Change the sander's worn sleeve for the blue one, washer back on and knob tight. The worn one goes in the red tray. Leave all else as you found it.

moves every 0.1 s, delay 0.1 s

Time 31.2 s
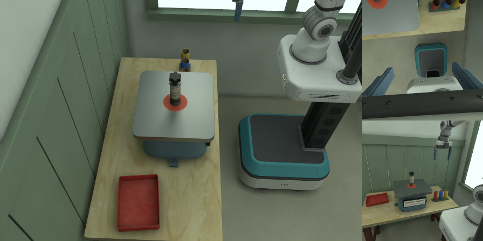C552 R550698535501600500502500600110e639622555

hold
B501500503
B503500509
B507500520
B510500533
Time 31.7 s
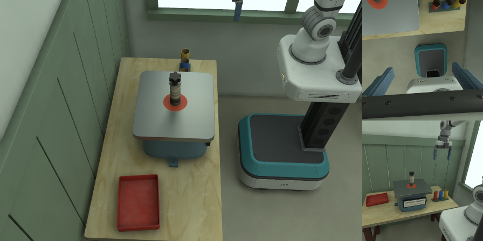C552 R549697534501600500501500600110e638622555

B513500546
R500500499 B517501559
B520502569
B523502579
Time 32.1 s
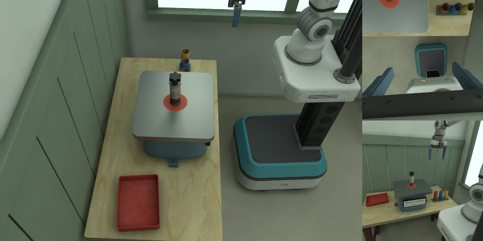C552 R545697523501600500492500600110e633622553

R501500500 B525502588
B527504597
B528504604
R500500499 B528504608
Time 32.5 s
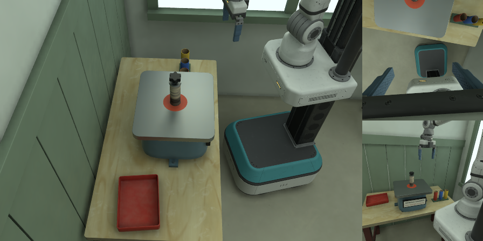C552 R542698503501600501473500596110e623622549

B531507610
B532509607
B528505601
B528507600
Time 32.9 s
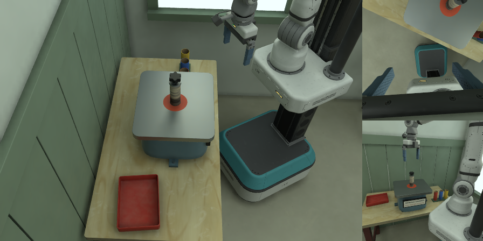C552 R547698473501600502448499585110e612622540

B531513583
B526508570
B522506567
R500496509 B524512555
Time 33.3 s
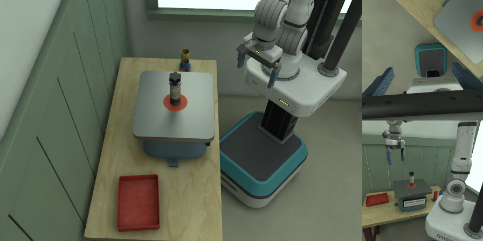C552 R559698450500600501427499568110e604622530

B521512551
B518509545
B517511537
B514512528
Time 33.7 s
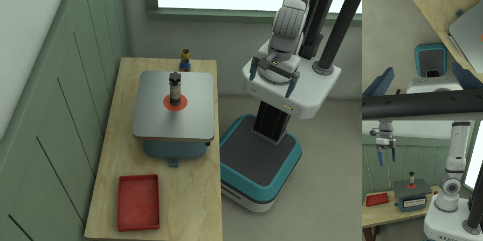C552 R568697437500600501418500557110e600622522

B509511521
R498498505 B505511514
R499499502 B501513505
hold
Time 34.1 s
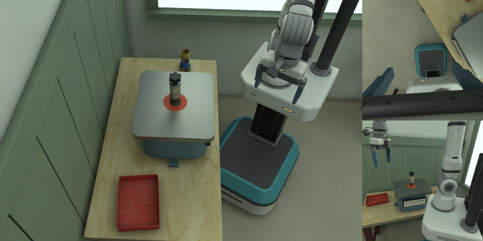C552 R571697430500600501414500552110e598622517

hold
hold
hold
hold
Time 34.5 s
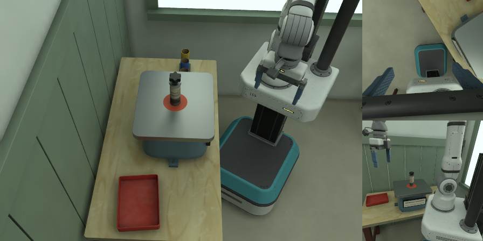C552 R571698429500600501414500552110e598622517

hold
R489502509499512500460 B500500500
R476505518499526500460
R462508528499538500460
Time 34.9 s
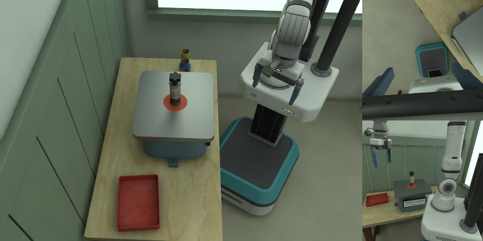C552 R568698431500600500422500562110e598622517

R455510535500547500500
R452510538500552500466
R450511538501553500500
R450511539501554500500
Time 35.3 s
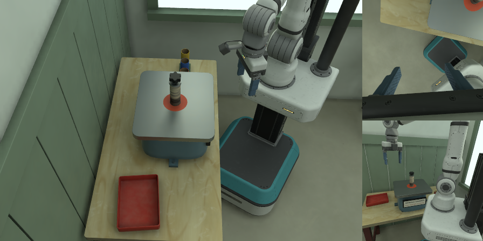C552 R548703446501600499481501598078e600622521

R450510539501554501500
R449510540501553501500
R449511539500553501500
R449511539500554501500
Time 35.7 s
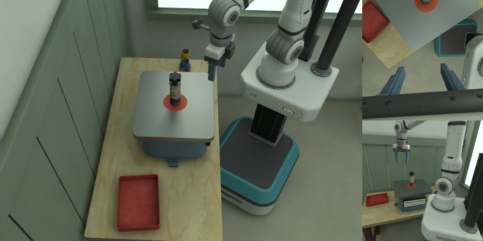C552 R527707463501600500558500582067e598622518

R450512539501554500500
R451515538501554500500
R454521535500555501500
R464534527500553501500
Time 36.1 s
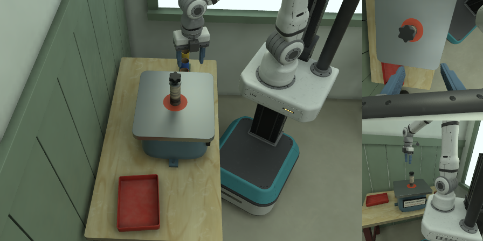C552 R505713479501600500599499514067e588623513

R475544518501547500500
R487541508501535500500
R496530503500522501500
R500515501500510501500
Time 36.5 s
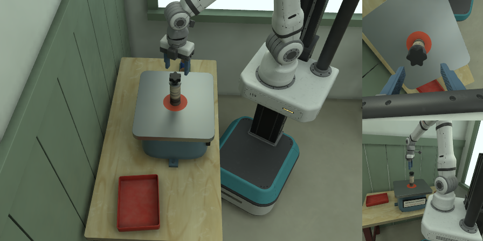C552 R496730486501600500589499454067e575626510

hold
hold
hold
R497511506500500500492
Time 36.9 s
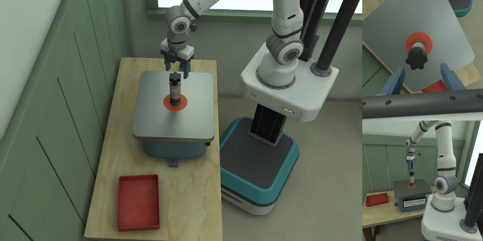C552 R496732486500600500586500449067e573626510

R493523510
R494527508
R498523503
R500513500
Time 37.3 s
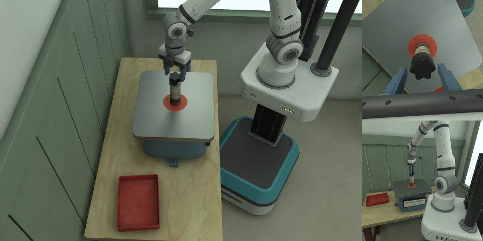C552 R494740489501600500586499449059e568628509

R500505500
hold
R500499500500499501460
R500499500500499500460
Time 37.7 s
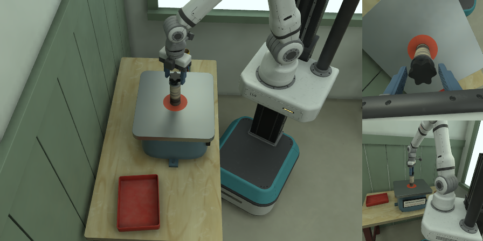C552 R494744489500600500586500449055e566628509

R500500500500500500460
R500500500500501500460
hold
R500500500500500500500
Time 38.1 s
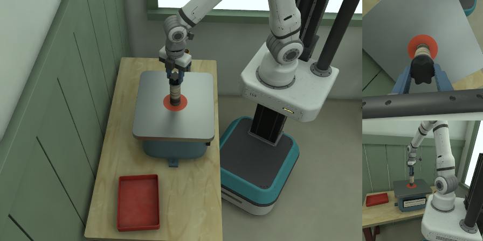C552 R494744489500600500586500449041e566628509

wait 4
R500500500500476500500
R500499500500452500500
R500499500501443501500
R500499500501443501500
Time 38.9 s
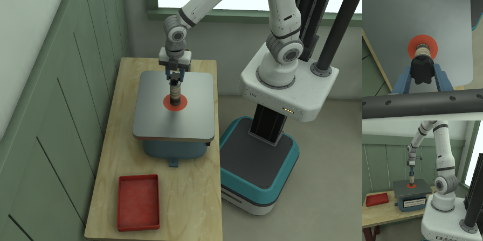C552 R495744489500600500600500492041e566628509

R500499500501443501500
R500499500501443501500
R499499500501443501500
R499499500501442501500
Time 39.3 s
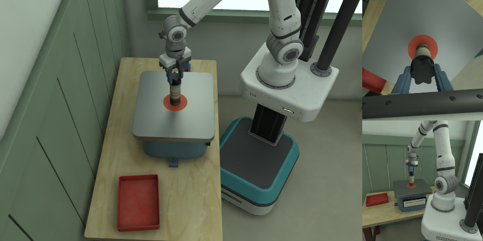C552 R495744489501600500571500570041e566628509

R499499500501442501500
R499499500501443502500
R499499500500443502500
R499499499500443501500
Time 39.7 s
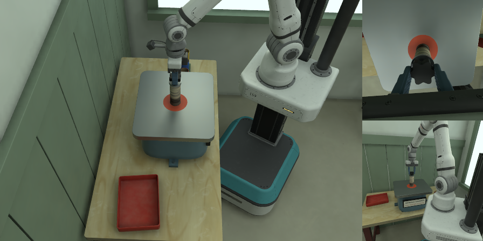C552 R495744489501600500493500600041e566628509

R499499499501442501500
R499499499500442502500
R499499499500443502500
R499499498500443502500
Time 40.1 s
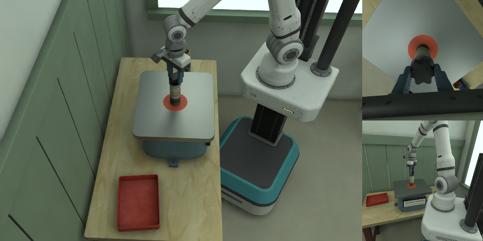C552 R495744489501600500419501559041e566628509

R499499498500443502500
R499499498500443502500
R499499498500442502500
R500499498500442502500
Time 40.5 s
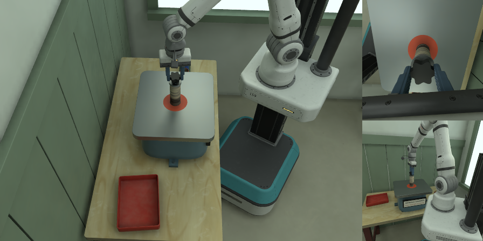C552 R495744489501600500402501478041e566628509

R500499498500443502500
R500499498499443501500
R500499498499443501500
R501499498499445501500
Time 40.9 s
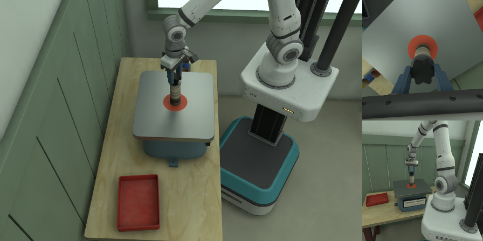C552 R494743489501600501444501417041e566628509

R501499499499459501500
R501499499499475501516
R501499499499488501500
hold
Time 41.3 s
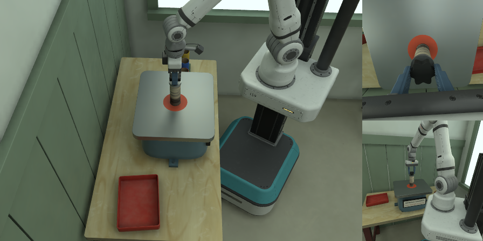C552 R494743489500600501505501400046e566628509

R500500500
R500501500500500500500
hold
hold
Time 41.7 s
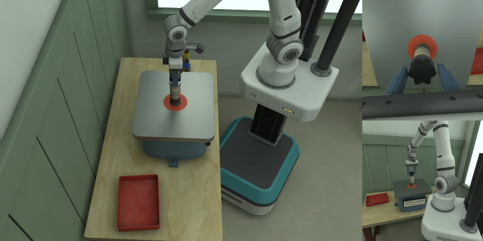C552 R495743489500600500506500400057e566628509

hold
R500500501500525500500
R500500501499550500500
R500500500499559500500
R500500500499559500500
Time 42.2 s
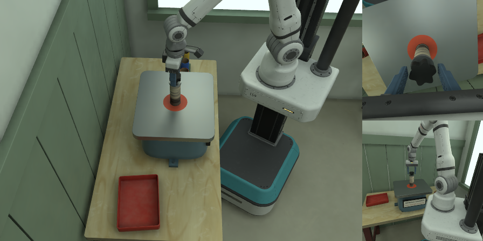C552 R495744489500600500470500405057e566628509

R500500500500560499500
R500500500500560499500
R500500500499559500500
R500499500499559500500
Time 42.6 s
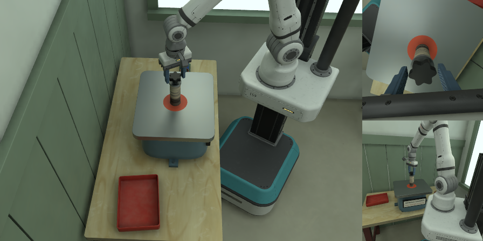C552 R495744489500600500411500454057e566628509

R501499500500560500500
R500500500500560499500
R500500500499560500500
R500500500499560500500
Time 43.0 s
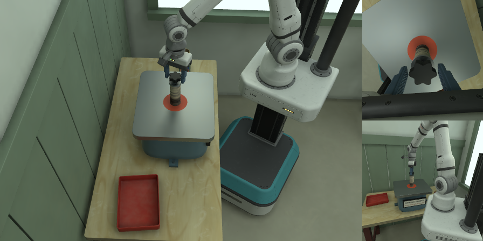C552 R495743489500600500408500540057e566628509

R500500500499559500500
R500500500499559499500
R500500500500560499500
R500500500500560500500
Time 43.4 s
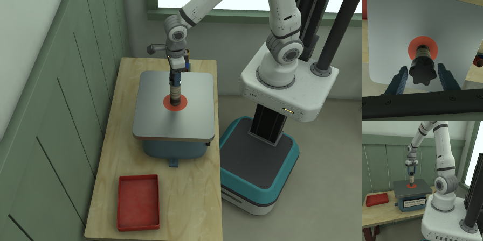C552 R495744489500600500485500599057e566628509

R500500500499559500500
R500499500499559500500
R500499500499560500500
R500500500500560500500
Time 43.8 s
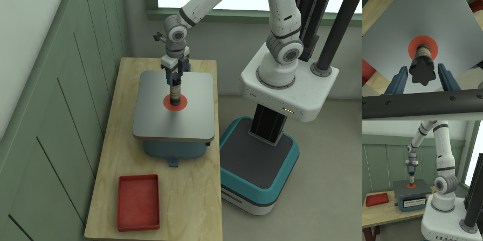C552 R495744489500600500559500581057e566628509

R500500500500560500500
R500500500499559500500
R500500500499554500500
R500500500499546500483
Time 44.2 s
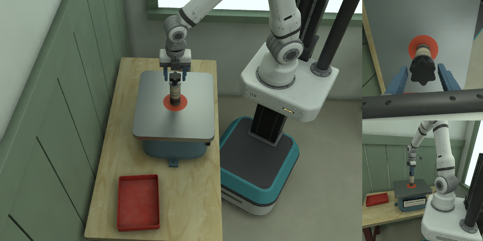C552 R494743489500600500600500493057e566628509

R500500500500527500500
R500500500500509500500
hold
R500500500500500500500
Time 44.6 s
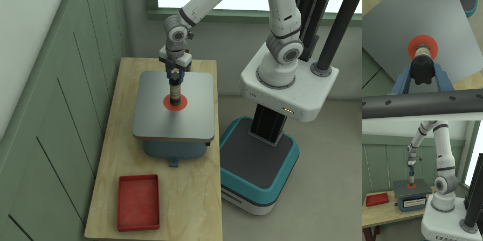C552 R495744489500600500587500452042e566628509

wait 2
R500499500500475500490
R500499500500450500490
R500499500501441500490
R500499500501441500500
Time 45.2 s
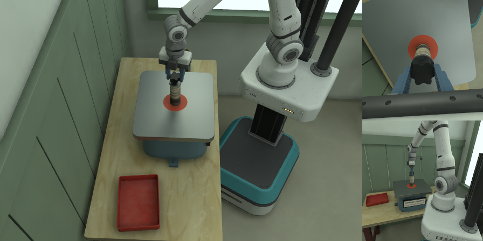C552 R495744489500600500599500485041e566628509

R500499500501440501500
R500499500501440501500
R500499500501440501500
R500499500501440501500
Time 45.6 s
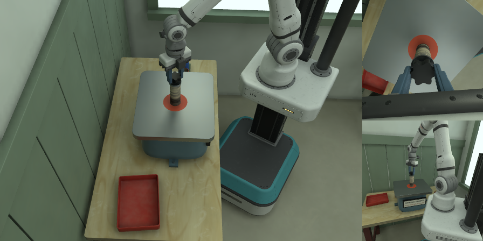C552 R495743489501600499573500568041e566628509

R500499500501440501500
R500499500501440502500
R499499500501441502500
R499499500501441502500
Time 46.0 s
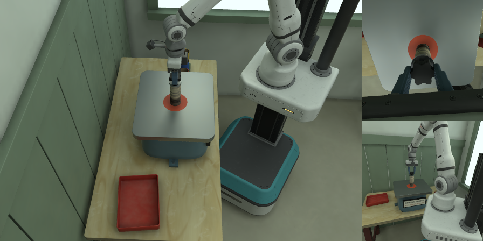C552 R495743489501600500492500600041e566628509

R500499500500440502500
R500499500500440502500
R500499500501440501500
R500499500501440501500
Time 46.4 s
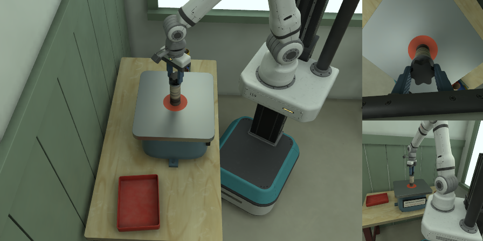C552 R495743489501600500417501556041e566628509

R500499500500440502500
R500499500500440502500
R500499499500441502500
R500499499500441502500
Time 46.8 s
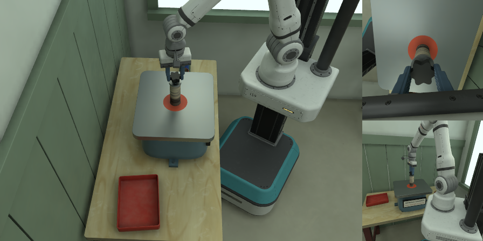C552 R495743489501600500405501470041e566628509

R500499499500440502500
R500499500500441502500
R500499500500446501500
R500499500500454501516
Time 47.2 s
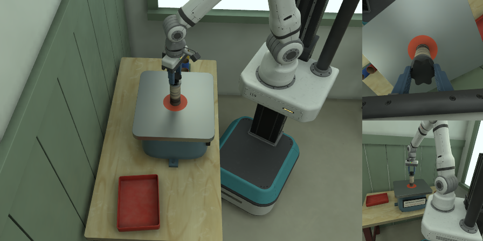C552 R494743489501600500463501407041e566628509

R500499500500472501500
hold
hold
hold
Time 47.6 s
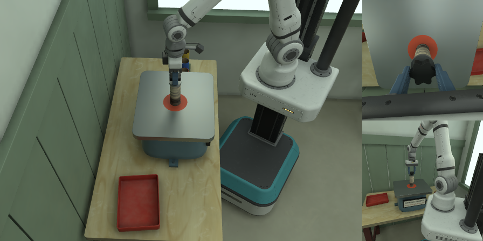C552 R494743489500600500506500400049e566628509

hold
hold
hold
R500500500499524500500
R500501500499549500500
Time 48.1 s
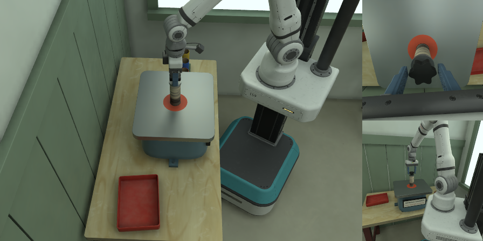C552 R494743489500600500506500400057e566628509

R501501500499559500500
R501500500500560499500
R500499500500560499500
R500500500500559500500
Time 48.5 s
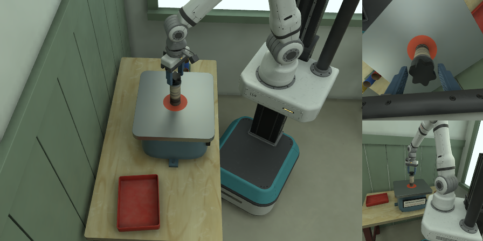C552 R495743489500600500441500420057e566628509

R500500500499559500500
R500500500499560500500
R500500500500560500500
R500500500500559499500
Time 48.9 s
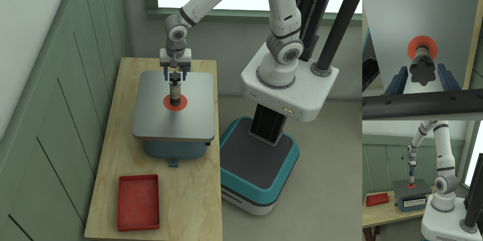C552 R495743489500600500400500508057e566628509

R500500500499560499500
R500500500499560500500
R500499500500560500500
R500499500500559500500
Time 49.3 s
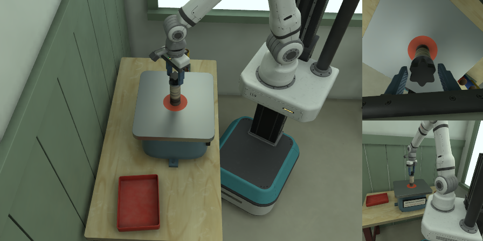C552 R495743489500600500435500576057e566628509

R500500500499559500500
R500500500499560500500
R500500500499560500500
R500500500499559500500
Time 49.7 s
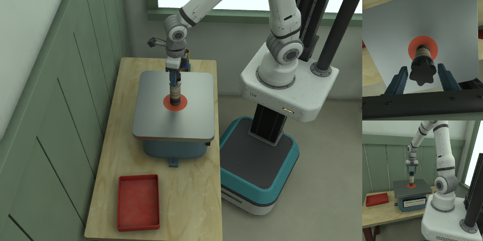C552 R495743489500600500518500598057e566628509

R500500500499560499500
R500500500499560499500
R500500500500559500500
R500499500500558500500
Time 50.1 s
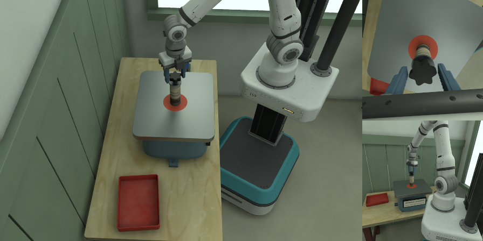C552 R495743489500600500593500536057e566628509

R501499500499552500500
R500500500499543500483
R500500500500525500500
R500500500500509500500
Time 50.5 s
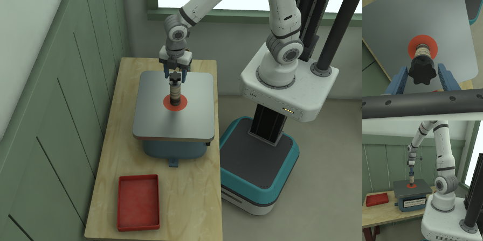C552 R495743489500600500592500461057e567628509

hold
hold
hold
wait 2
R500500500501475500490
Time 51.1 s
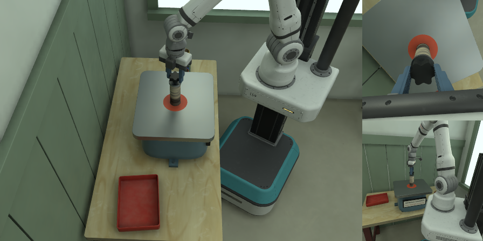C552 R495743489500600500589500454041e566628509

R500500500501450500490
R500499500500441500490
R500499500500440500500
R500499500501440501500
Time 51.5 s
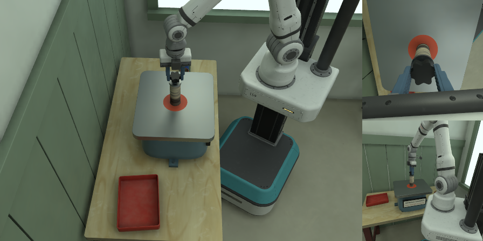C552 R495743489500600500599500511041e566628509

R500499500501440501500
R500499500501440501500
R500499500501440501500
R500499500501441501500
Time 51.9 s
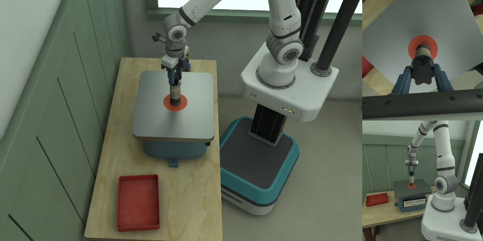C552 R495743489501600500543500590041e566628509

R500499500501441501500
R500499500501440502500
R500499500500440502500
R500499500500440501500
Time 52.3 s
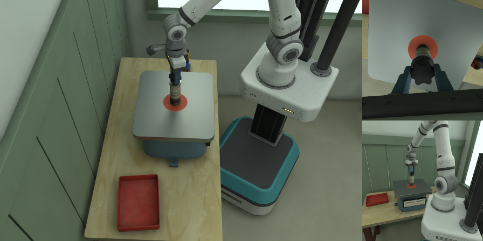C552 R495743489501600500457500590041e566628509

R500499500500440501500
R500499500500440501500
R500499500500440501500
R500499500500441502500
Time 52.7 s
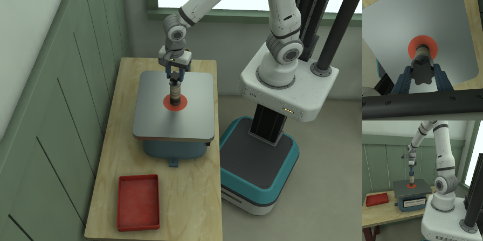C552 R495743489501600500406501533041e566628509

R500499500500441502500
R500499500500440502500
R500499500500440502500
R500499500500440502500
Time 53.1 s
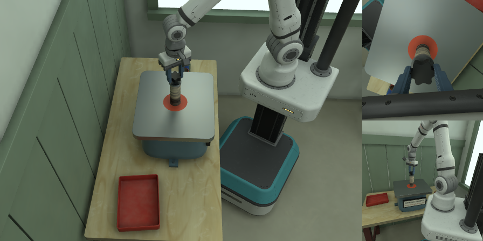C552 R495743489501600500422501438041e566628509

R500499500500441501500
R500499500500448501500
R500499500499458501516
R500499500499475501500
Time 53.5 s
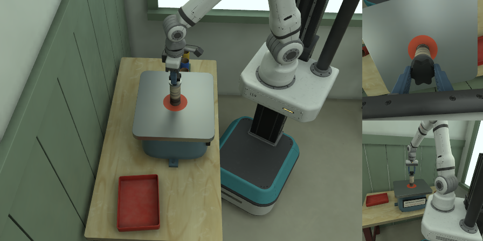C552 R495743489501600501491501400041e566628509

hold
hold
hold
R500501500500500500500
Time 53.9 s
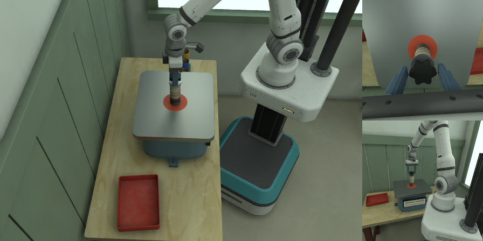C552 R495743489500600500506500400057e567628509

hold
hold
hold
R500500500500525500500
R500500500500550500500
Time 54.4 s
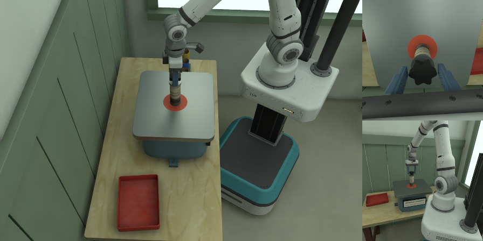C552 R495743489500600500506500400057e566628509

R500500500499559500500
R500500500499559500500
R501499500500560500500
R501499500500560499500
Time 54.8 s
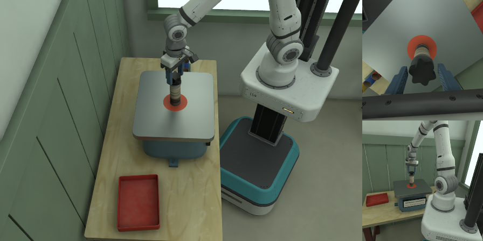C552 R494743489500600500432500427057e567628509

R500500500499559499500
R499500500499559500500
R500500500500560500500
R501500500500560500500
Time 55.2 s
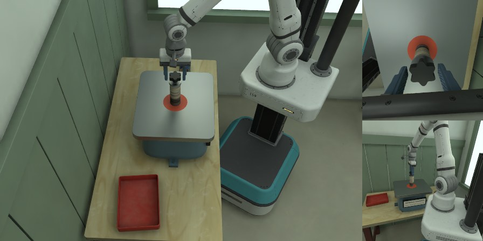C552 R494743489500600500400500508057e567628509

R500500500499560500500
R500500500499560499500
R500500500499559499500
R500500500500559500500
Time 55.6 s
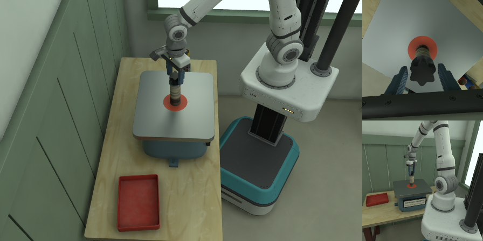C552 R495743489500600500444500583057e567628509

R500500500500560500500
R500499500499560500500
R500500500499560500500
R500500500499559500500
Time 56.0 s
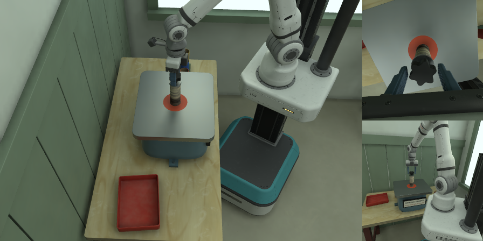C552 R495743489500600500530500595057e567628509

R500500500499559499500
R500500500499560499500
R500500500500560500500
R500499500500558500500
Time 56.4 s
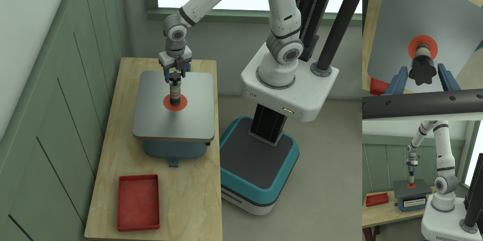C552 R495743489500600500593500536057e566628509

R500499500499553500500
R500500500499545500483
R500500500500526500500
R500500500500509500500
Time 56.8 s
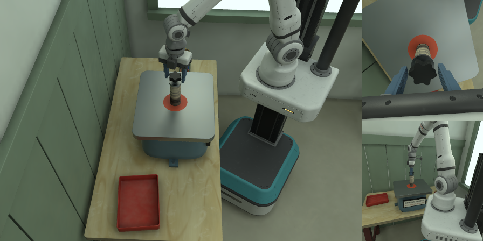C552 R495743489500600500591500459057e567628509

hold
hold
hold
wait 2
R500499500501475500490
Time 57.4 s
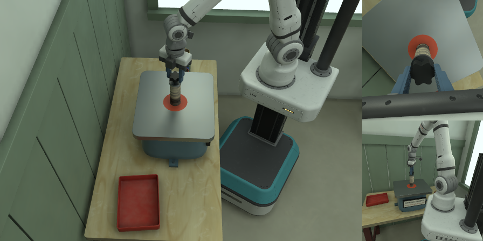C552 R495743489500600500588500452041e567628509

R500499500501450500490
R500499500500441500490
R500499500500440501500
R500499500501440501500
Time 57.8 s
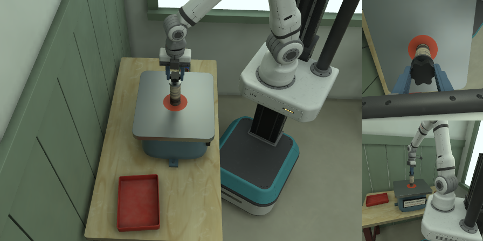C552 R495743489500600500600500498041e566628509

R500499500501440501500
R500499500501440501500
R500499500501440501500
R500499500501441501500
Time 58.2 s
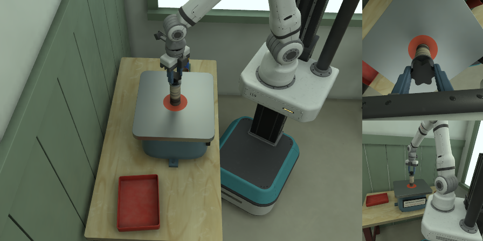C552 R495743489501600500555500584041e566628509

R500499500500441501500
R500499500500440502500
R500499500500440502500
R500499500500440501500
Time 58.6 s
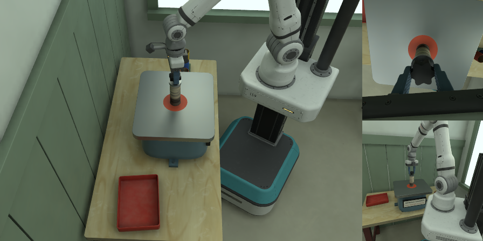C552 R495743489501600500469500595041e566628509

R500499500500440501500
R500499500500440501500
R500499500500440501500
R500499500500441501500
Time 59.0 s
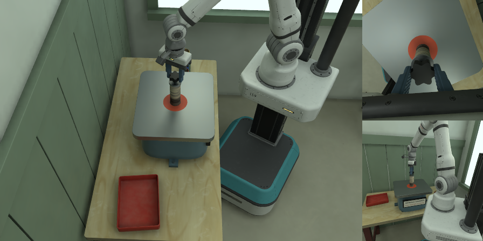C552 R495743489501600500411501545041e566628509

R500499500500441502500
R500499500500440502500
R500499500500440501500
R500499500500440501500
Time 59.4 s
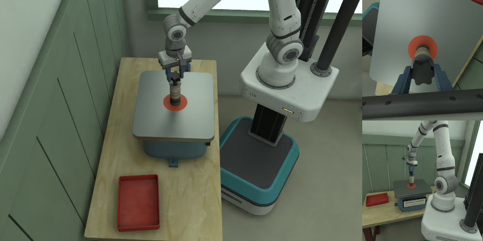C552 R495743489501600500414501449041e566628509

R500499500500441501500
R500499500500447501500
R500499500500456501516
R500499500499474501500
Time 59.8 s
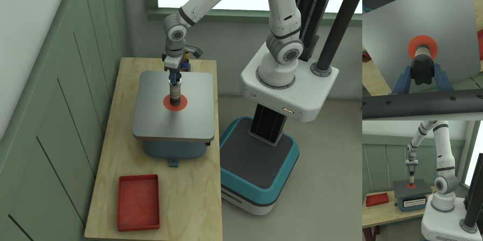C552 R495743489501600501482501402041e566628509

R500499500499491501500
hold
hold
R500500500500500500500
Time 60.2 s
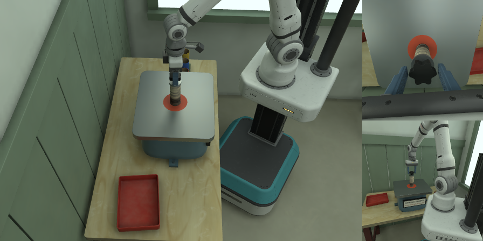C552 R495742489500600500506500400057e567628509

hold
R500500500
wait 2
R500500500500525500500
R500501500500550500500
R500501500500559500500
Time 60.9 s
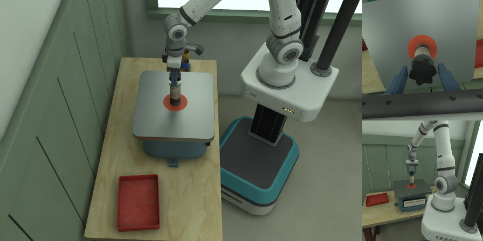C552 R495742489500600500480500402057e567628509

R500500500499559500500
R500499500499559500500
R500499500500560499500
R500500500500560499500
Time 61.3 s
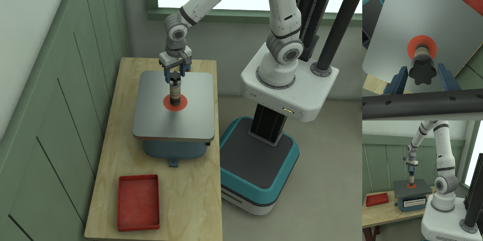C552 R495742489500600500411500454057e567628509

R500500500499560500500
R500500500499559500500
R500500500500559500500
R500500500500560500500
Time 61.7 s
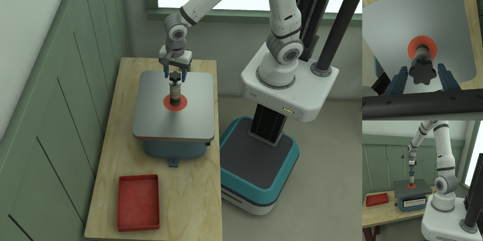C552 R495743489500600500408500540057e567628509

R500500500499560500500
R501500500499560500500
R500500500499560499500
R500500500499559499500
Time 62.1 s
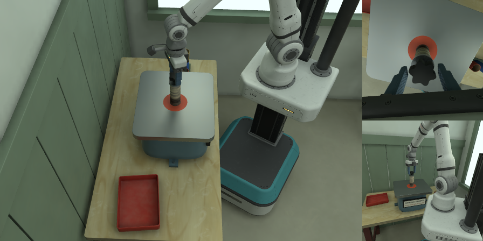C552 R495743489500600500475500597057e567628509

R500500500499559500500
R500499500500560500500
R500499500500560500500
R500500500499559500500
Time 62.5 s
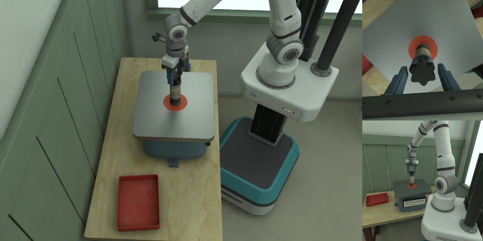C552 R495742489500600500560500580057e567628509

R500500500499559500500
R500500500499560500500
R500500500499559500500
R500500500499554499500
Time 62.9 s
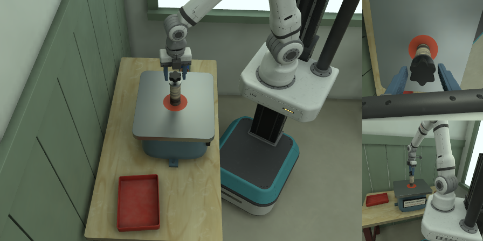C552 R495743489500600500600500504057e567628509

R500500500500545499460
R500500500500527500460
R500499500500509501460
R500499500500501500460
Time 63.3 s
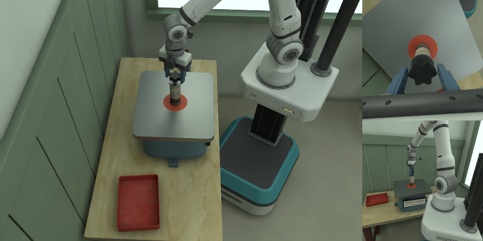C552 R495743489500600500587500451051e567628509

R500500500500500500460
R500501500500500500490
R500501500500500500490
R500500500500500500490
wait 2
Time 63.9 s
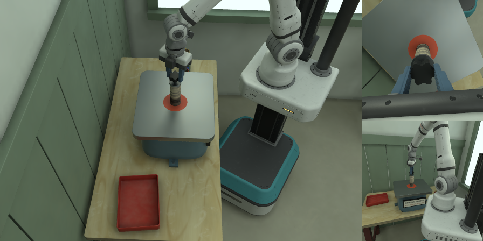C552 R495742489500600500587500451041e567628509

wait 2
R500499500500475500500
R500497500500450500500
R500497500501441500500
R500497500501440501500
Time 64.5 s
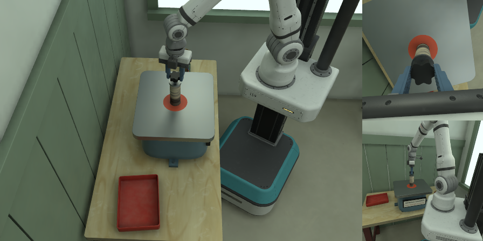C552 R495742489500600500597500475040e567628509

R500497500501440501500
R500497500501441501500
R500497500501441501500
R500497500501440501500
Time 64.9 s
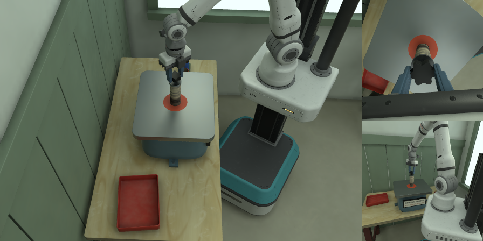C552 R495742489501600499580500560040e567628509

R500497500501440501500
R500497500501440502500
R500497500500440502500
R500497500500441501500
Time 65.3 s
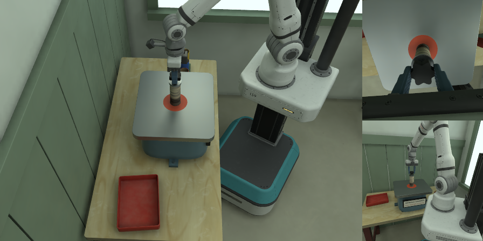C552 R495742489501600500492500600041e567628509

R500497500500441501500
R500497500500440501500
R500497500500440501500
R500497500500440501500
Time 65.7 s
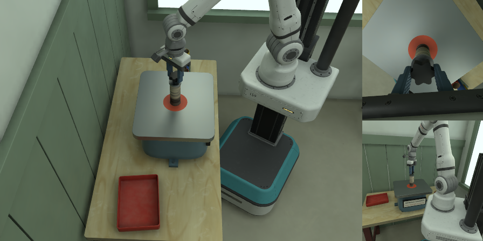C552 R495742489501600500418501557040e567628509

R500497500500441502500
R500497500500441502500
R500497500500440501500
R500497500500444501500
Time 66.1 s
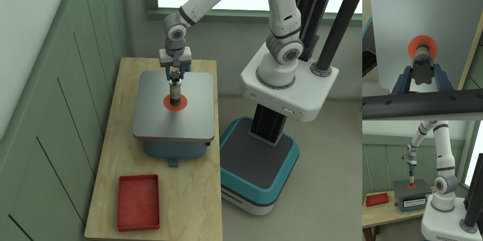C552 R495742489501600500402501482040e567628509

R500498500500465501500
hold
hold
hold
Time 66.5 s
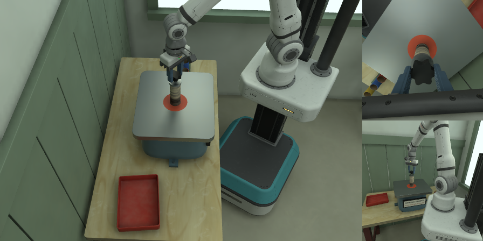C552 R494741489500600500432500426040e567628509

R500486501
R499473503
R492472512500502500500
R484481524500505500500
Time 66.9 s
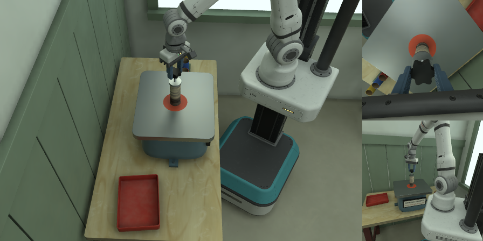C552 R494736489500600500432500427040e570627510

R473492538500508500500
R467500548500510500500
R467509549500511500500
R471519542501509500500
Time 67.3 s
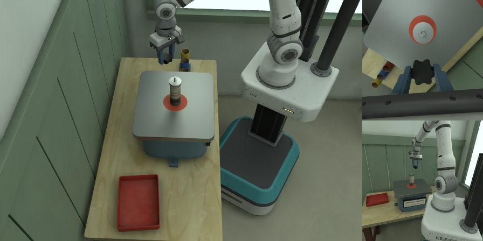C552 R484731504500600500425500434040e565628514

R481536526501506501500
R490552512
R497562504
R499563501
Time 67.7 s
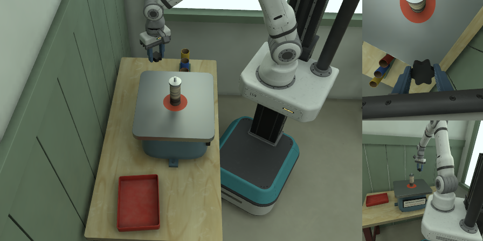C552 R475746517500600500419500442040e551634517

R500556500
R500546499
R501531499
R501516500
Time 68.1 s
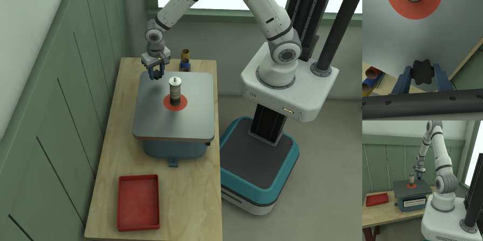C552 R475770517500600500419500442040e538643517

R500506500
R500502500
hold
hold
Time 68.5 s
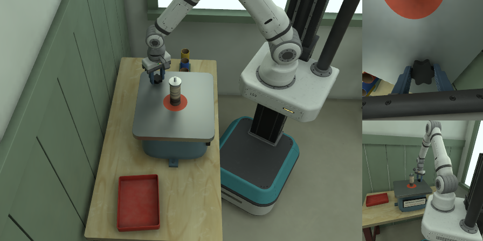C552 R475774517500600500419500442040e535645517

R500502500500500500522
hold
hold
hold
hold
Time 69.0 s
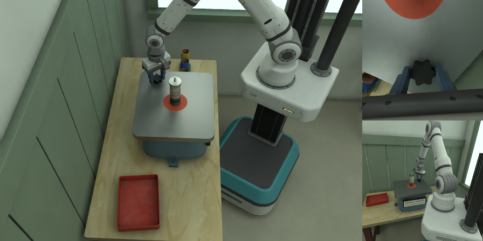C552 R475774517500600500419500442046e535645517

hold
hold
hold
R500482500
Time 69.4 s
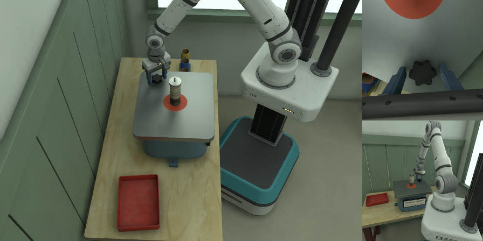C552 R475775517500600500419500442062e535645517

R501462500
R501446500
R501439500
R501439499500501500500
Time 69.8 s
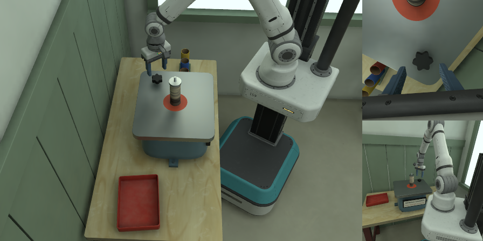C552 R475757517499600500419500442062e544639517

R503445496500504499500
R510463486500513499500
R518482474500523500500
R528495460499535500500
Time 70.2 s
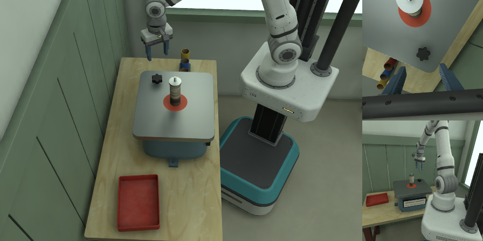C552 R477738514500600500414500449062e557631516

R534501451499543500500
R532509453499542499500
R527517461499535499500
R516525476499522500500
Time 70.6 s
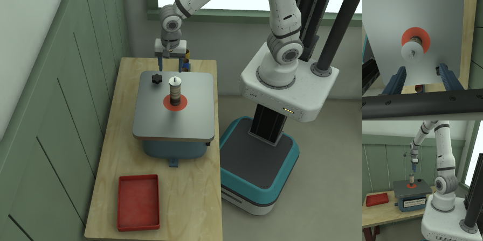C552 R491739494500600500401500511062e566628511

R507527489499510500460
R502517497500503499460
R500506499500501499460
R500500500500500500460
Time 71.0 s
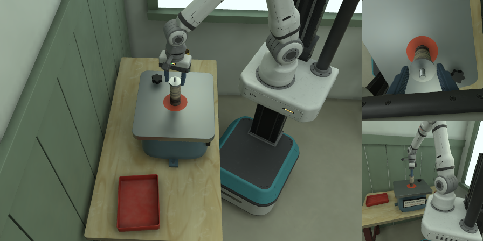C552 R495748489500600500403500525048e564629508

R500500500500500500490
R500500500500500500490
R500500500499500500490
hold
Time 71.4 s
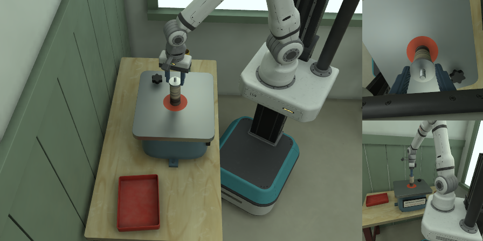C552 R495748489500600500403500525046e564629508

hold
hold
hold
R500486500
R501472500
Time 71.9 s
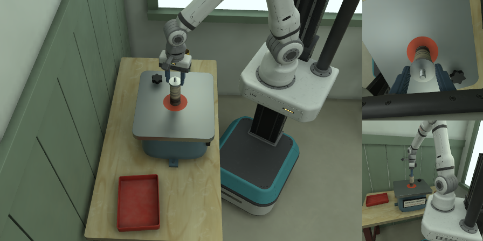C552 R495747489500600500403501525046e564629508

R503466498500501500500
R505468494500503500500
R512478481500510500490
R522489468500517500490
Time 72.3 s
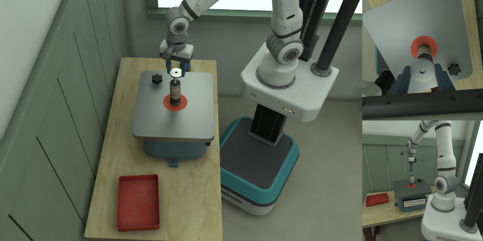C552 R496734487500600500404500529044e571626510

R530497457500522500490
R533503452500525500500
R530513456499523499500
R523524466499519499500
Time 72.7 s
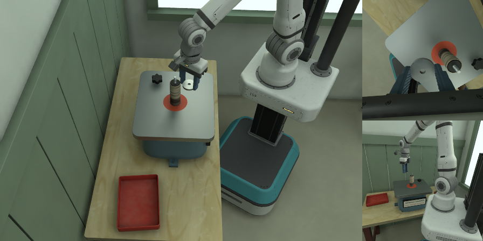C552 R509733469499600501419499559044e578625507

R513541480499511500500
R505555491499505500500
R501561498
R499561500
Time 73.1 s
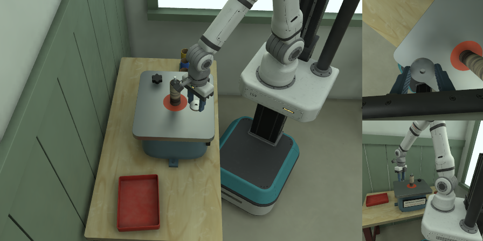C552 R514753461500600500429500570044e572628500

R500553501
R500542501
R500526500
R500514500
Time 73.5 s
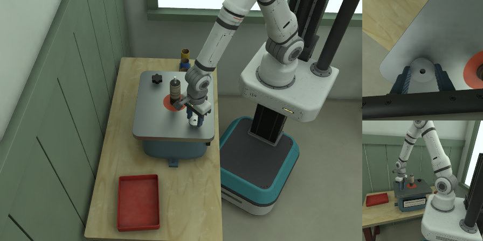C552 R514774461500600500429500570044e557636490

R500506500
hold
hold
R501502501500500500518
hold
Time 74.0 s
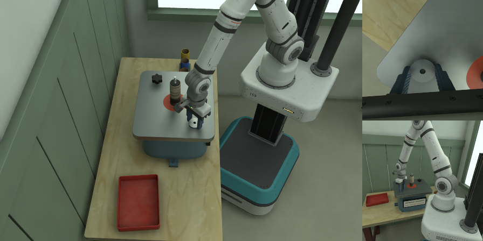C552 R514776461500600500429500570044e555637488

hold
R500501500
hold
hold
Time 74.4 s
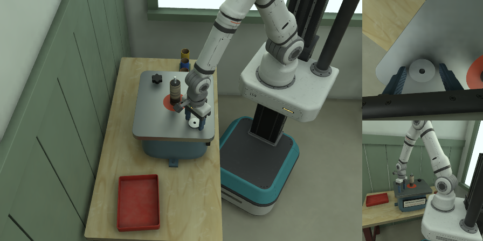C552 R514776461500600500429500570062e554637488

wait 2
R500483499
R500463499
R501446501500500500500
R501438501
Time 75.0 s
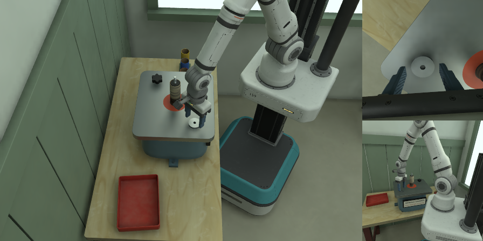C552 R514769461500600500429500570062e560634492

R500437500
R499442502500501500497
R492458512500506500500
R484476523500512499497
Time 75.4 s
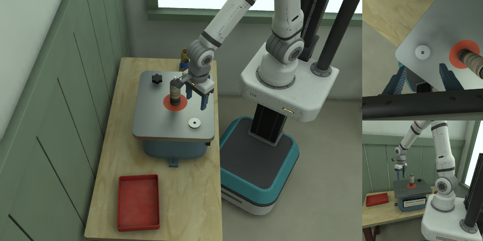C552 R514743461499600499429500571059e576626502

R474492537500519499500
R466500547501525500497
R466507549501526500500
R470516543500523500500
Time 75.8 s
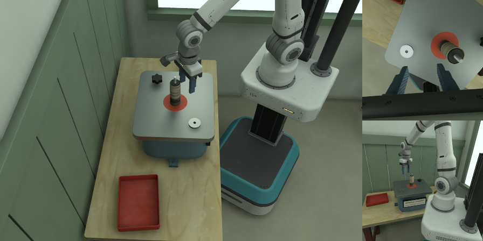C552 R506737473500600499446501584053e575626507

R480533528500515500500
R490546514501507500500
R497545505501503500500
R499534501500501501497
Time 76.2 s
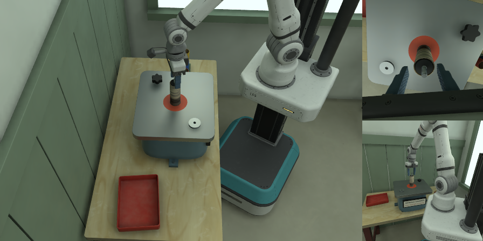C552 R495749489501600500473501596053e562630508

R500518500500500501500
hold
R500500500500500500497
hold
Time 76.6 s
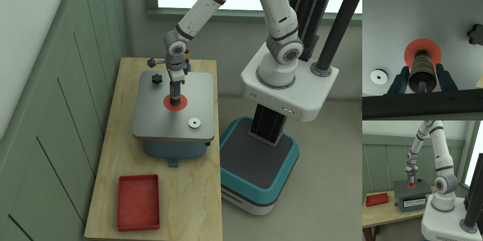C552 R494759489500600500474500596050e556632506

R500500500500500500497
hold
R501500500500500500497
R500499500
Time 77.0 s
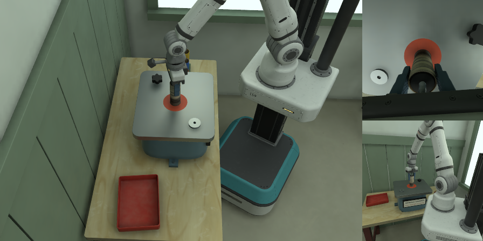C552 R495759489500600500474500596044e556632506

R500499500500500500497
hold
R500500500
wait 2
R500484500
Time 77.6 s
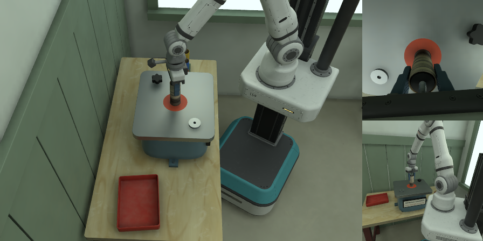C552 R495759489500600500474500596042e557632506

R500467500
R501456500
R501453500
R500451500
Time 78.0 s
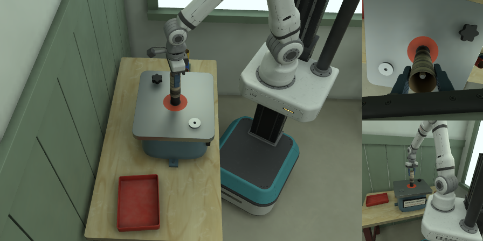C552 R495747489500600500474500596042e564629508

R501451500
R500451499
R499454495500499500500
R494466483500496500500
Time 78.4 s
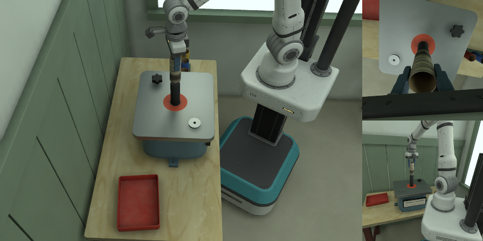C552 R494723489500600500473500596042e575625511

R489481470500494500497
R483495455500491499500
R480504446500490500500
R479510442500490500500
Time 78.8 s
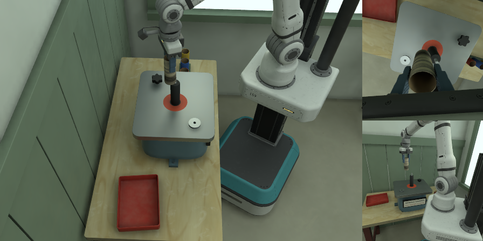C552 R489716473500600500463500593042e573626508

R480512442500491500500
R480516443499492500500
R480518443499492500500
R479519444499493501500
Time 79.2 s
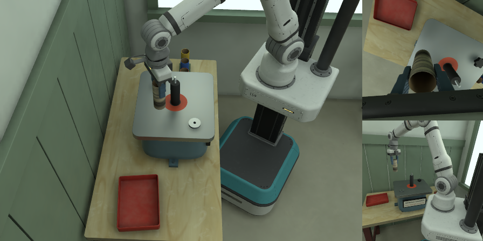C552 R481722448501600500451500587042e559633495

R479520444499493501500
R480520444500493500500
R480521445500494500500
R480526447499494501500
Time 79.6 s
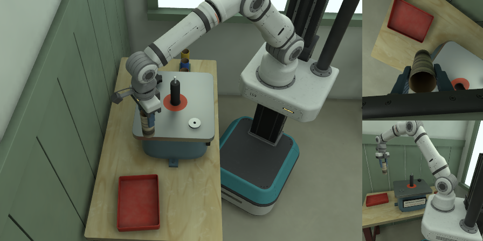C552 R472730424501600501442500581042e546646479

R482531450499494501500
R484540456499495500500
R486548464499496500500
R490555475499497500500
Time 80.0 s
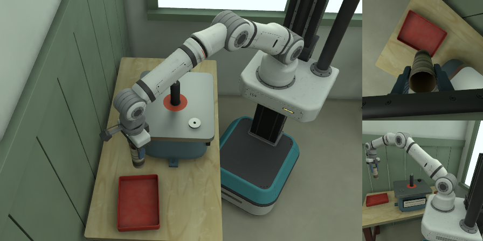C552 R465746403501600500436500577042e536666464

R493558484499498501500
R496561492
R498562497
R499562500500500500500
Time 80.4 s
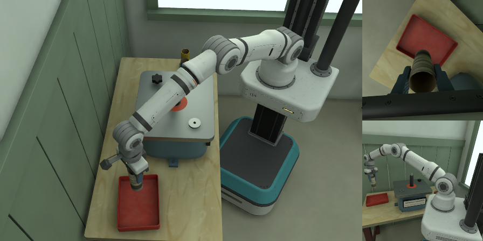C552 R463768397500600500434500575042e530683456

R499558501
R500546501
R500531500
R500515500
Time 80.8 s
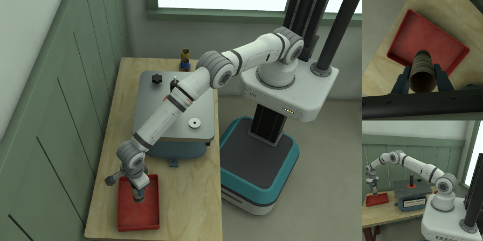C552 R463794397500600500434500575042e526695453

R500505500
hold
hold
hold
R500515500
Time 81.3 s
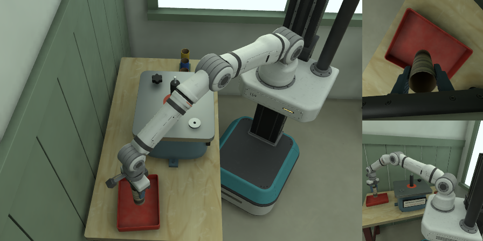C552 R463796397500600500434500575042e526698453

R500529500
R500533500
R500526500
R500518501
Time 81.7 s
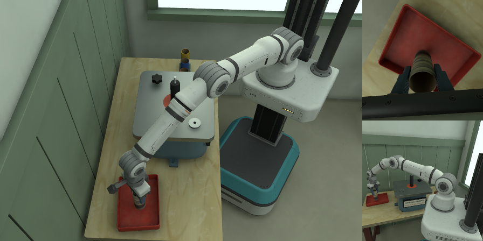C552 R463808397500600500434500575042e525705452

R500511501
R500505500
hold
hold
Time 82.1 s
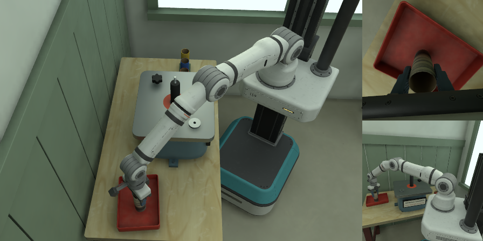C552 R463812397500600500434500575042e524709451

hold
R500501500
R500503500
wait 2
R500503501500500500518
hold
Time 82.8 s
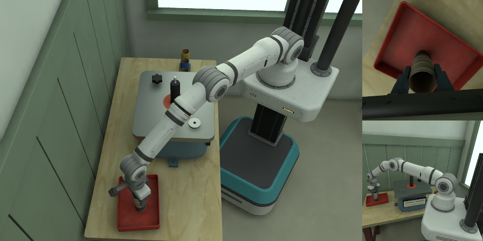C552 R463812397500600500434500575042e524709451

hold
hold
hold
hold
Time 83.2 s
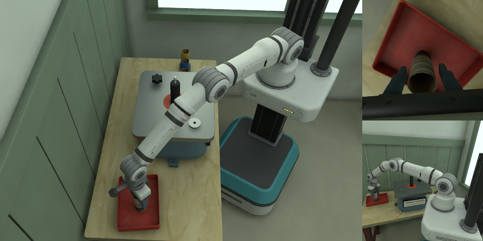C552 R463813397500600500434500575060e524710451

hold
hold
R500482500
R500463500
R501446500
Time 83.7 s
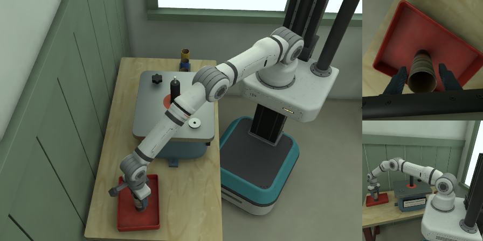C552 R463812397500600500434500575060e524708452

R501440501
R501436501
R501436503
R502437510500501500500
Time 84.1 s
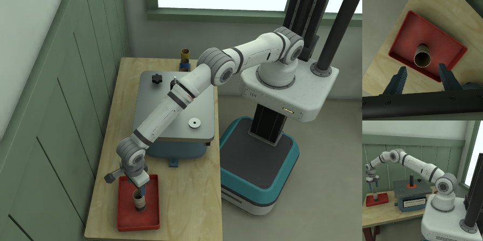C552 R463785397500600500434500575060e527691454

R505440519500503500500
R508447533500505500500
R510457544500507499500
R512468553501508499500
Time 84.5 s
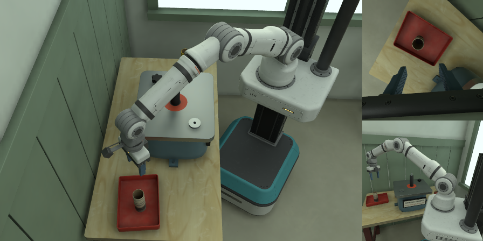C552 R465760405499600499437500578060e533671462

R513476558501509500500
R514481560500509500500
R515482561500509499500
R514482561501509499500
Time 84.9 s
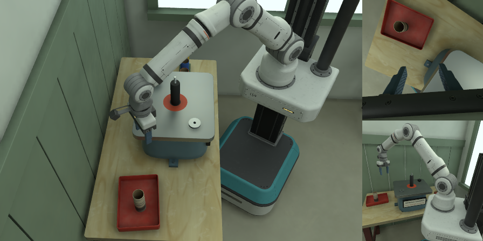C552 R470748429499600499447500585060e541651478

R514482560501509500500
R514482560500509500500
R514483561500509500500
R513485561501507500500
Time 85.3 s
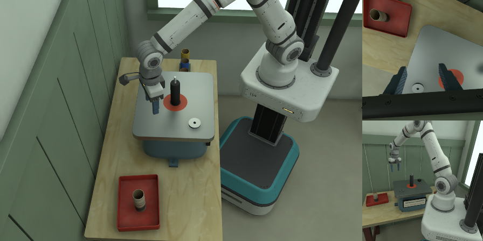C552 R475741452500600499458500591060e550638493

R514488562501503499494
R514492563501499499500
R514496563501495500500
R514501563501490500500
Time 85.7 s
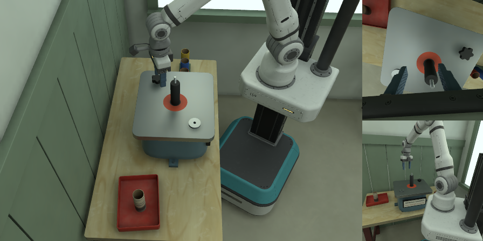C552 R481735479500600499465501594058e560631506

R513505563501486500500
R513510563501482500500
R513514562501478500500
R513518561502475500500
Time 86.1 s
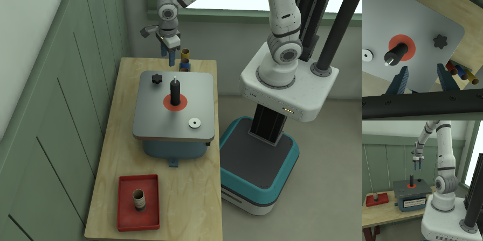C552 R487736507500600499450501587054e567628516

R512520561502472500500
R513521561501471500500
R513521562501471500500
R513521562502471500500
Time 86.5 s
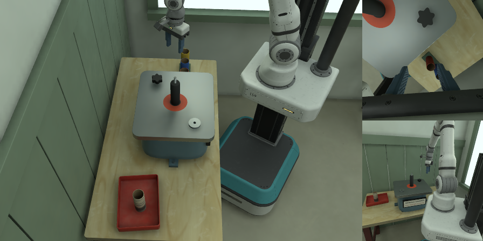C552 R494744536500600499418500558054e566628524

R512522560502471500500
R512528558501473500500
R510535554501475500500
R507546542501481500500
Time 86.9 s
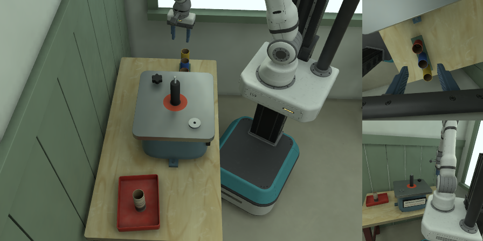C552 R499754562500600499402500520054e561631534

R504556528501487500500
R501562514501493500500
R499561505501497500500
R499550501
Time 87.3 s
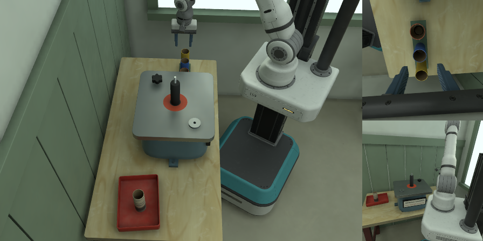C552 R502777574500600499400500499054e548641548

R500535500
R500518500
hold
hold
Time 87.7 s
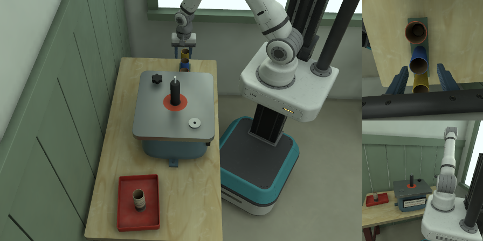C552 R502793574500600500400500499054e538651553

hold
R504508502
R508518504
R506528504
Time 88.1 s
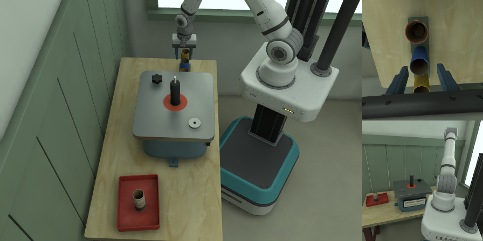C552 R502794575500600500400500499054e538652554

R502531502
R500526500
R500517499
R500508500
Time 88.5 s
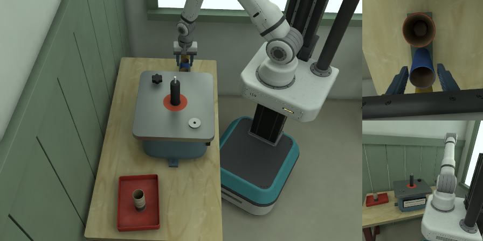C552 R504807576500600500400500499054e532660559

R500502500
hold
R500499500500500500497
R500500500
hold
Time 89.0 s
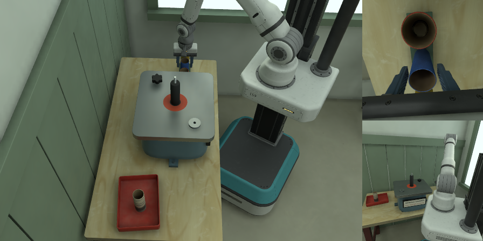C552 R504808576500600500400500499054e531662559

hold
R500500500500500500497
hold
R500499500500500500497
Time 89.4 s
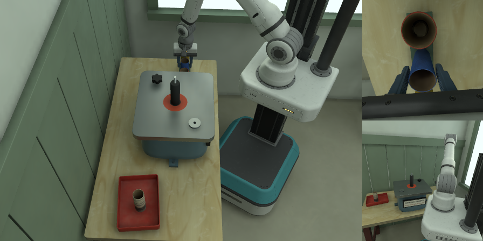C552 R504808576500600500400500499048e531662559

hold
R500500500500500500497
hold
R500500500500500500497
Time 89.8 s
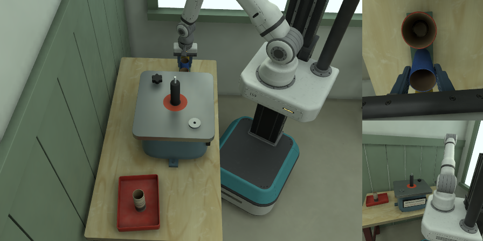C552 R504808576500600500400500499043e531662559

hold
hold
R500500500500500500497
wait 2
R500486500
R500471499
R500461499
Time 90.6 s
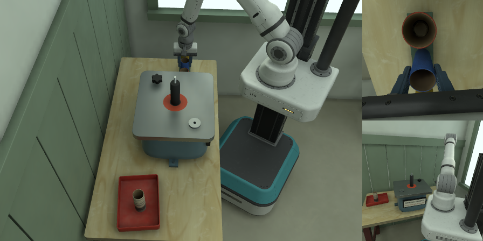C552 R504806576500600500400500499042e532660559

R500457500
R500448500
R501440500
R501436499
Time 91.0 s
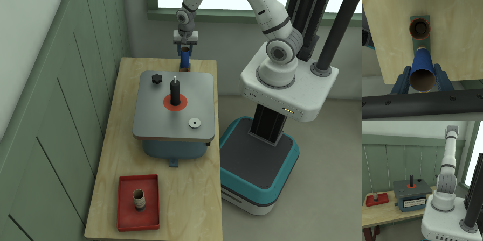C552 R504787576500600500400500499042e543647552

R500436499
R500437498
R500437494500501500500
R498440485500503500500
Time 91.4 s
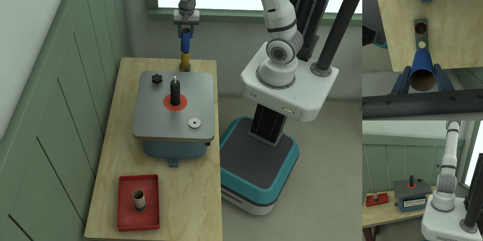C552 R504759575500600500400500499042e560633541

R497444474500505500500
R495453461500507499500
R494462451499509499500
R493470445499510500500
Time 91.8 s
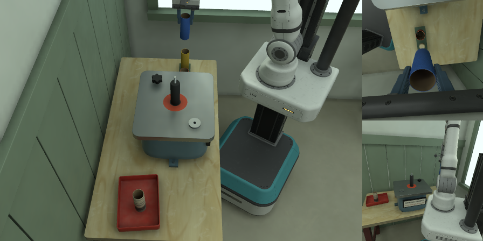C552 R503737567499600501400499504042e574626530

R493475442499511500500
R493478440499511500500
R492480440499511500500
R492481439499511500500
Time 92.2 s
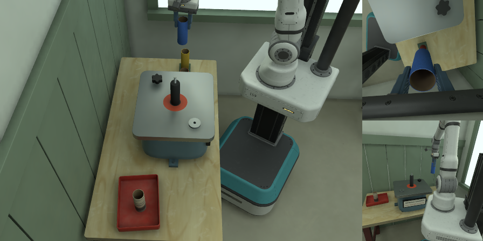C552 R500723540500600501402500522042e582624521

R492483438499510500500
R492488437499509500500
R492492437499509500500
R492497440499508500500
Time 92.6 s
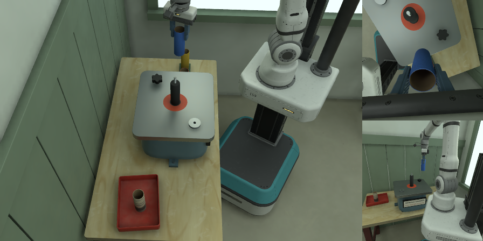C552 R498715513500600501407500536042e585623517

R493503445499506500500
R495516461499504500500
R496528479
R497532492
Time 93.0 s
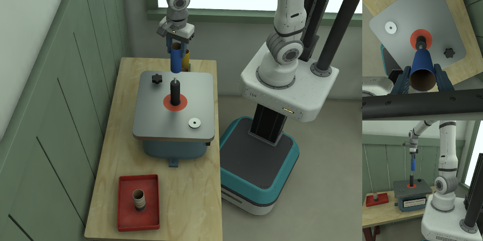C552 R495717491500600501411499545042e580624513

R499528498
R500517500
hold
hold
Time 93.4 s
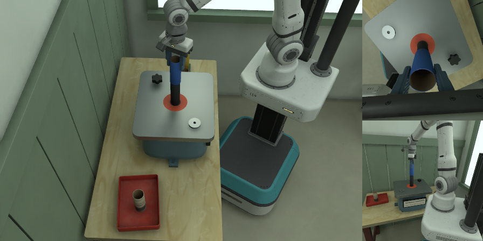C552 R495728489500600501411500545042e575625511

hold
R500501500
R500504500
R500507500
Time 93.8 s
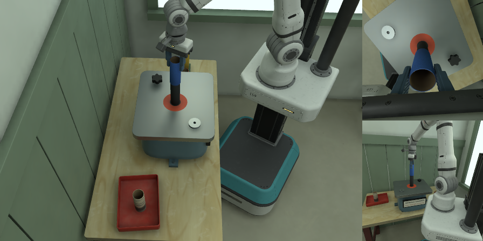C552 R495728489500600500411500545042e574625511

R500508500
R500505500
hold
hold
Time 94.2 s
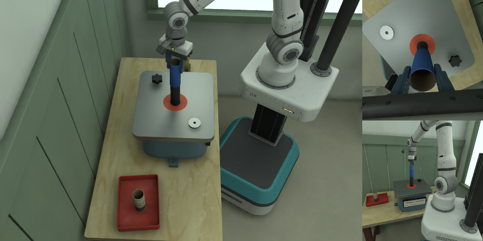C552 R495731489500600500411500545042e573626511

R500515500
R499531500
R499540500
R499542499
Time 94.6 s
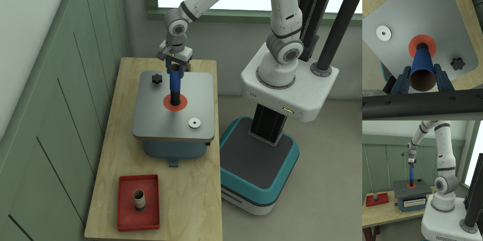C552 R495740489500600500411500545042e570627510

R499540500
R499535500
R499524500
R500513500
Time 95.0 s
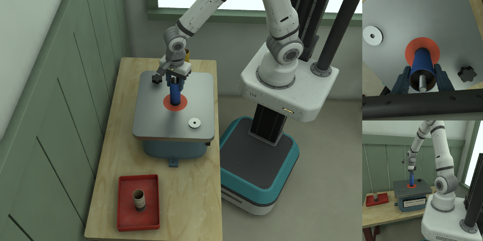C552 R495755489500600500411500545042e559631507

R500505500
hold
hold
R499502500500500500518
hold
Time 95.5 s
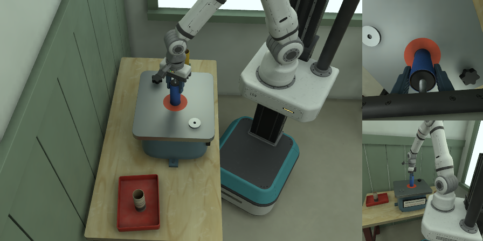C552 R495758489500600500411500545042e557632506

R500501500
hold
hold
hold
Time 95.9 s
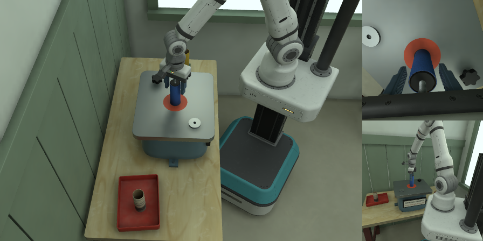C552 R495758489500600500411500545060e557632506

hold
hold
R500484500
R500467500
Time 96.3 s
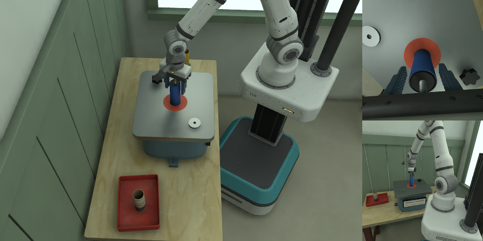C552 R495758489500600500411500545060e557632506

R501455499
R503454497500500500504
R509466488
R517482476
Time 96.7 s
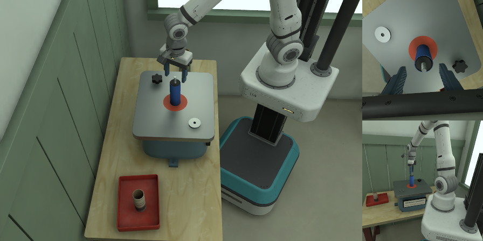C552 R495739488500600500411500545064e568628509

R525494463
R530501455
R532507455
R529513459
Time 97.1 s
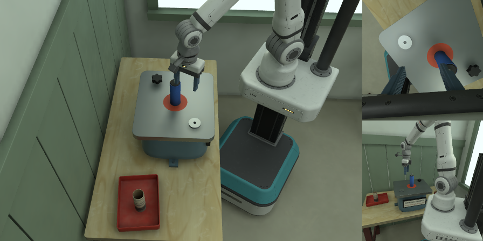C552 R507737472499600501411499545064e575626507

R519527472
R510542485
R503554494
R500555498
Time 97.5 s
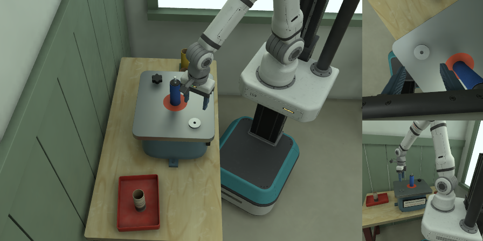C552 R514748462500600501411499545064e573627500

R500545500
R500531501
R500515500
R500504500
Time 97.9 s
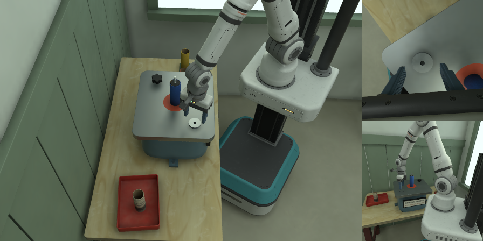C552 R514768461500600501411500545064e560633492

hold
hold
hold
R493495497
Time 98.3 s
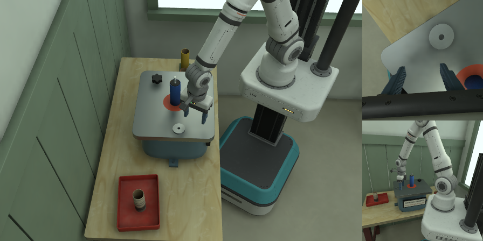C552 R514769461500600500411500545064e560634492

R485490493
R473493487
R465499483
R470505486
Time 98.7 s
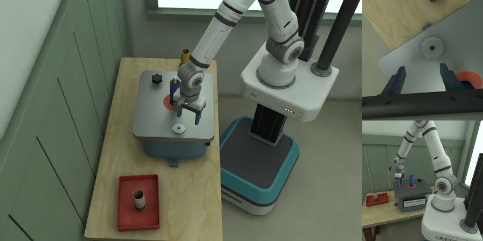C552 R506766457500600500411500545064e558635491

R482508492
R493505497
R498502499
hold
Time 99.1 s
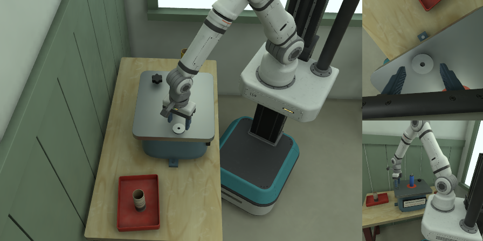C552 R499768454500600500411500545064e551640487

hold
R501509501
R500519501
R500519500
R500513500
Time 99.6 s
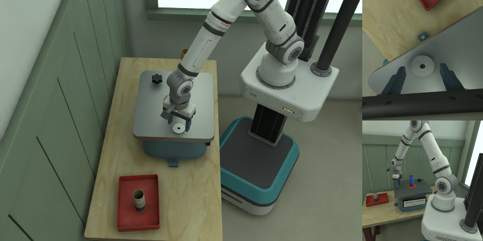C552 R499772454500600500411500545064e549641486

R501506500
R500502500
R500500500
R500500500500500500460
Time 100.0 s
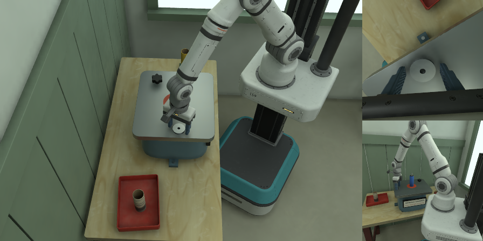C552 R499776454500600500411500545064e547643484

R500500500500500500460
R500500500500500500460
R500499500500500500460
R500499500500500500460
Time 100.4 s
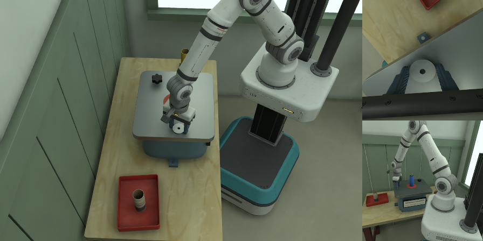C552 R499776454500600500411500545052e547643484

R500500500500500500490
R500500500500500500490
R500499501499500500490
hold
hold
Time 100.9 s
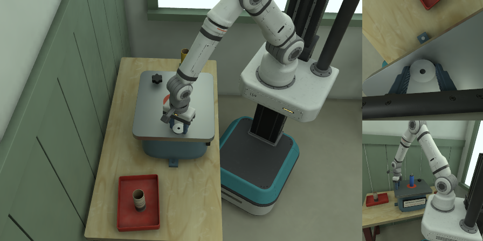C552 R499776454500600500411500545047e547643485

hold
hold
hold
R500482500
R500462500
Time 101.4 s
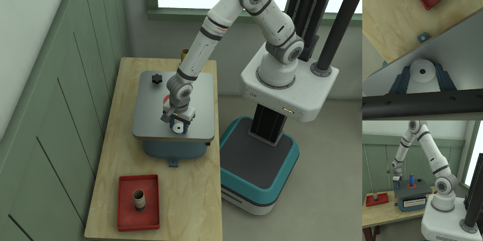C552 R499776454500600500411500545047e547643485

R501445500
R501438500
R501436500
R501439502
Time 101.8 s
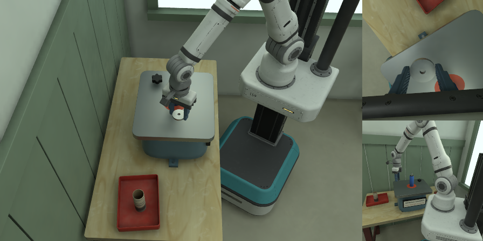C552 R499751454500600499411500545047e558634492

R499454510
R497473522
R495489540
R494498555
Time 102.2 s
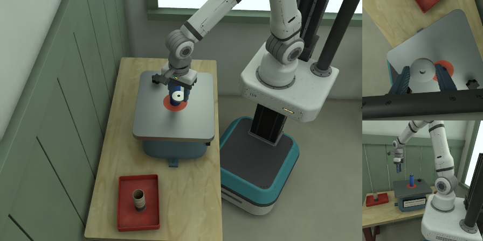C552 R498735458500600499411500545047e568629500

R493502561501500500500
R493503558
R495508542
R498512524
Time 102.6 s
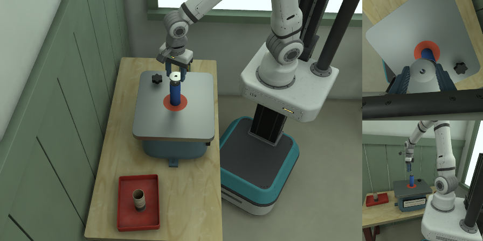C552 R495735485500600499411500545047e570627508

R499510509
R499504502
hold
hold
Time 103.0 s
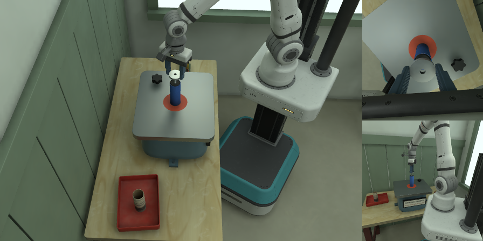C552 R495739489500600500411500545047e569627510

R500501500
R500504500
R500506500
R500507500
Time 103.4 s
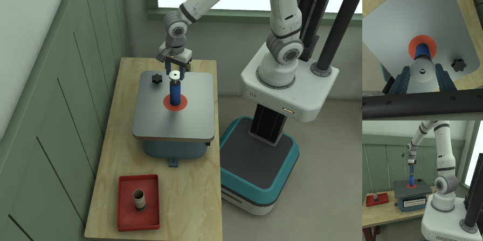C552 R495740489500600500411500545047e568627509

R500505500
hold
hold
hold
R500508500
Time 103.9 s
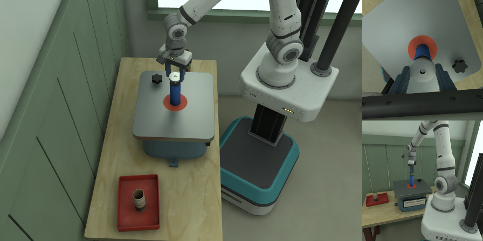C552 R495742489500600500411500545047e567628509

R500515500
R500515500
R500510500
R500505500
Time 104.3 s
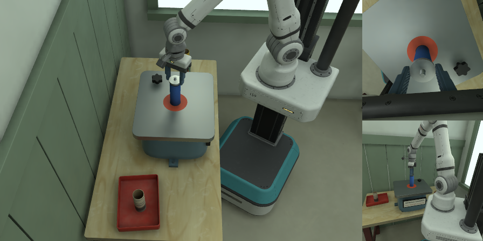C552 R494747489500600500411500545047e564629508

hold
R500500500
hold
R500500500500501500515
hold
R500500500500500500500
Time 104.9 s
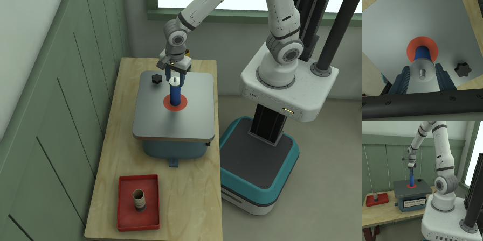C552 R495748489500600500411500545047e563629508

hold
hold
hold
R500484500
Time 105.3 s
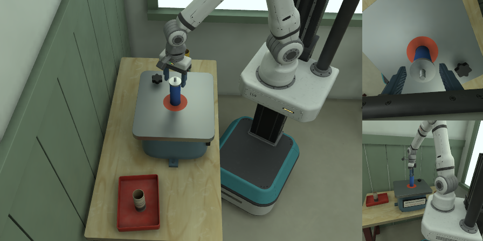C552 R495748489500600500411500545062e563629508

R500470502500498500500
R496469508500491500500
R488477517500482500500
R478489530500468500500
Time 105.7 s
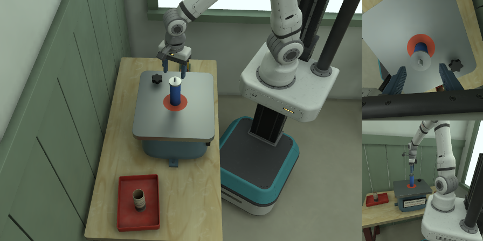C552 R493737491500600500407500537062e568627510

R472498540501456500500
R469503546501450500500
R469507545501450501500
R476518535501460501500
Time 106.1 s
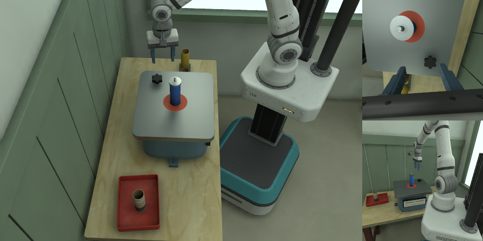C552 R481736508501600500404500472062e562629514

R484532523501474500500
R491546511500487500500
R497553503
R500545500
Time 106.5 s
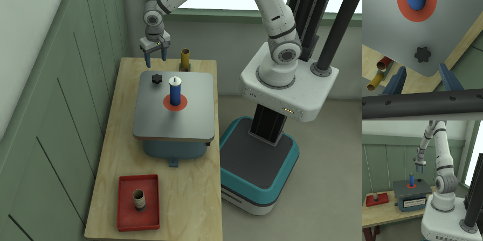C552 R474752517501600499418500442062e550635517

R500531499501500501500
R500515500
hold
hold
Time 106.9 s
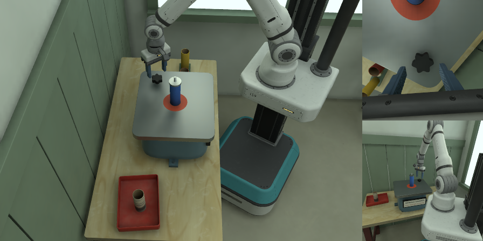C552 R475764517500600500419500442062e542640517

hold
R500514499
R500527499500499500500
R499527500
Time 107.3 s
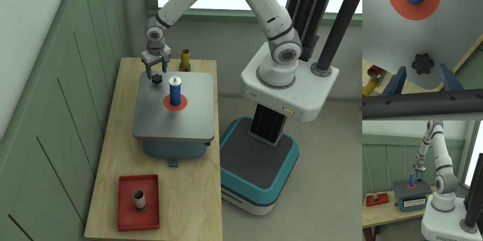C552 R475767517500600500419500442062e541641517

R499518500
R500509500
hold
hold
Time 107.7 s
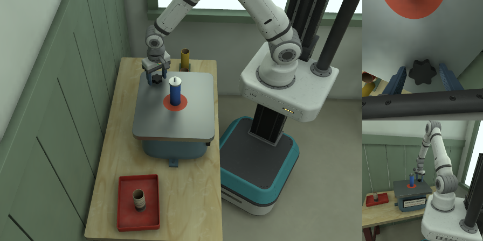C552 R474774517500600500419500441062e535645517

R501500500500500500460
R500500500500500500460
R500500500500500500460
R500500500500500500460
R500499500500500500460
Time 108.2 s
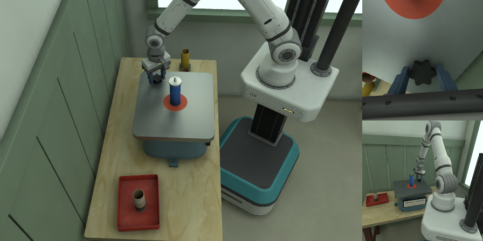C552 R475774517500600500419500441045e535645517

R500499500500500500460
hold
hold
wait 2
R500482500
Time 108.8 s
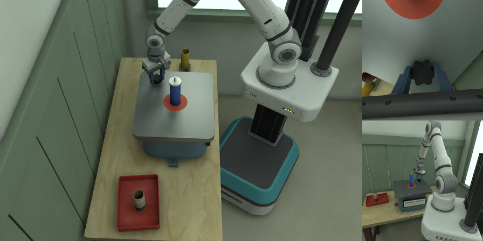C552 R475774517500600500419500441040e535645517

R500462500
R501446500
R501438500
R501436500
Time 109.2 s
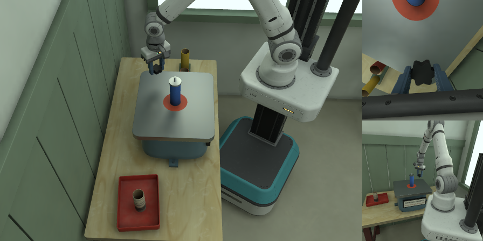C552 R474757517500600500419500441040e544639517

R502439499500499500500
R506455492500492499500
R512473483500483499500
R521489468500468500500
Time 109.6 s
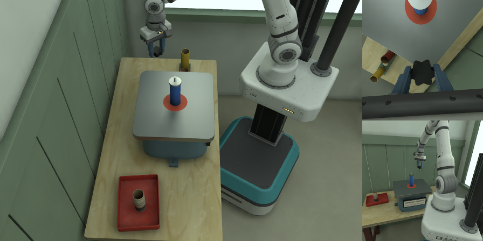C552 R476735515500600500422500437040e557631517

R531498456500456500500
R534502451500451500500
R531503454500454500500
R523508468500467500500
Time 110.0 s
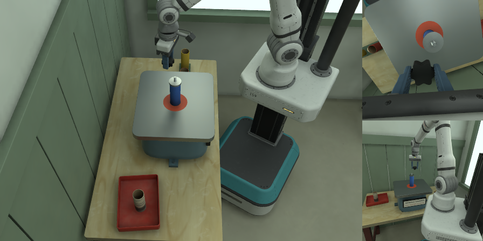C552 R489733496500600501479501402040e567627512

R514513482499481499500
R505510492499492499500
hold
hold
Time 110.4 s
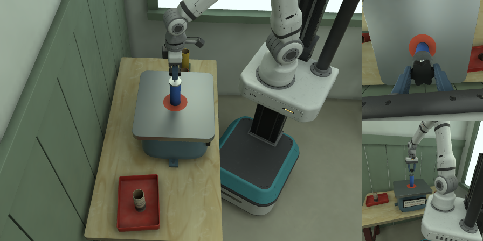C552 R494737489500600500504500400040e570627510

hold
R499502501
R499504500
R500507500
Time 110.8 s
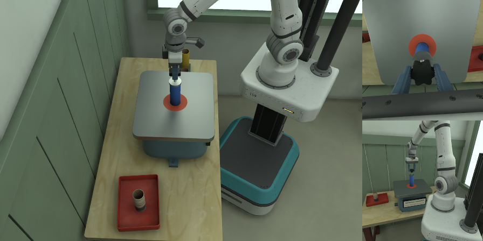C552 R494737489500600500504500400040e570627510

R500508500
hold
R500502500
hold
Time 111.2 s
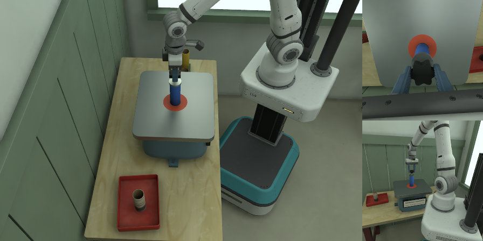C552 R494740489500600500504500400040e568627509

hold
R500503500
R500506500
R500508500
R500507500500503500500
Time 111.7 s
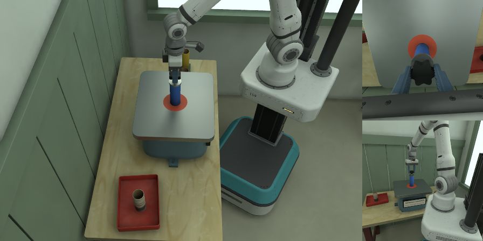C552 R494741489500600500504500400040e567628509

R500504500500524500500
R500501500500546500500
R500501500500557500500
R500501500499559500500
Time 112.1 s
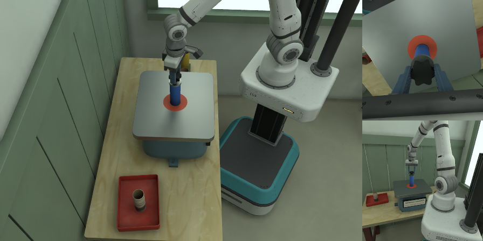C552 R495743489500600500460500408040e567628509

R500501500499559500500
R500501500499559500500
R500501500499559500500
R500501500499559500500
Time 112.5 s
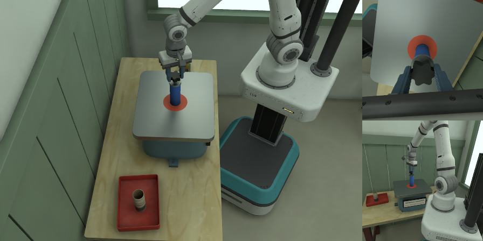C552 R495743489500600501404500473040e567628509

R500501500499559500500
R500501500499559500500
R500501500499559500500
R500501500498559501500
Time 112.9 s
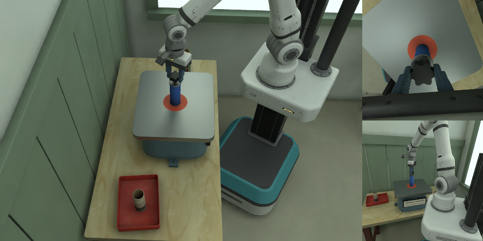C552 R495743489501600501417500556040e566628509

R500501500498559501500
R500500500499559501500
R500500500499559500500
R500500500499559500500
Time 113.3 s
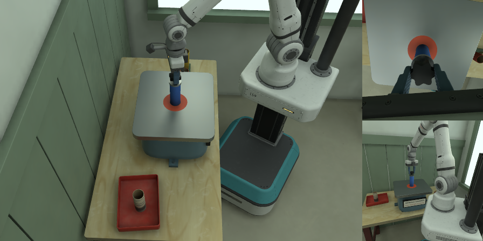C552 R494743489500600501491499600040e566628509

R500500500499559501500
R500500500499559501500
R500500500499558501500
R500500500499558501500
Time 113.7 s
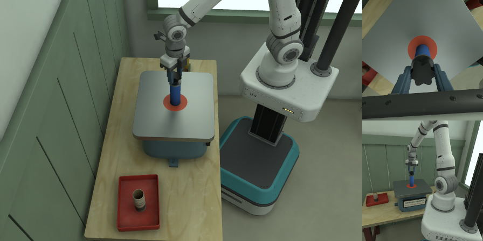C552 R495743489501600501571499570040e566628509

R500500500499558501500
R500500500499559501500
R500500500499559501500
R500499500499558501500
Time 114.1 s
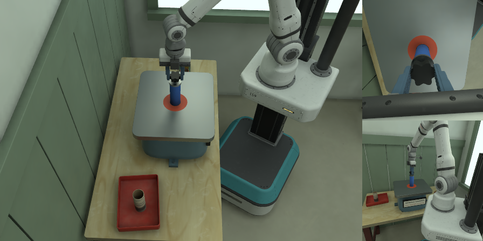C552 R495743489501600501600499490040e566628509

R500499500499558501500
R500499500499556501500
R500499500500542501500
R500499500500526501516
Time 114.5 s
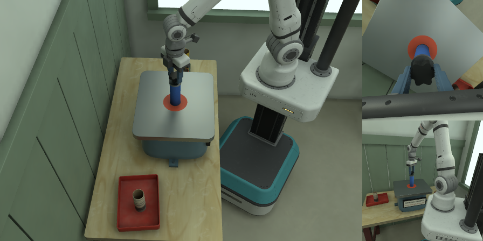C552 R495743489501600500560500420040e566628509

R500499500500512501500
hold
hold
hold
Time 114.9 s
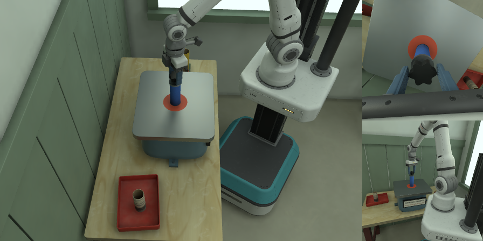C552 R495743489500600500546500411056e566628509

hold
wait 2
R500500500500476500500
R500500500500451500500
R500500500500441500500
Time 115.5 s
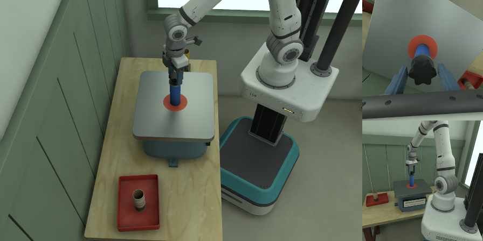C552 R495743489500600500558500419056e567628509

R500500500500440500500
R500499500500440501500
R500499500500440501500
R500500500501441500500
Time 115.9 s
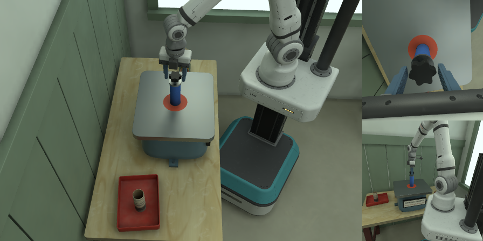C552 R495743489500600500600500495056e567628509

R500501500501441500500
R500500500501440500500
R500499500501440500500
R500499500500440500500
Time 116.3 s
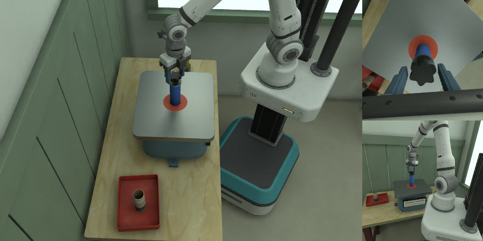C552 R495743489500600500567500575056e567628509

R500500500500441500500
R500500500500441500500
R500500500501440500500
R500500500501440501500
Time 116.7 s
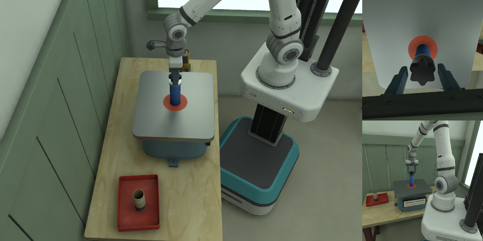C552 R495742489500600500483500599056e567628509

R500500500500440501500
R500500500500441500500
R500500500501441500500
R500500500501440500500
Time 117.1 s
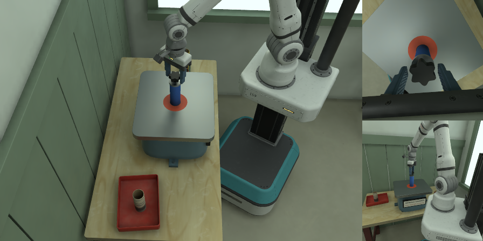C552 R495743489500600499413500549056e567628509

R500499500501440501500
R500500501500440501500
R500500500500442500500
R500500500501449500500
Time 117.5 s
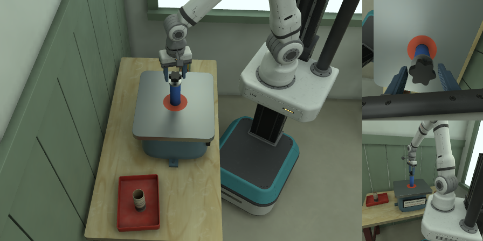C552 R495743489500600500408500461056e567628509

R500500500501458500483
R500500500500475500500
hold
hold
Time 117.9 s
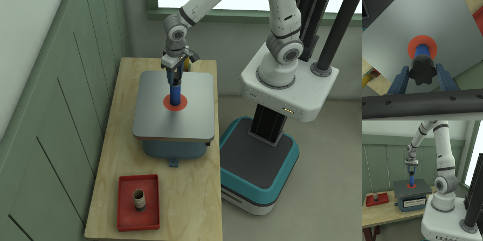C552 R495743489500600500444500417051e567628509

hold
hold
R500500500500525500490
R500500500500550500490
R500500500499559500490
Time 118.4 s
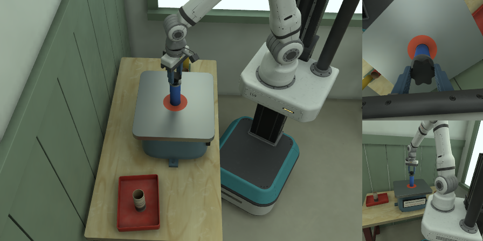C552 R495743489500600500435500424041e567628509

R500500500499560500500
R500500500499560500500
R500500500499560500500
R500500500499559500500
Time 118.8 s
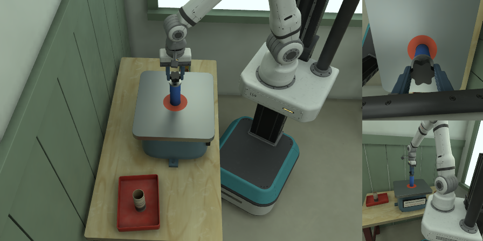C552 R495743489500600500400500492041e567628509

R500500500499559500500
R500500500499560500500
R500500500499560501500
R500500500499560501500
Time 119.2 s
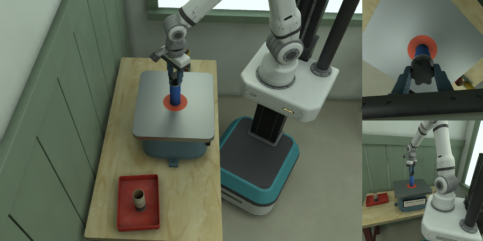C552 R495743489501600501439500580041e566628509

R500500500498560501500
R500500500499560501500
R500500500499560501500
R500500500499560501500
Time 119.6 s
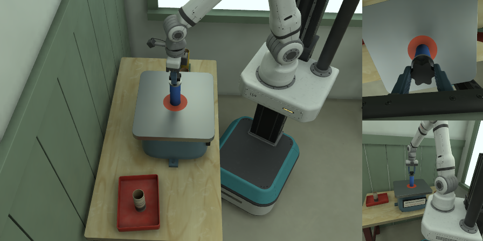C552 R495743489501600501525499597041e566628509

R500500500499559501500
R500500500499559501500
R500500500499560501500
R500500500499560501500
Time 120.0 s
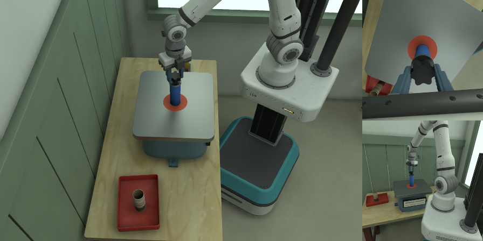C552 R495743489501600501586499551041e566628509

R500500500499560501500
R500500500499560501500
R500500500499558501500
R500500500499552501500
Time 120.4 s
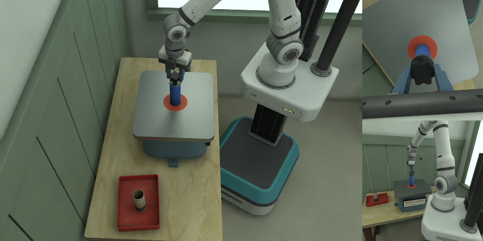C552 R495743489501600500589499454041e566628509

R500500500499543501516
R500500500500525501500
R500500500500509501500
hold
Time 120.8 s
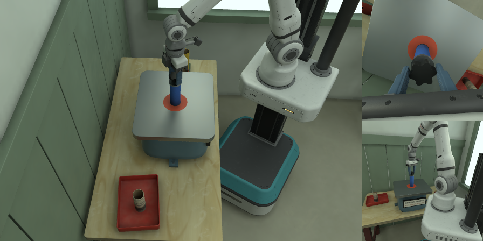C552 R495743489501600500548500412048e566628509

hold
hold
R500500500500476500500
R500499500500451500500
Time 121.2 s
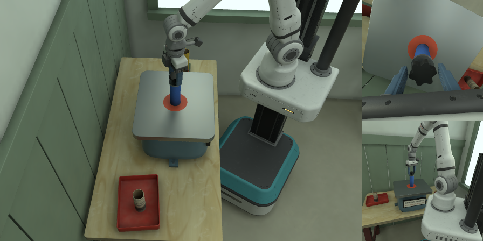C552 R495743489500600500549500413057e566628509

R500499500500442501500
R500500500500442501500
R500500500501443500500
R500500500501443500500
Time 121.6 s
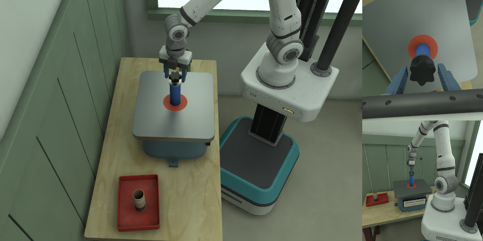C552 R495743489500600500598500480057e567628509

R500500500501442500500
R500500500500442500500
R500500500500442500500
R500500500501442500500
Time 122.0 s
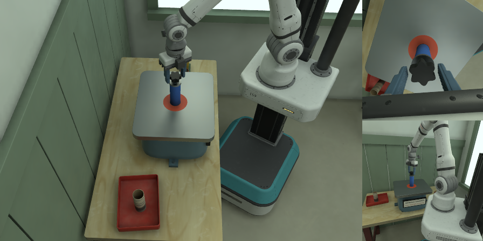C552 R495743489500600500579500562057e566628509

R500500500501442500500
R500500500500442500500
R500500500500442500500
R500499500501443501500
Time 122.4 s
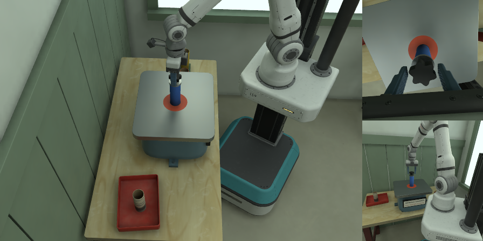C552 R495743489500600500514500599057e566628509

R500499500501443501500
R500500500500442500500
R500500501500442500500
R500500500501442500500
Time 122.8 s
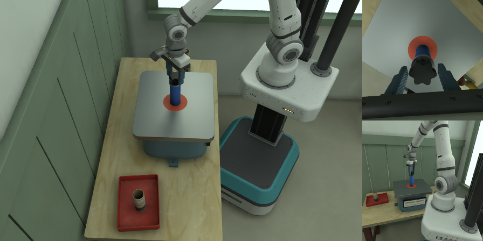C552 R495743489500600499426500567057e567628509

R500500500501442500500
R500500500501442500500
R500500500500442501500
R500499500500442501500
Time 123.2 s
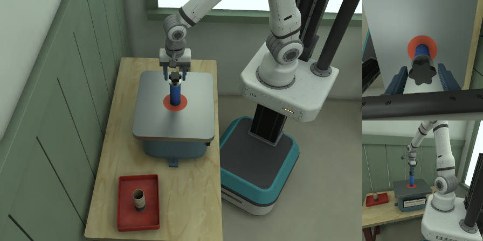C552 R494743489500600500401500486057e566628509

R500499500501443500500
R500500500501445500500
R500501500500458500500
R500500500500475500483
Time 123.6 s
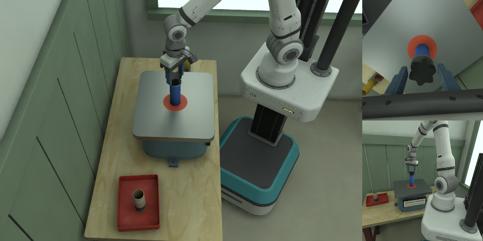C552 R495743489500600500443500418057e566628509

R500500500500488500500
hold
hold
hold
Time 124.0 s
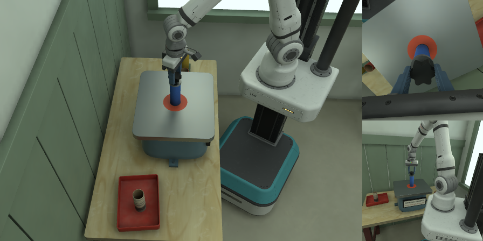C552 R495743489500600500457500410041e566628509

R500499500
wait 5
R500498500
hold
hold
R500499500500524500490
R500499500500549500490
R500499500499557500490
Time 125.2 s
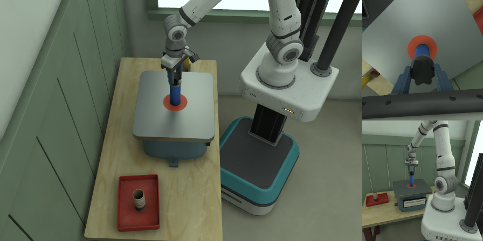C552 R495743489500600500436500423041e566628509

R500499500499558500500
R500499500499558500500
R500499500499558500500
R500499500499558500500
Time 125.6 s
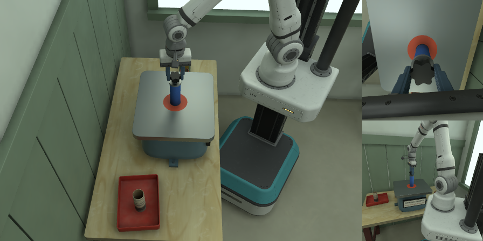C552 R495743489500600500400500499041e566628509

R500499500499558500500
R500499500499558500500
R500499500499558501500
R500499500499558501500
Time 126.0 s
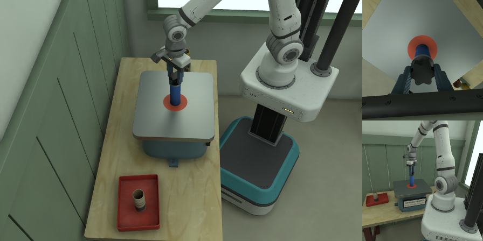C552 R495743489501600501435500576041e566628509

R500499500499558501500
R500499500499558501500
R500499500499558501500
R500499500499558501500
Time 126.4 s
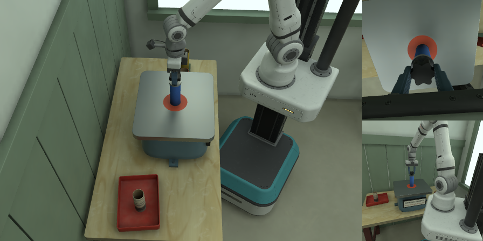C552 R495743489501600501505499600041e566628509

R500499500499558501500
R500499500499557501500
R500499500499557501500
R500499500499558501500
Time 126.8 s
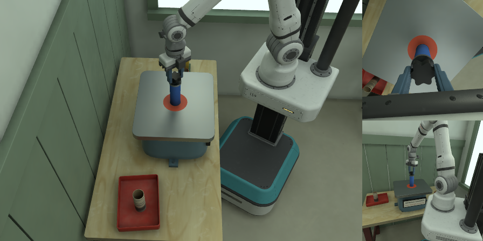C552 R495743489501600500586499552041e566628509

R500499500499558501500
R500499500499558501500
R500499500500558501500
R500499500500558501500
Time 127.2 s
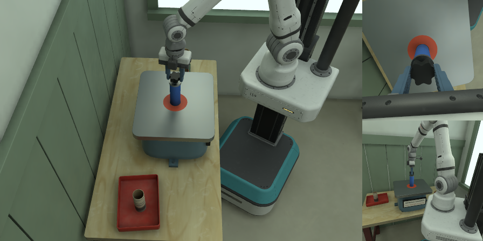C552 R495743489501600500595499468041e566628509

R500499500499555501500
R500499500500542501500
R500499500500526501516
R500499500500512501500
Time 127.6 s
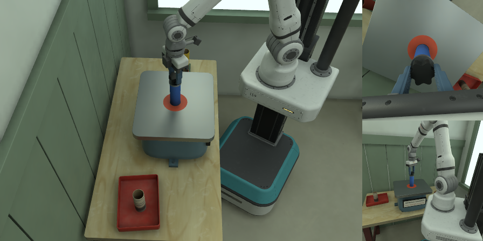C552 R495743489501600500551500414041e566628509

hold
hold
hold
hold
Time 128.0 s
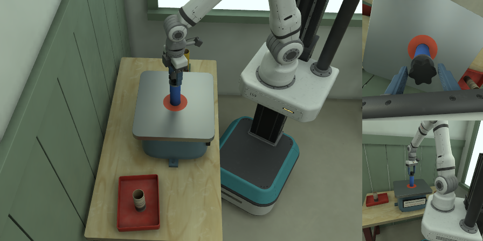C552 R495743489500600500546500411057e566628509

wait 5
R500501500
hold
hold
hold
R500499500500475500500
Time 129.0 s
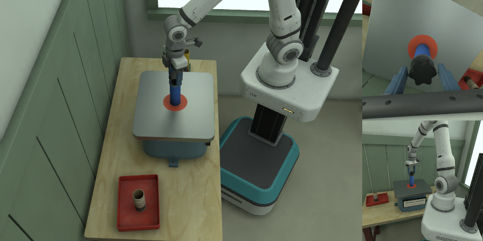C552 R495743489500600500546500411057e566628509

R500499500500451500500
R500499500500442500500
R500500500501440500500
R500500500501440501500
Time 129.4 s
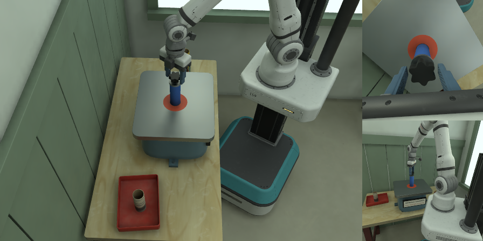C552 R495743489500600500587500451057e566628509

R500500500500440500500
R500499501500440500500
R500500501501441500500
R500500500501441500500
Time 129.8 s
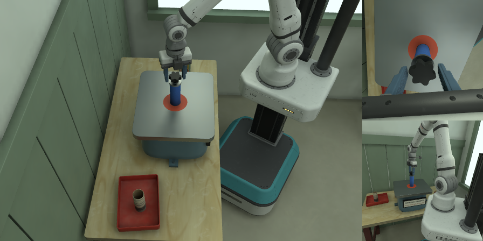C552 R495743489500600500592500538057e566628509

R500500499500440500500
R500500500500440500500
R500500500501441500500
R500500500501441501500
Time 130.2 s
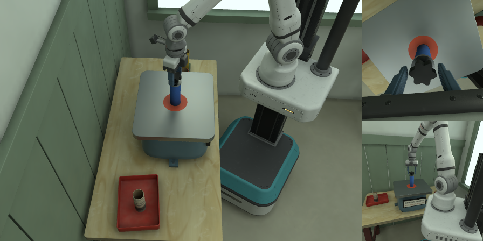C552 R495743489500600500528500596057e566628509

R500500500500440500500
R501499501500440500500
R500499500501440500500
R500500500501440501500
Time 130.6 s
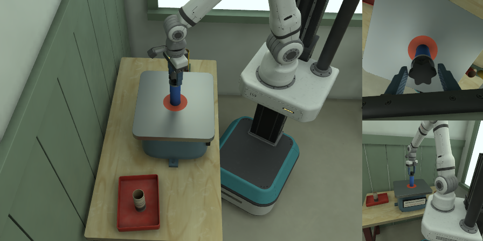C552 R495743489500600500443500582057e566628509

R500500500500441500500
R500500500500441500500
R500500500501440500500
R500500500501440501500
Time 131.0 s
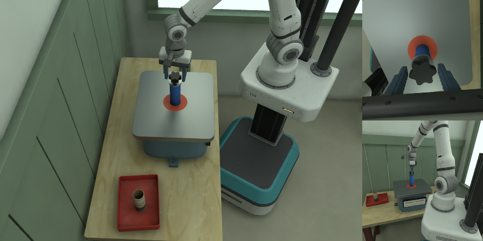C552 R495743489500600500402500518057e566628509

R500500500500442501500
R500500500500449500500
R500500500501458500483
R500500500501476500500
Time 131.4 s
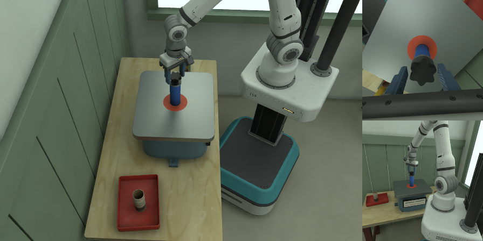C552 R495743489500600500423500436057e566628509

R500499500500492500500
hold
hold
hold
R500500500500525500490
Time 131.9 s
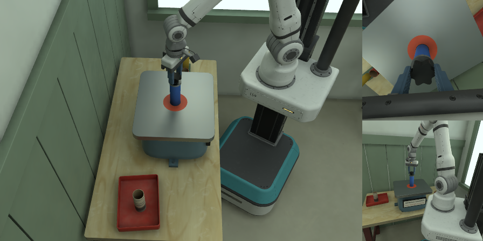C552 R495743489500600500446500416041e566628509

R500500500499550500490
R500500500499559500490
R500500500499560500500
R500500500499560500500
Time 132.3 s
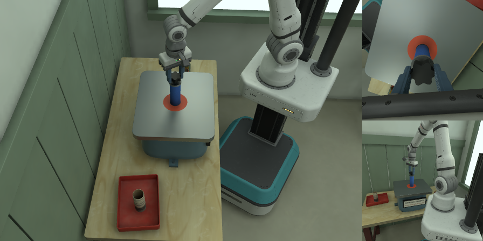C552 R495743489500600500408500460041e566628509

R500500500499559500500
R500500500499559500500
R500500500499560500500
R500500500499560501500
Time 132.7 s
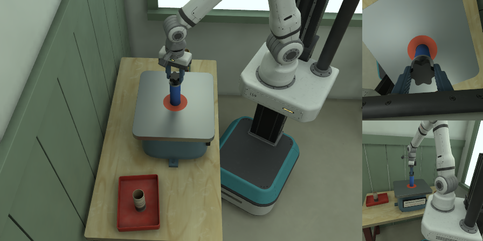C552 R495743489500600501411500546041e566628509

R500500500499560501500
R500500500499560501500
R500500500499560501500
R500500500499560501500
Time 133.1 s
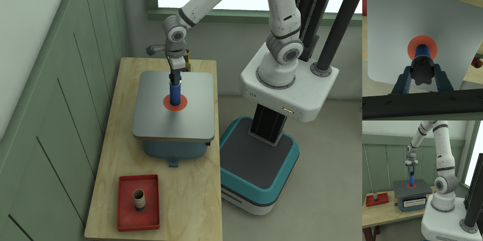C552 R495743489501600501481499598041e566628509

R500500500499560501500
R500500500499559501500
R500500500499559501500
R500500500499560501500
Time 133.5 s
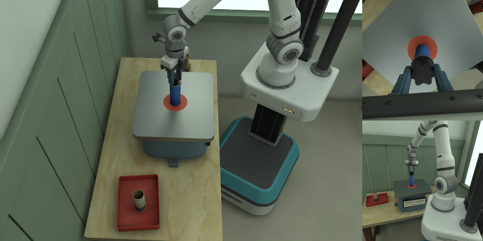C552 R495743489501600501556499583041e566628509

R500500500499560501500
R500500500499560501500
R500500500500560501500
R500500500500560501500
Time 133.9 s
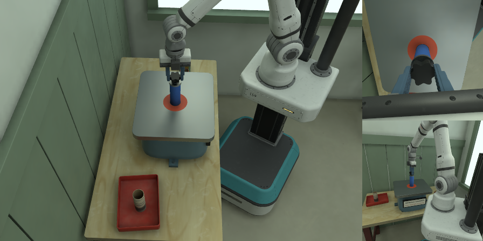C552 R495744489501600500600499508041e566628509

R500500500500558501500
R500500500500551501500
R500500500500541501516
R500500500500524501500
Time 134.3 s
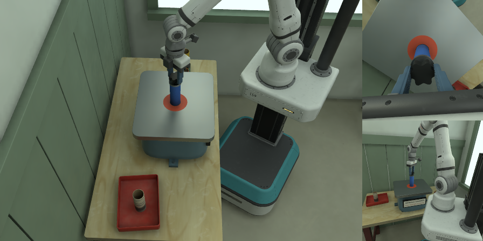C552 R495744489501600500570499429041e566628509

hold
hold
R500500500500500500500
hold
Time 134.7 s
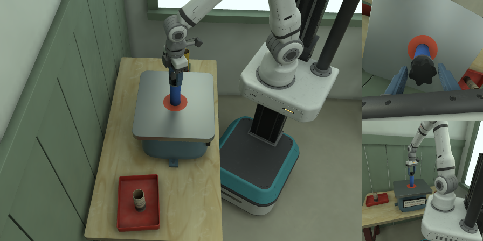C552 R495744489500600500546500411057e566628509

hold
R500499500500476500500
R500499500500452501500
R500499500501443501500
R500500500501443500500
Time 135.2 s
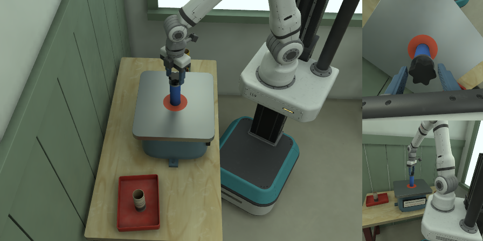C552 R495743489500600500580500441057e566628509

R500500500501443500500
R500500501500443500500
R500500500500443500500
R500500500501443500500
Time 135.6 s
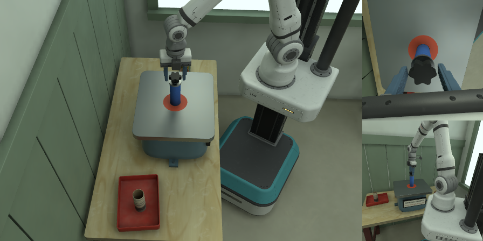C552 R495743489500600500597500522057e566628509

R500500500501442500500
R500500500500442500500
R500500500500443500500
R500500500501443500500
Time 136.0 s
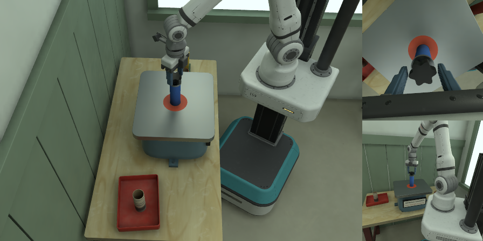C552 R495744489500600500546500589057e566628509

R500500500501443500500
R500500500500443500500
R500499500500443500500
R500499500501443501500
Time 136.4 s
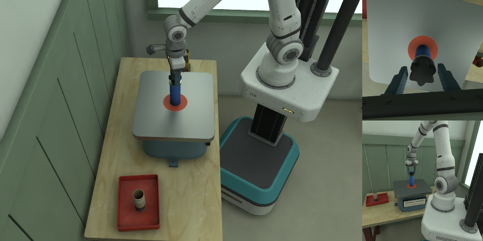C552 R495744489500600500473500596057e566628509

R500500500501442501500
R500500500501442500500
R500500500500443500500
R500500500500443500500
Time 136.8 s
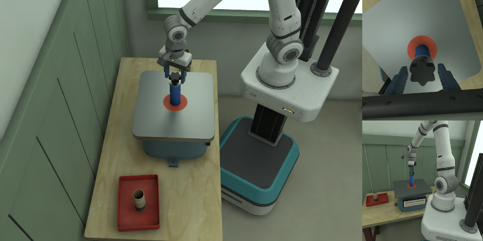C552 R494743489500600500405500532057e566628509

R501500500501443500500
R500500500501443500500
R500500500500443500500
R500500501500445501500
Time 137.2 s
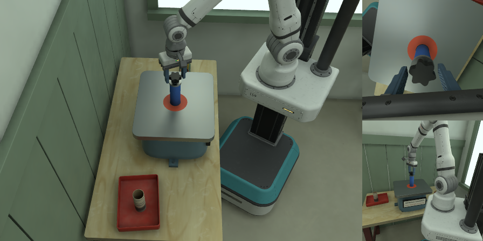C552 R495744489500600500414500449057e566628509

R500499500500458501500
R500499500500475500460
R500500500500488500460
R500500500500496500460
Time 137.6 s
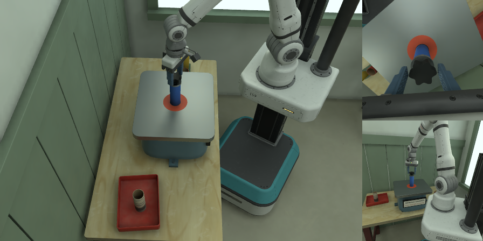C552 R495743489500600500452500412051e566628509

R500500500500500500460
R500500500500501500490
R500500500500500500490
R500500500500500500490
hold
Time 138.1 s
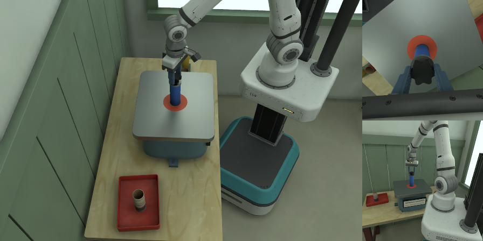C552 R495744489500600500453500412041e566628509

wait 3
R500500500500523500500
R500500500500546500500
R500500500500555500500
R500500500499555500500
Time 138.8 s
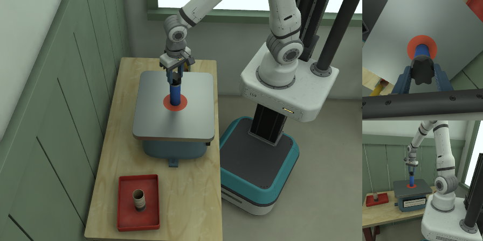C552 R495744489500600500420500440041e566628509

R500500500499555500500
R500500500499556500500
R500500500499556500500
R500500500498555500500
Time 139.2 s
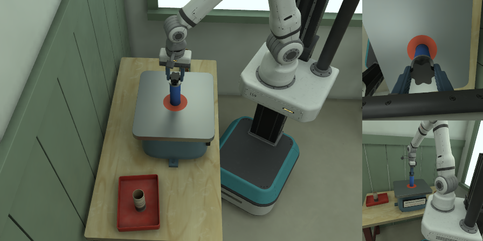C552 R495744489500600501402500519041e566628509

R500500500498555500500
R500500500498555500500
R500500500499556500500
R500500500499556500500
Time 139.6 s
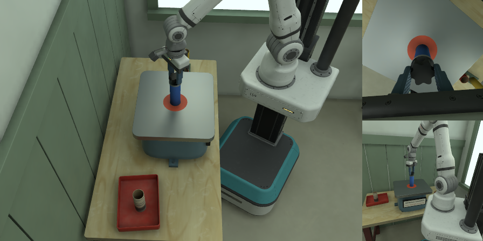C552 R495744489500600501439499579041e566628509

R500500500498555500500
R500500500498555501500
R500500500499555501500
R500500500498555501500
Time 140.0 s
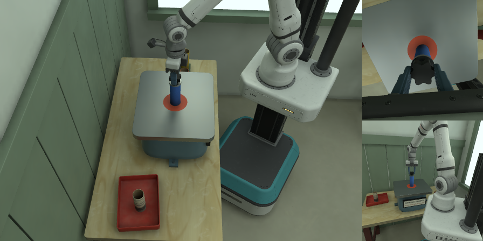C552 R495744489500600501518499598041e566628509

R500500500498556501500
R500500500498555501500
R500500500498549501500
R500500500499542501500
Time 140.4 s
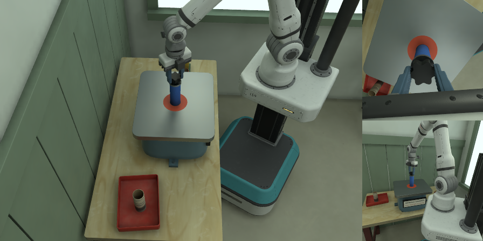C552 R495744489501600501589499546041e566628508

R500500500499534501500
R500500500499527501500
R500500500500518501500
hold
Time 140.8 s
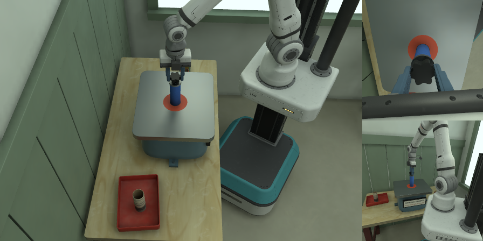C552 R495744489500600500600500509041e566628509

hold
R500500500
R500500500499504500521
hold
R500500500500504500500
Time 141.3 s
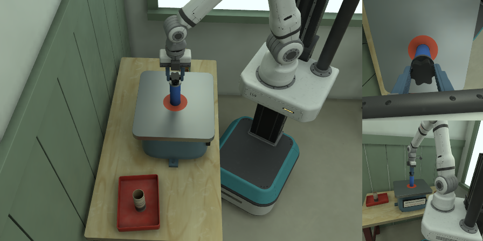C552 R495744489500600500600500504041e566628509

hold
hold
hold
R500497500
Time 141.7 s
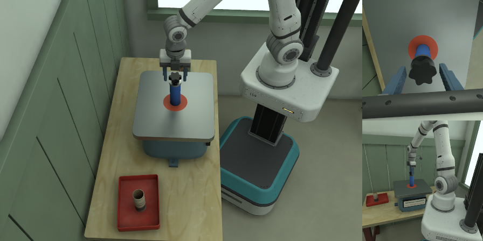C552 R495744489500600500600500501062e566628509

R500482500
R502464501500500500518
R510449503
R521444506
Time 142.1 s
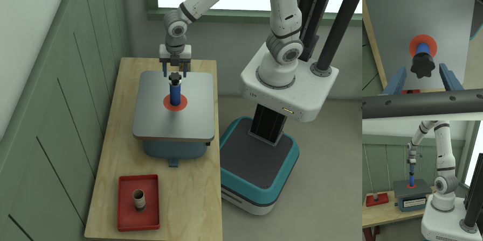C552 R495736489500600500600500501062e571627510

R535449509
R545459512
R541471511
R530481508
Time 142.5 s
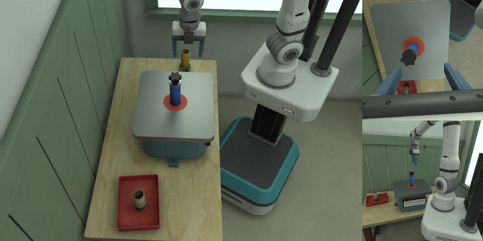C552 R508714493499600500600501501080e593623516

R515491503
R504497501
hold
hold
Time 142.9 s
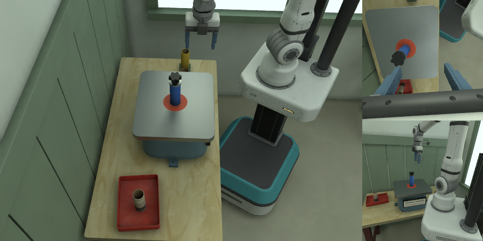C552 R516709495500600500600500501080e602622519

hold
hold
hold
hold
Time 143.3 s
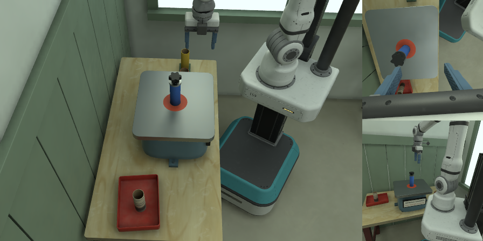C552 R516709495500600500600500501080e602622519

hold
hold
hold
hold
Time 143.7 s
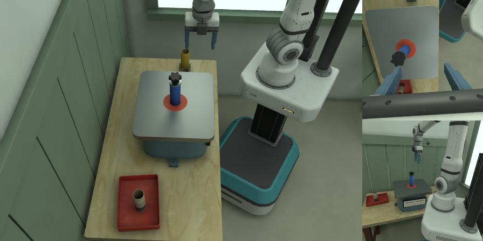C552 R516709495500600500600500501080e602622519

done
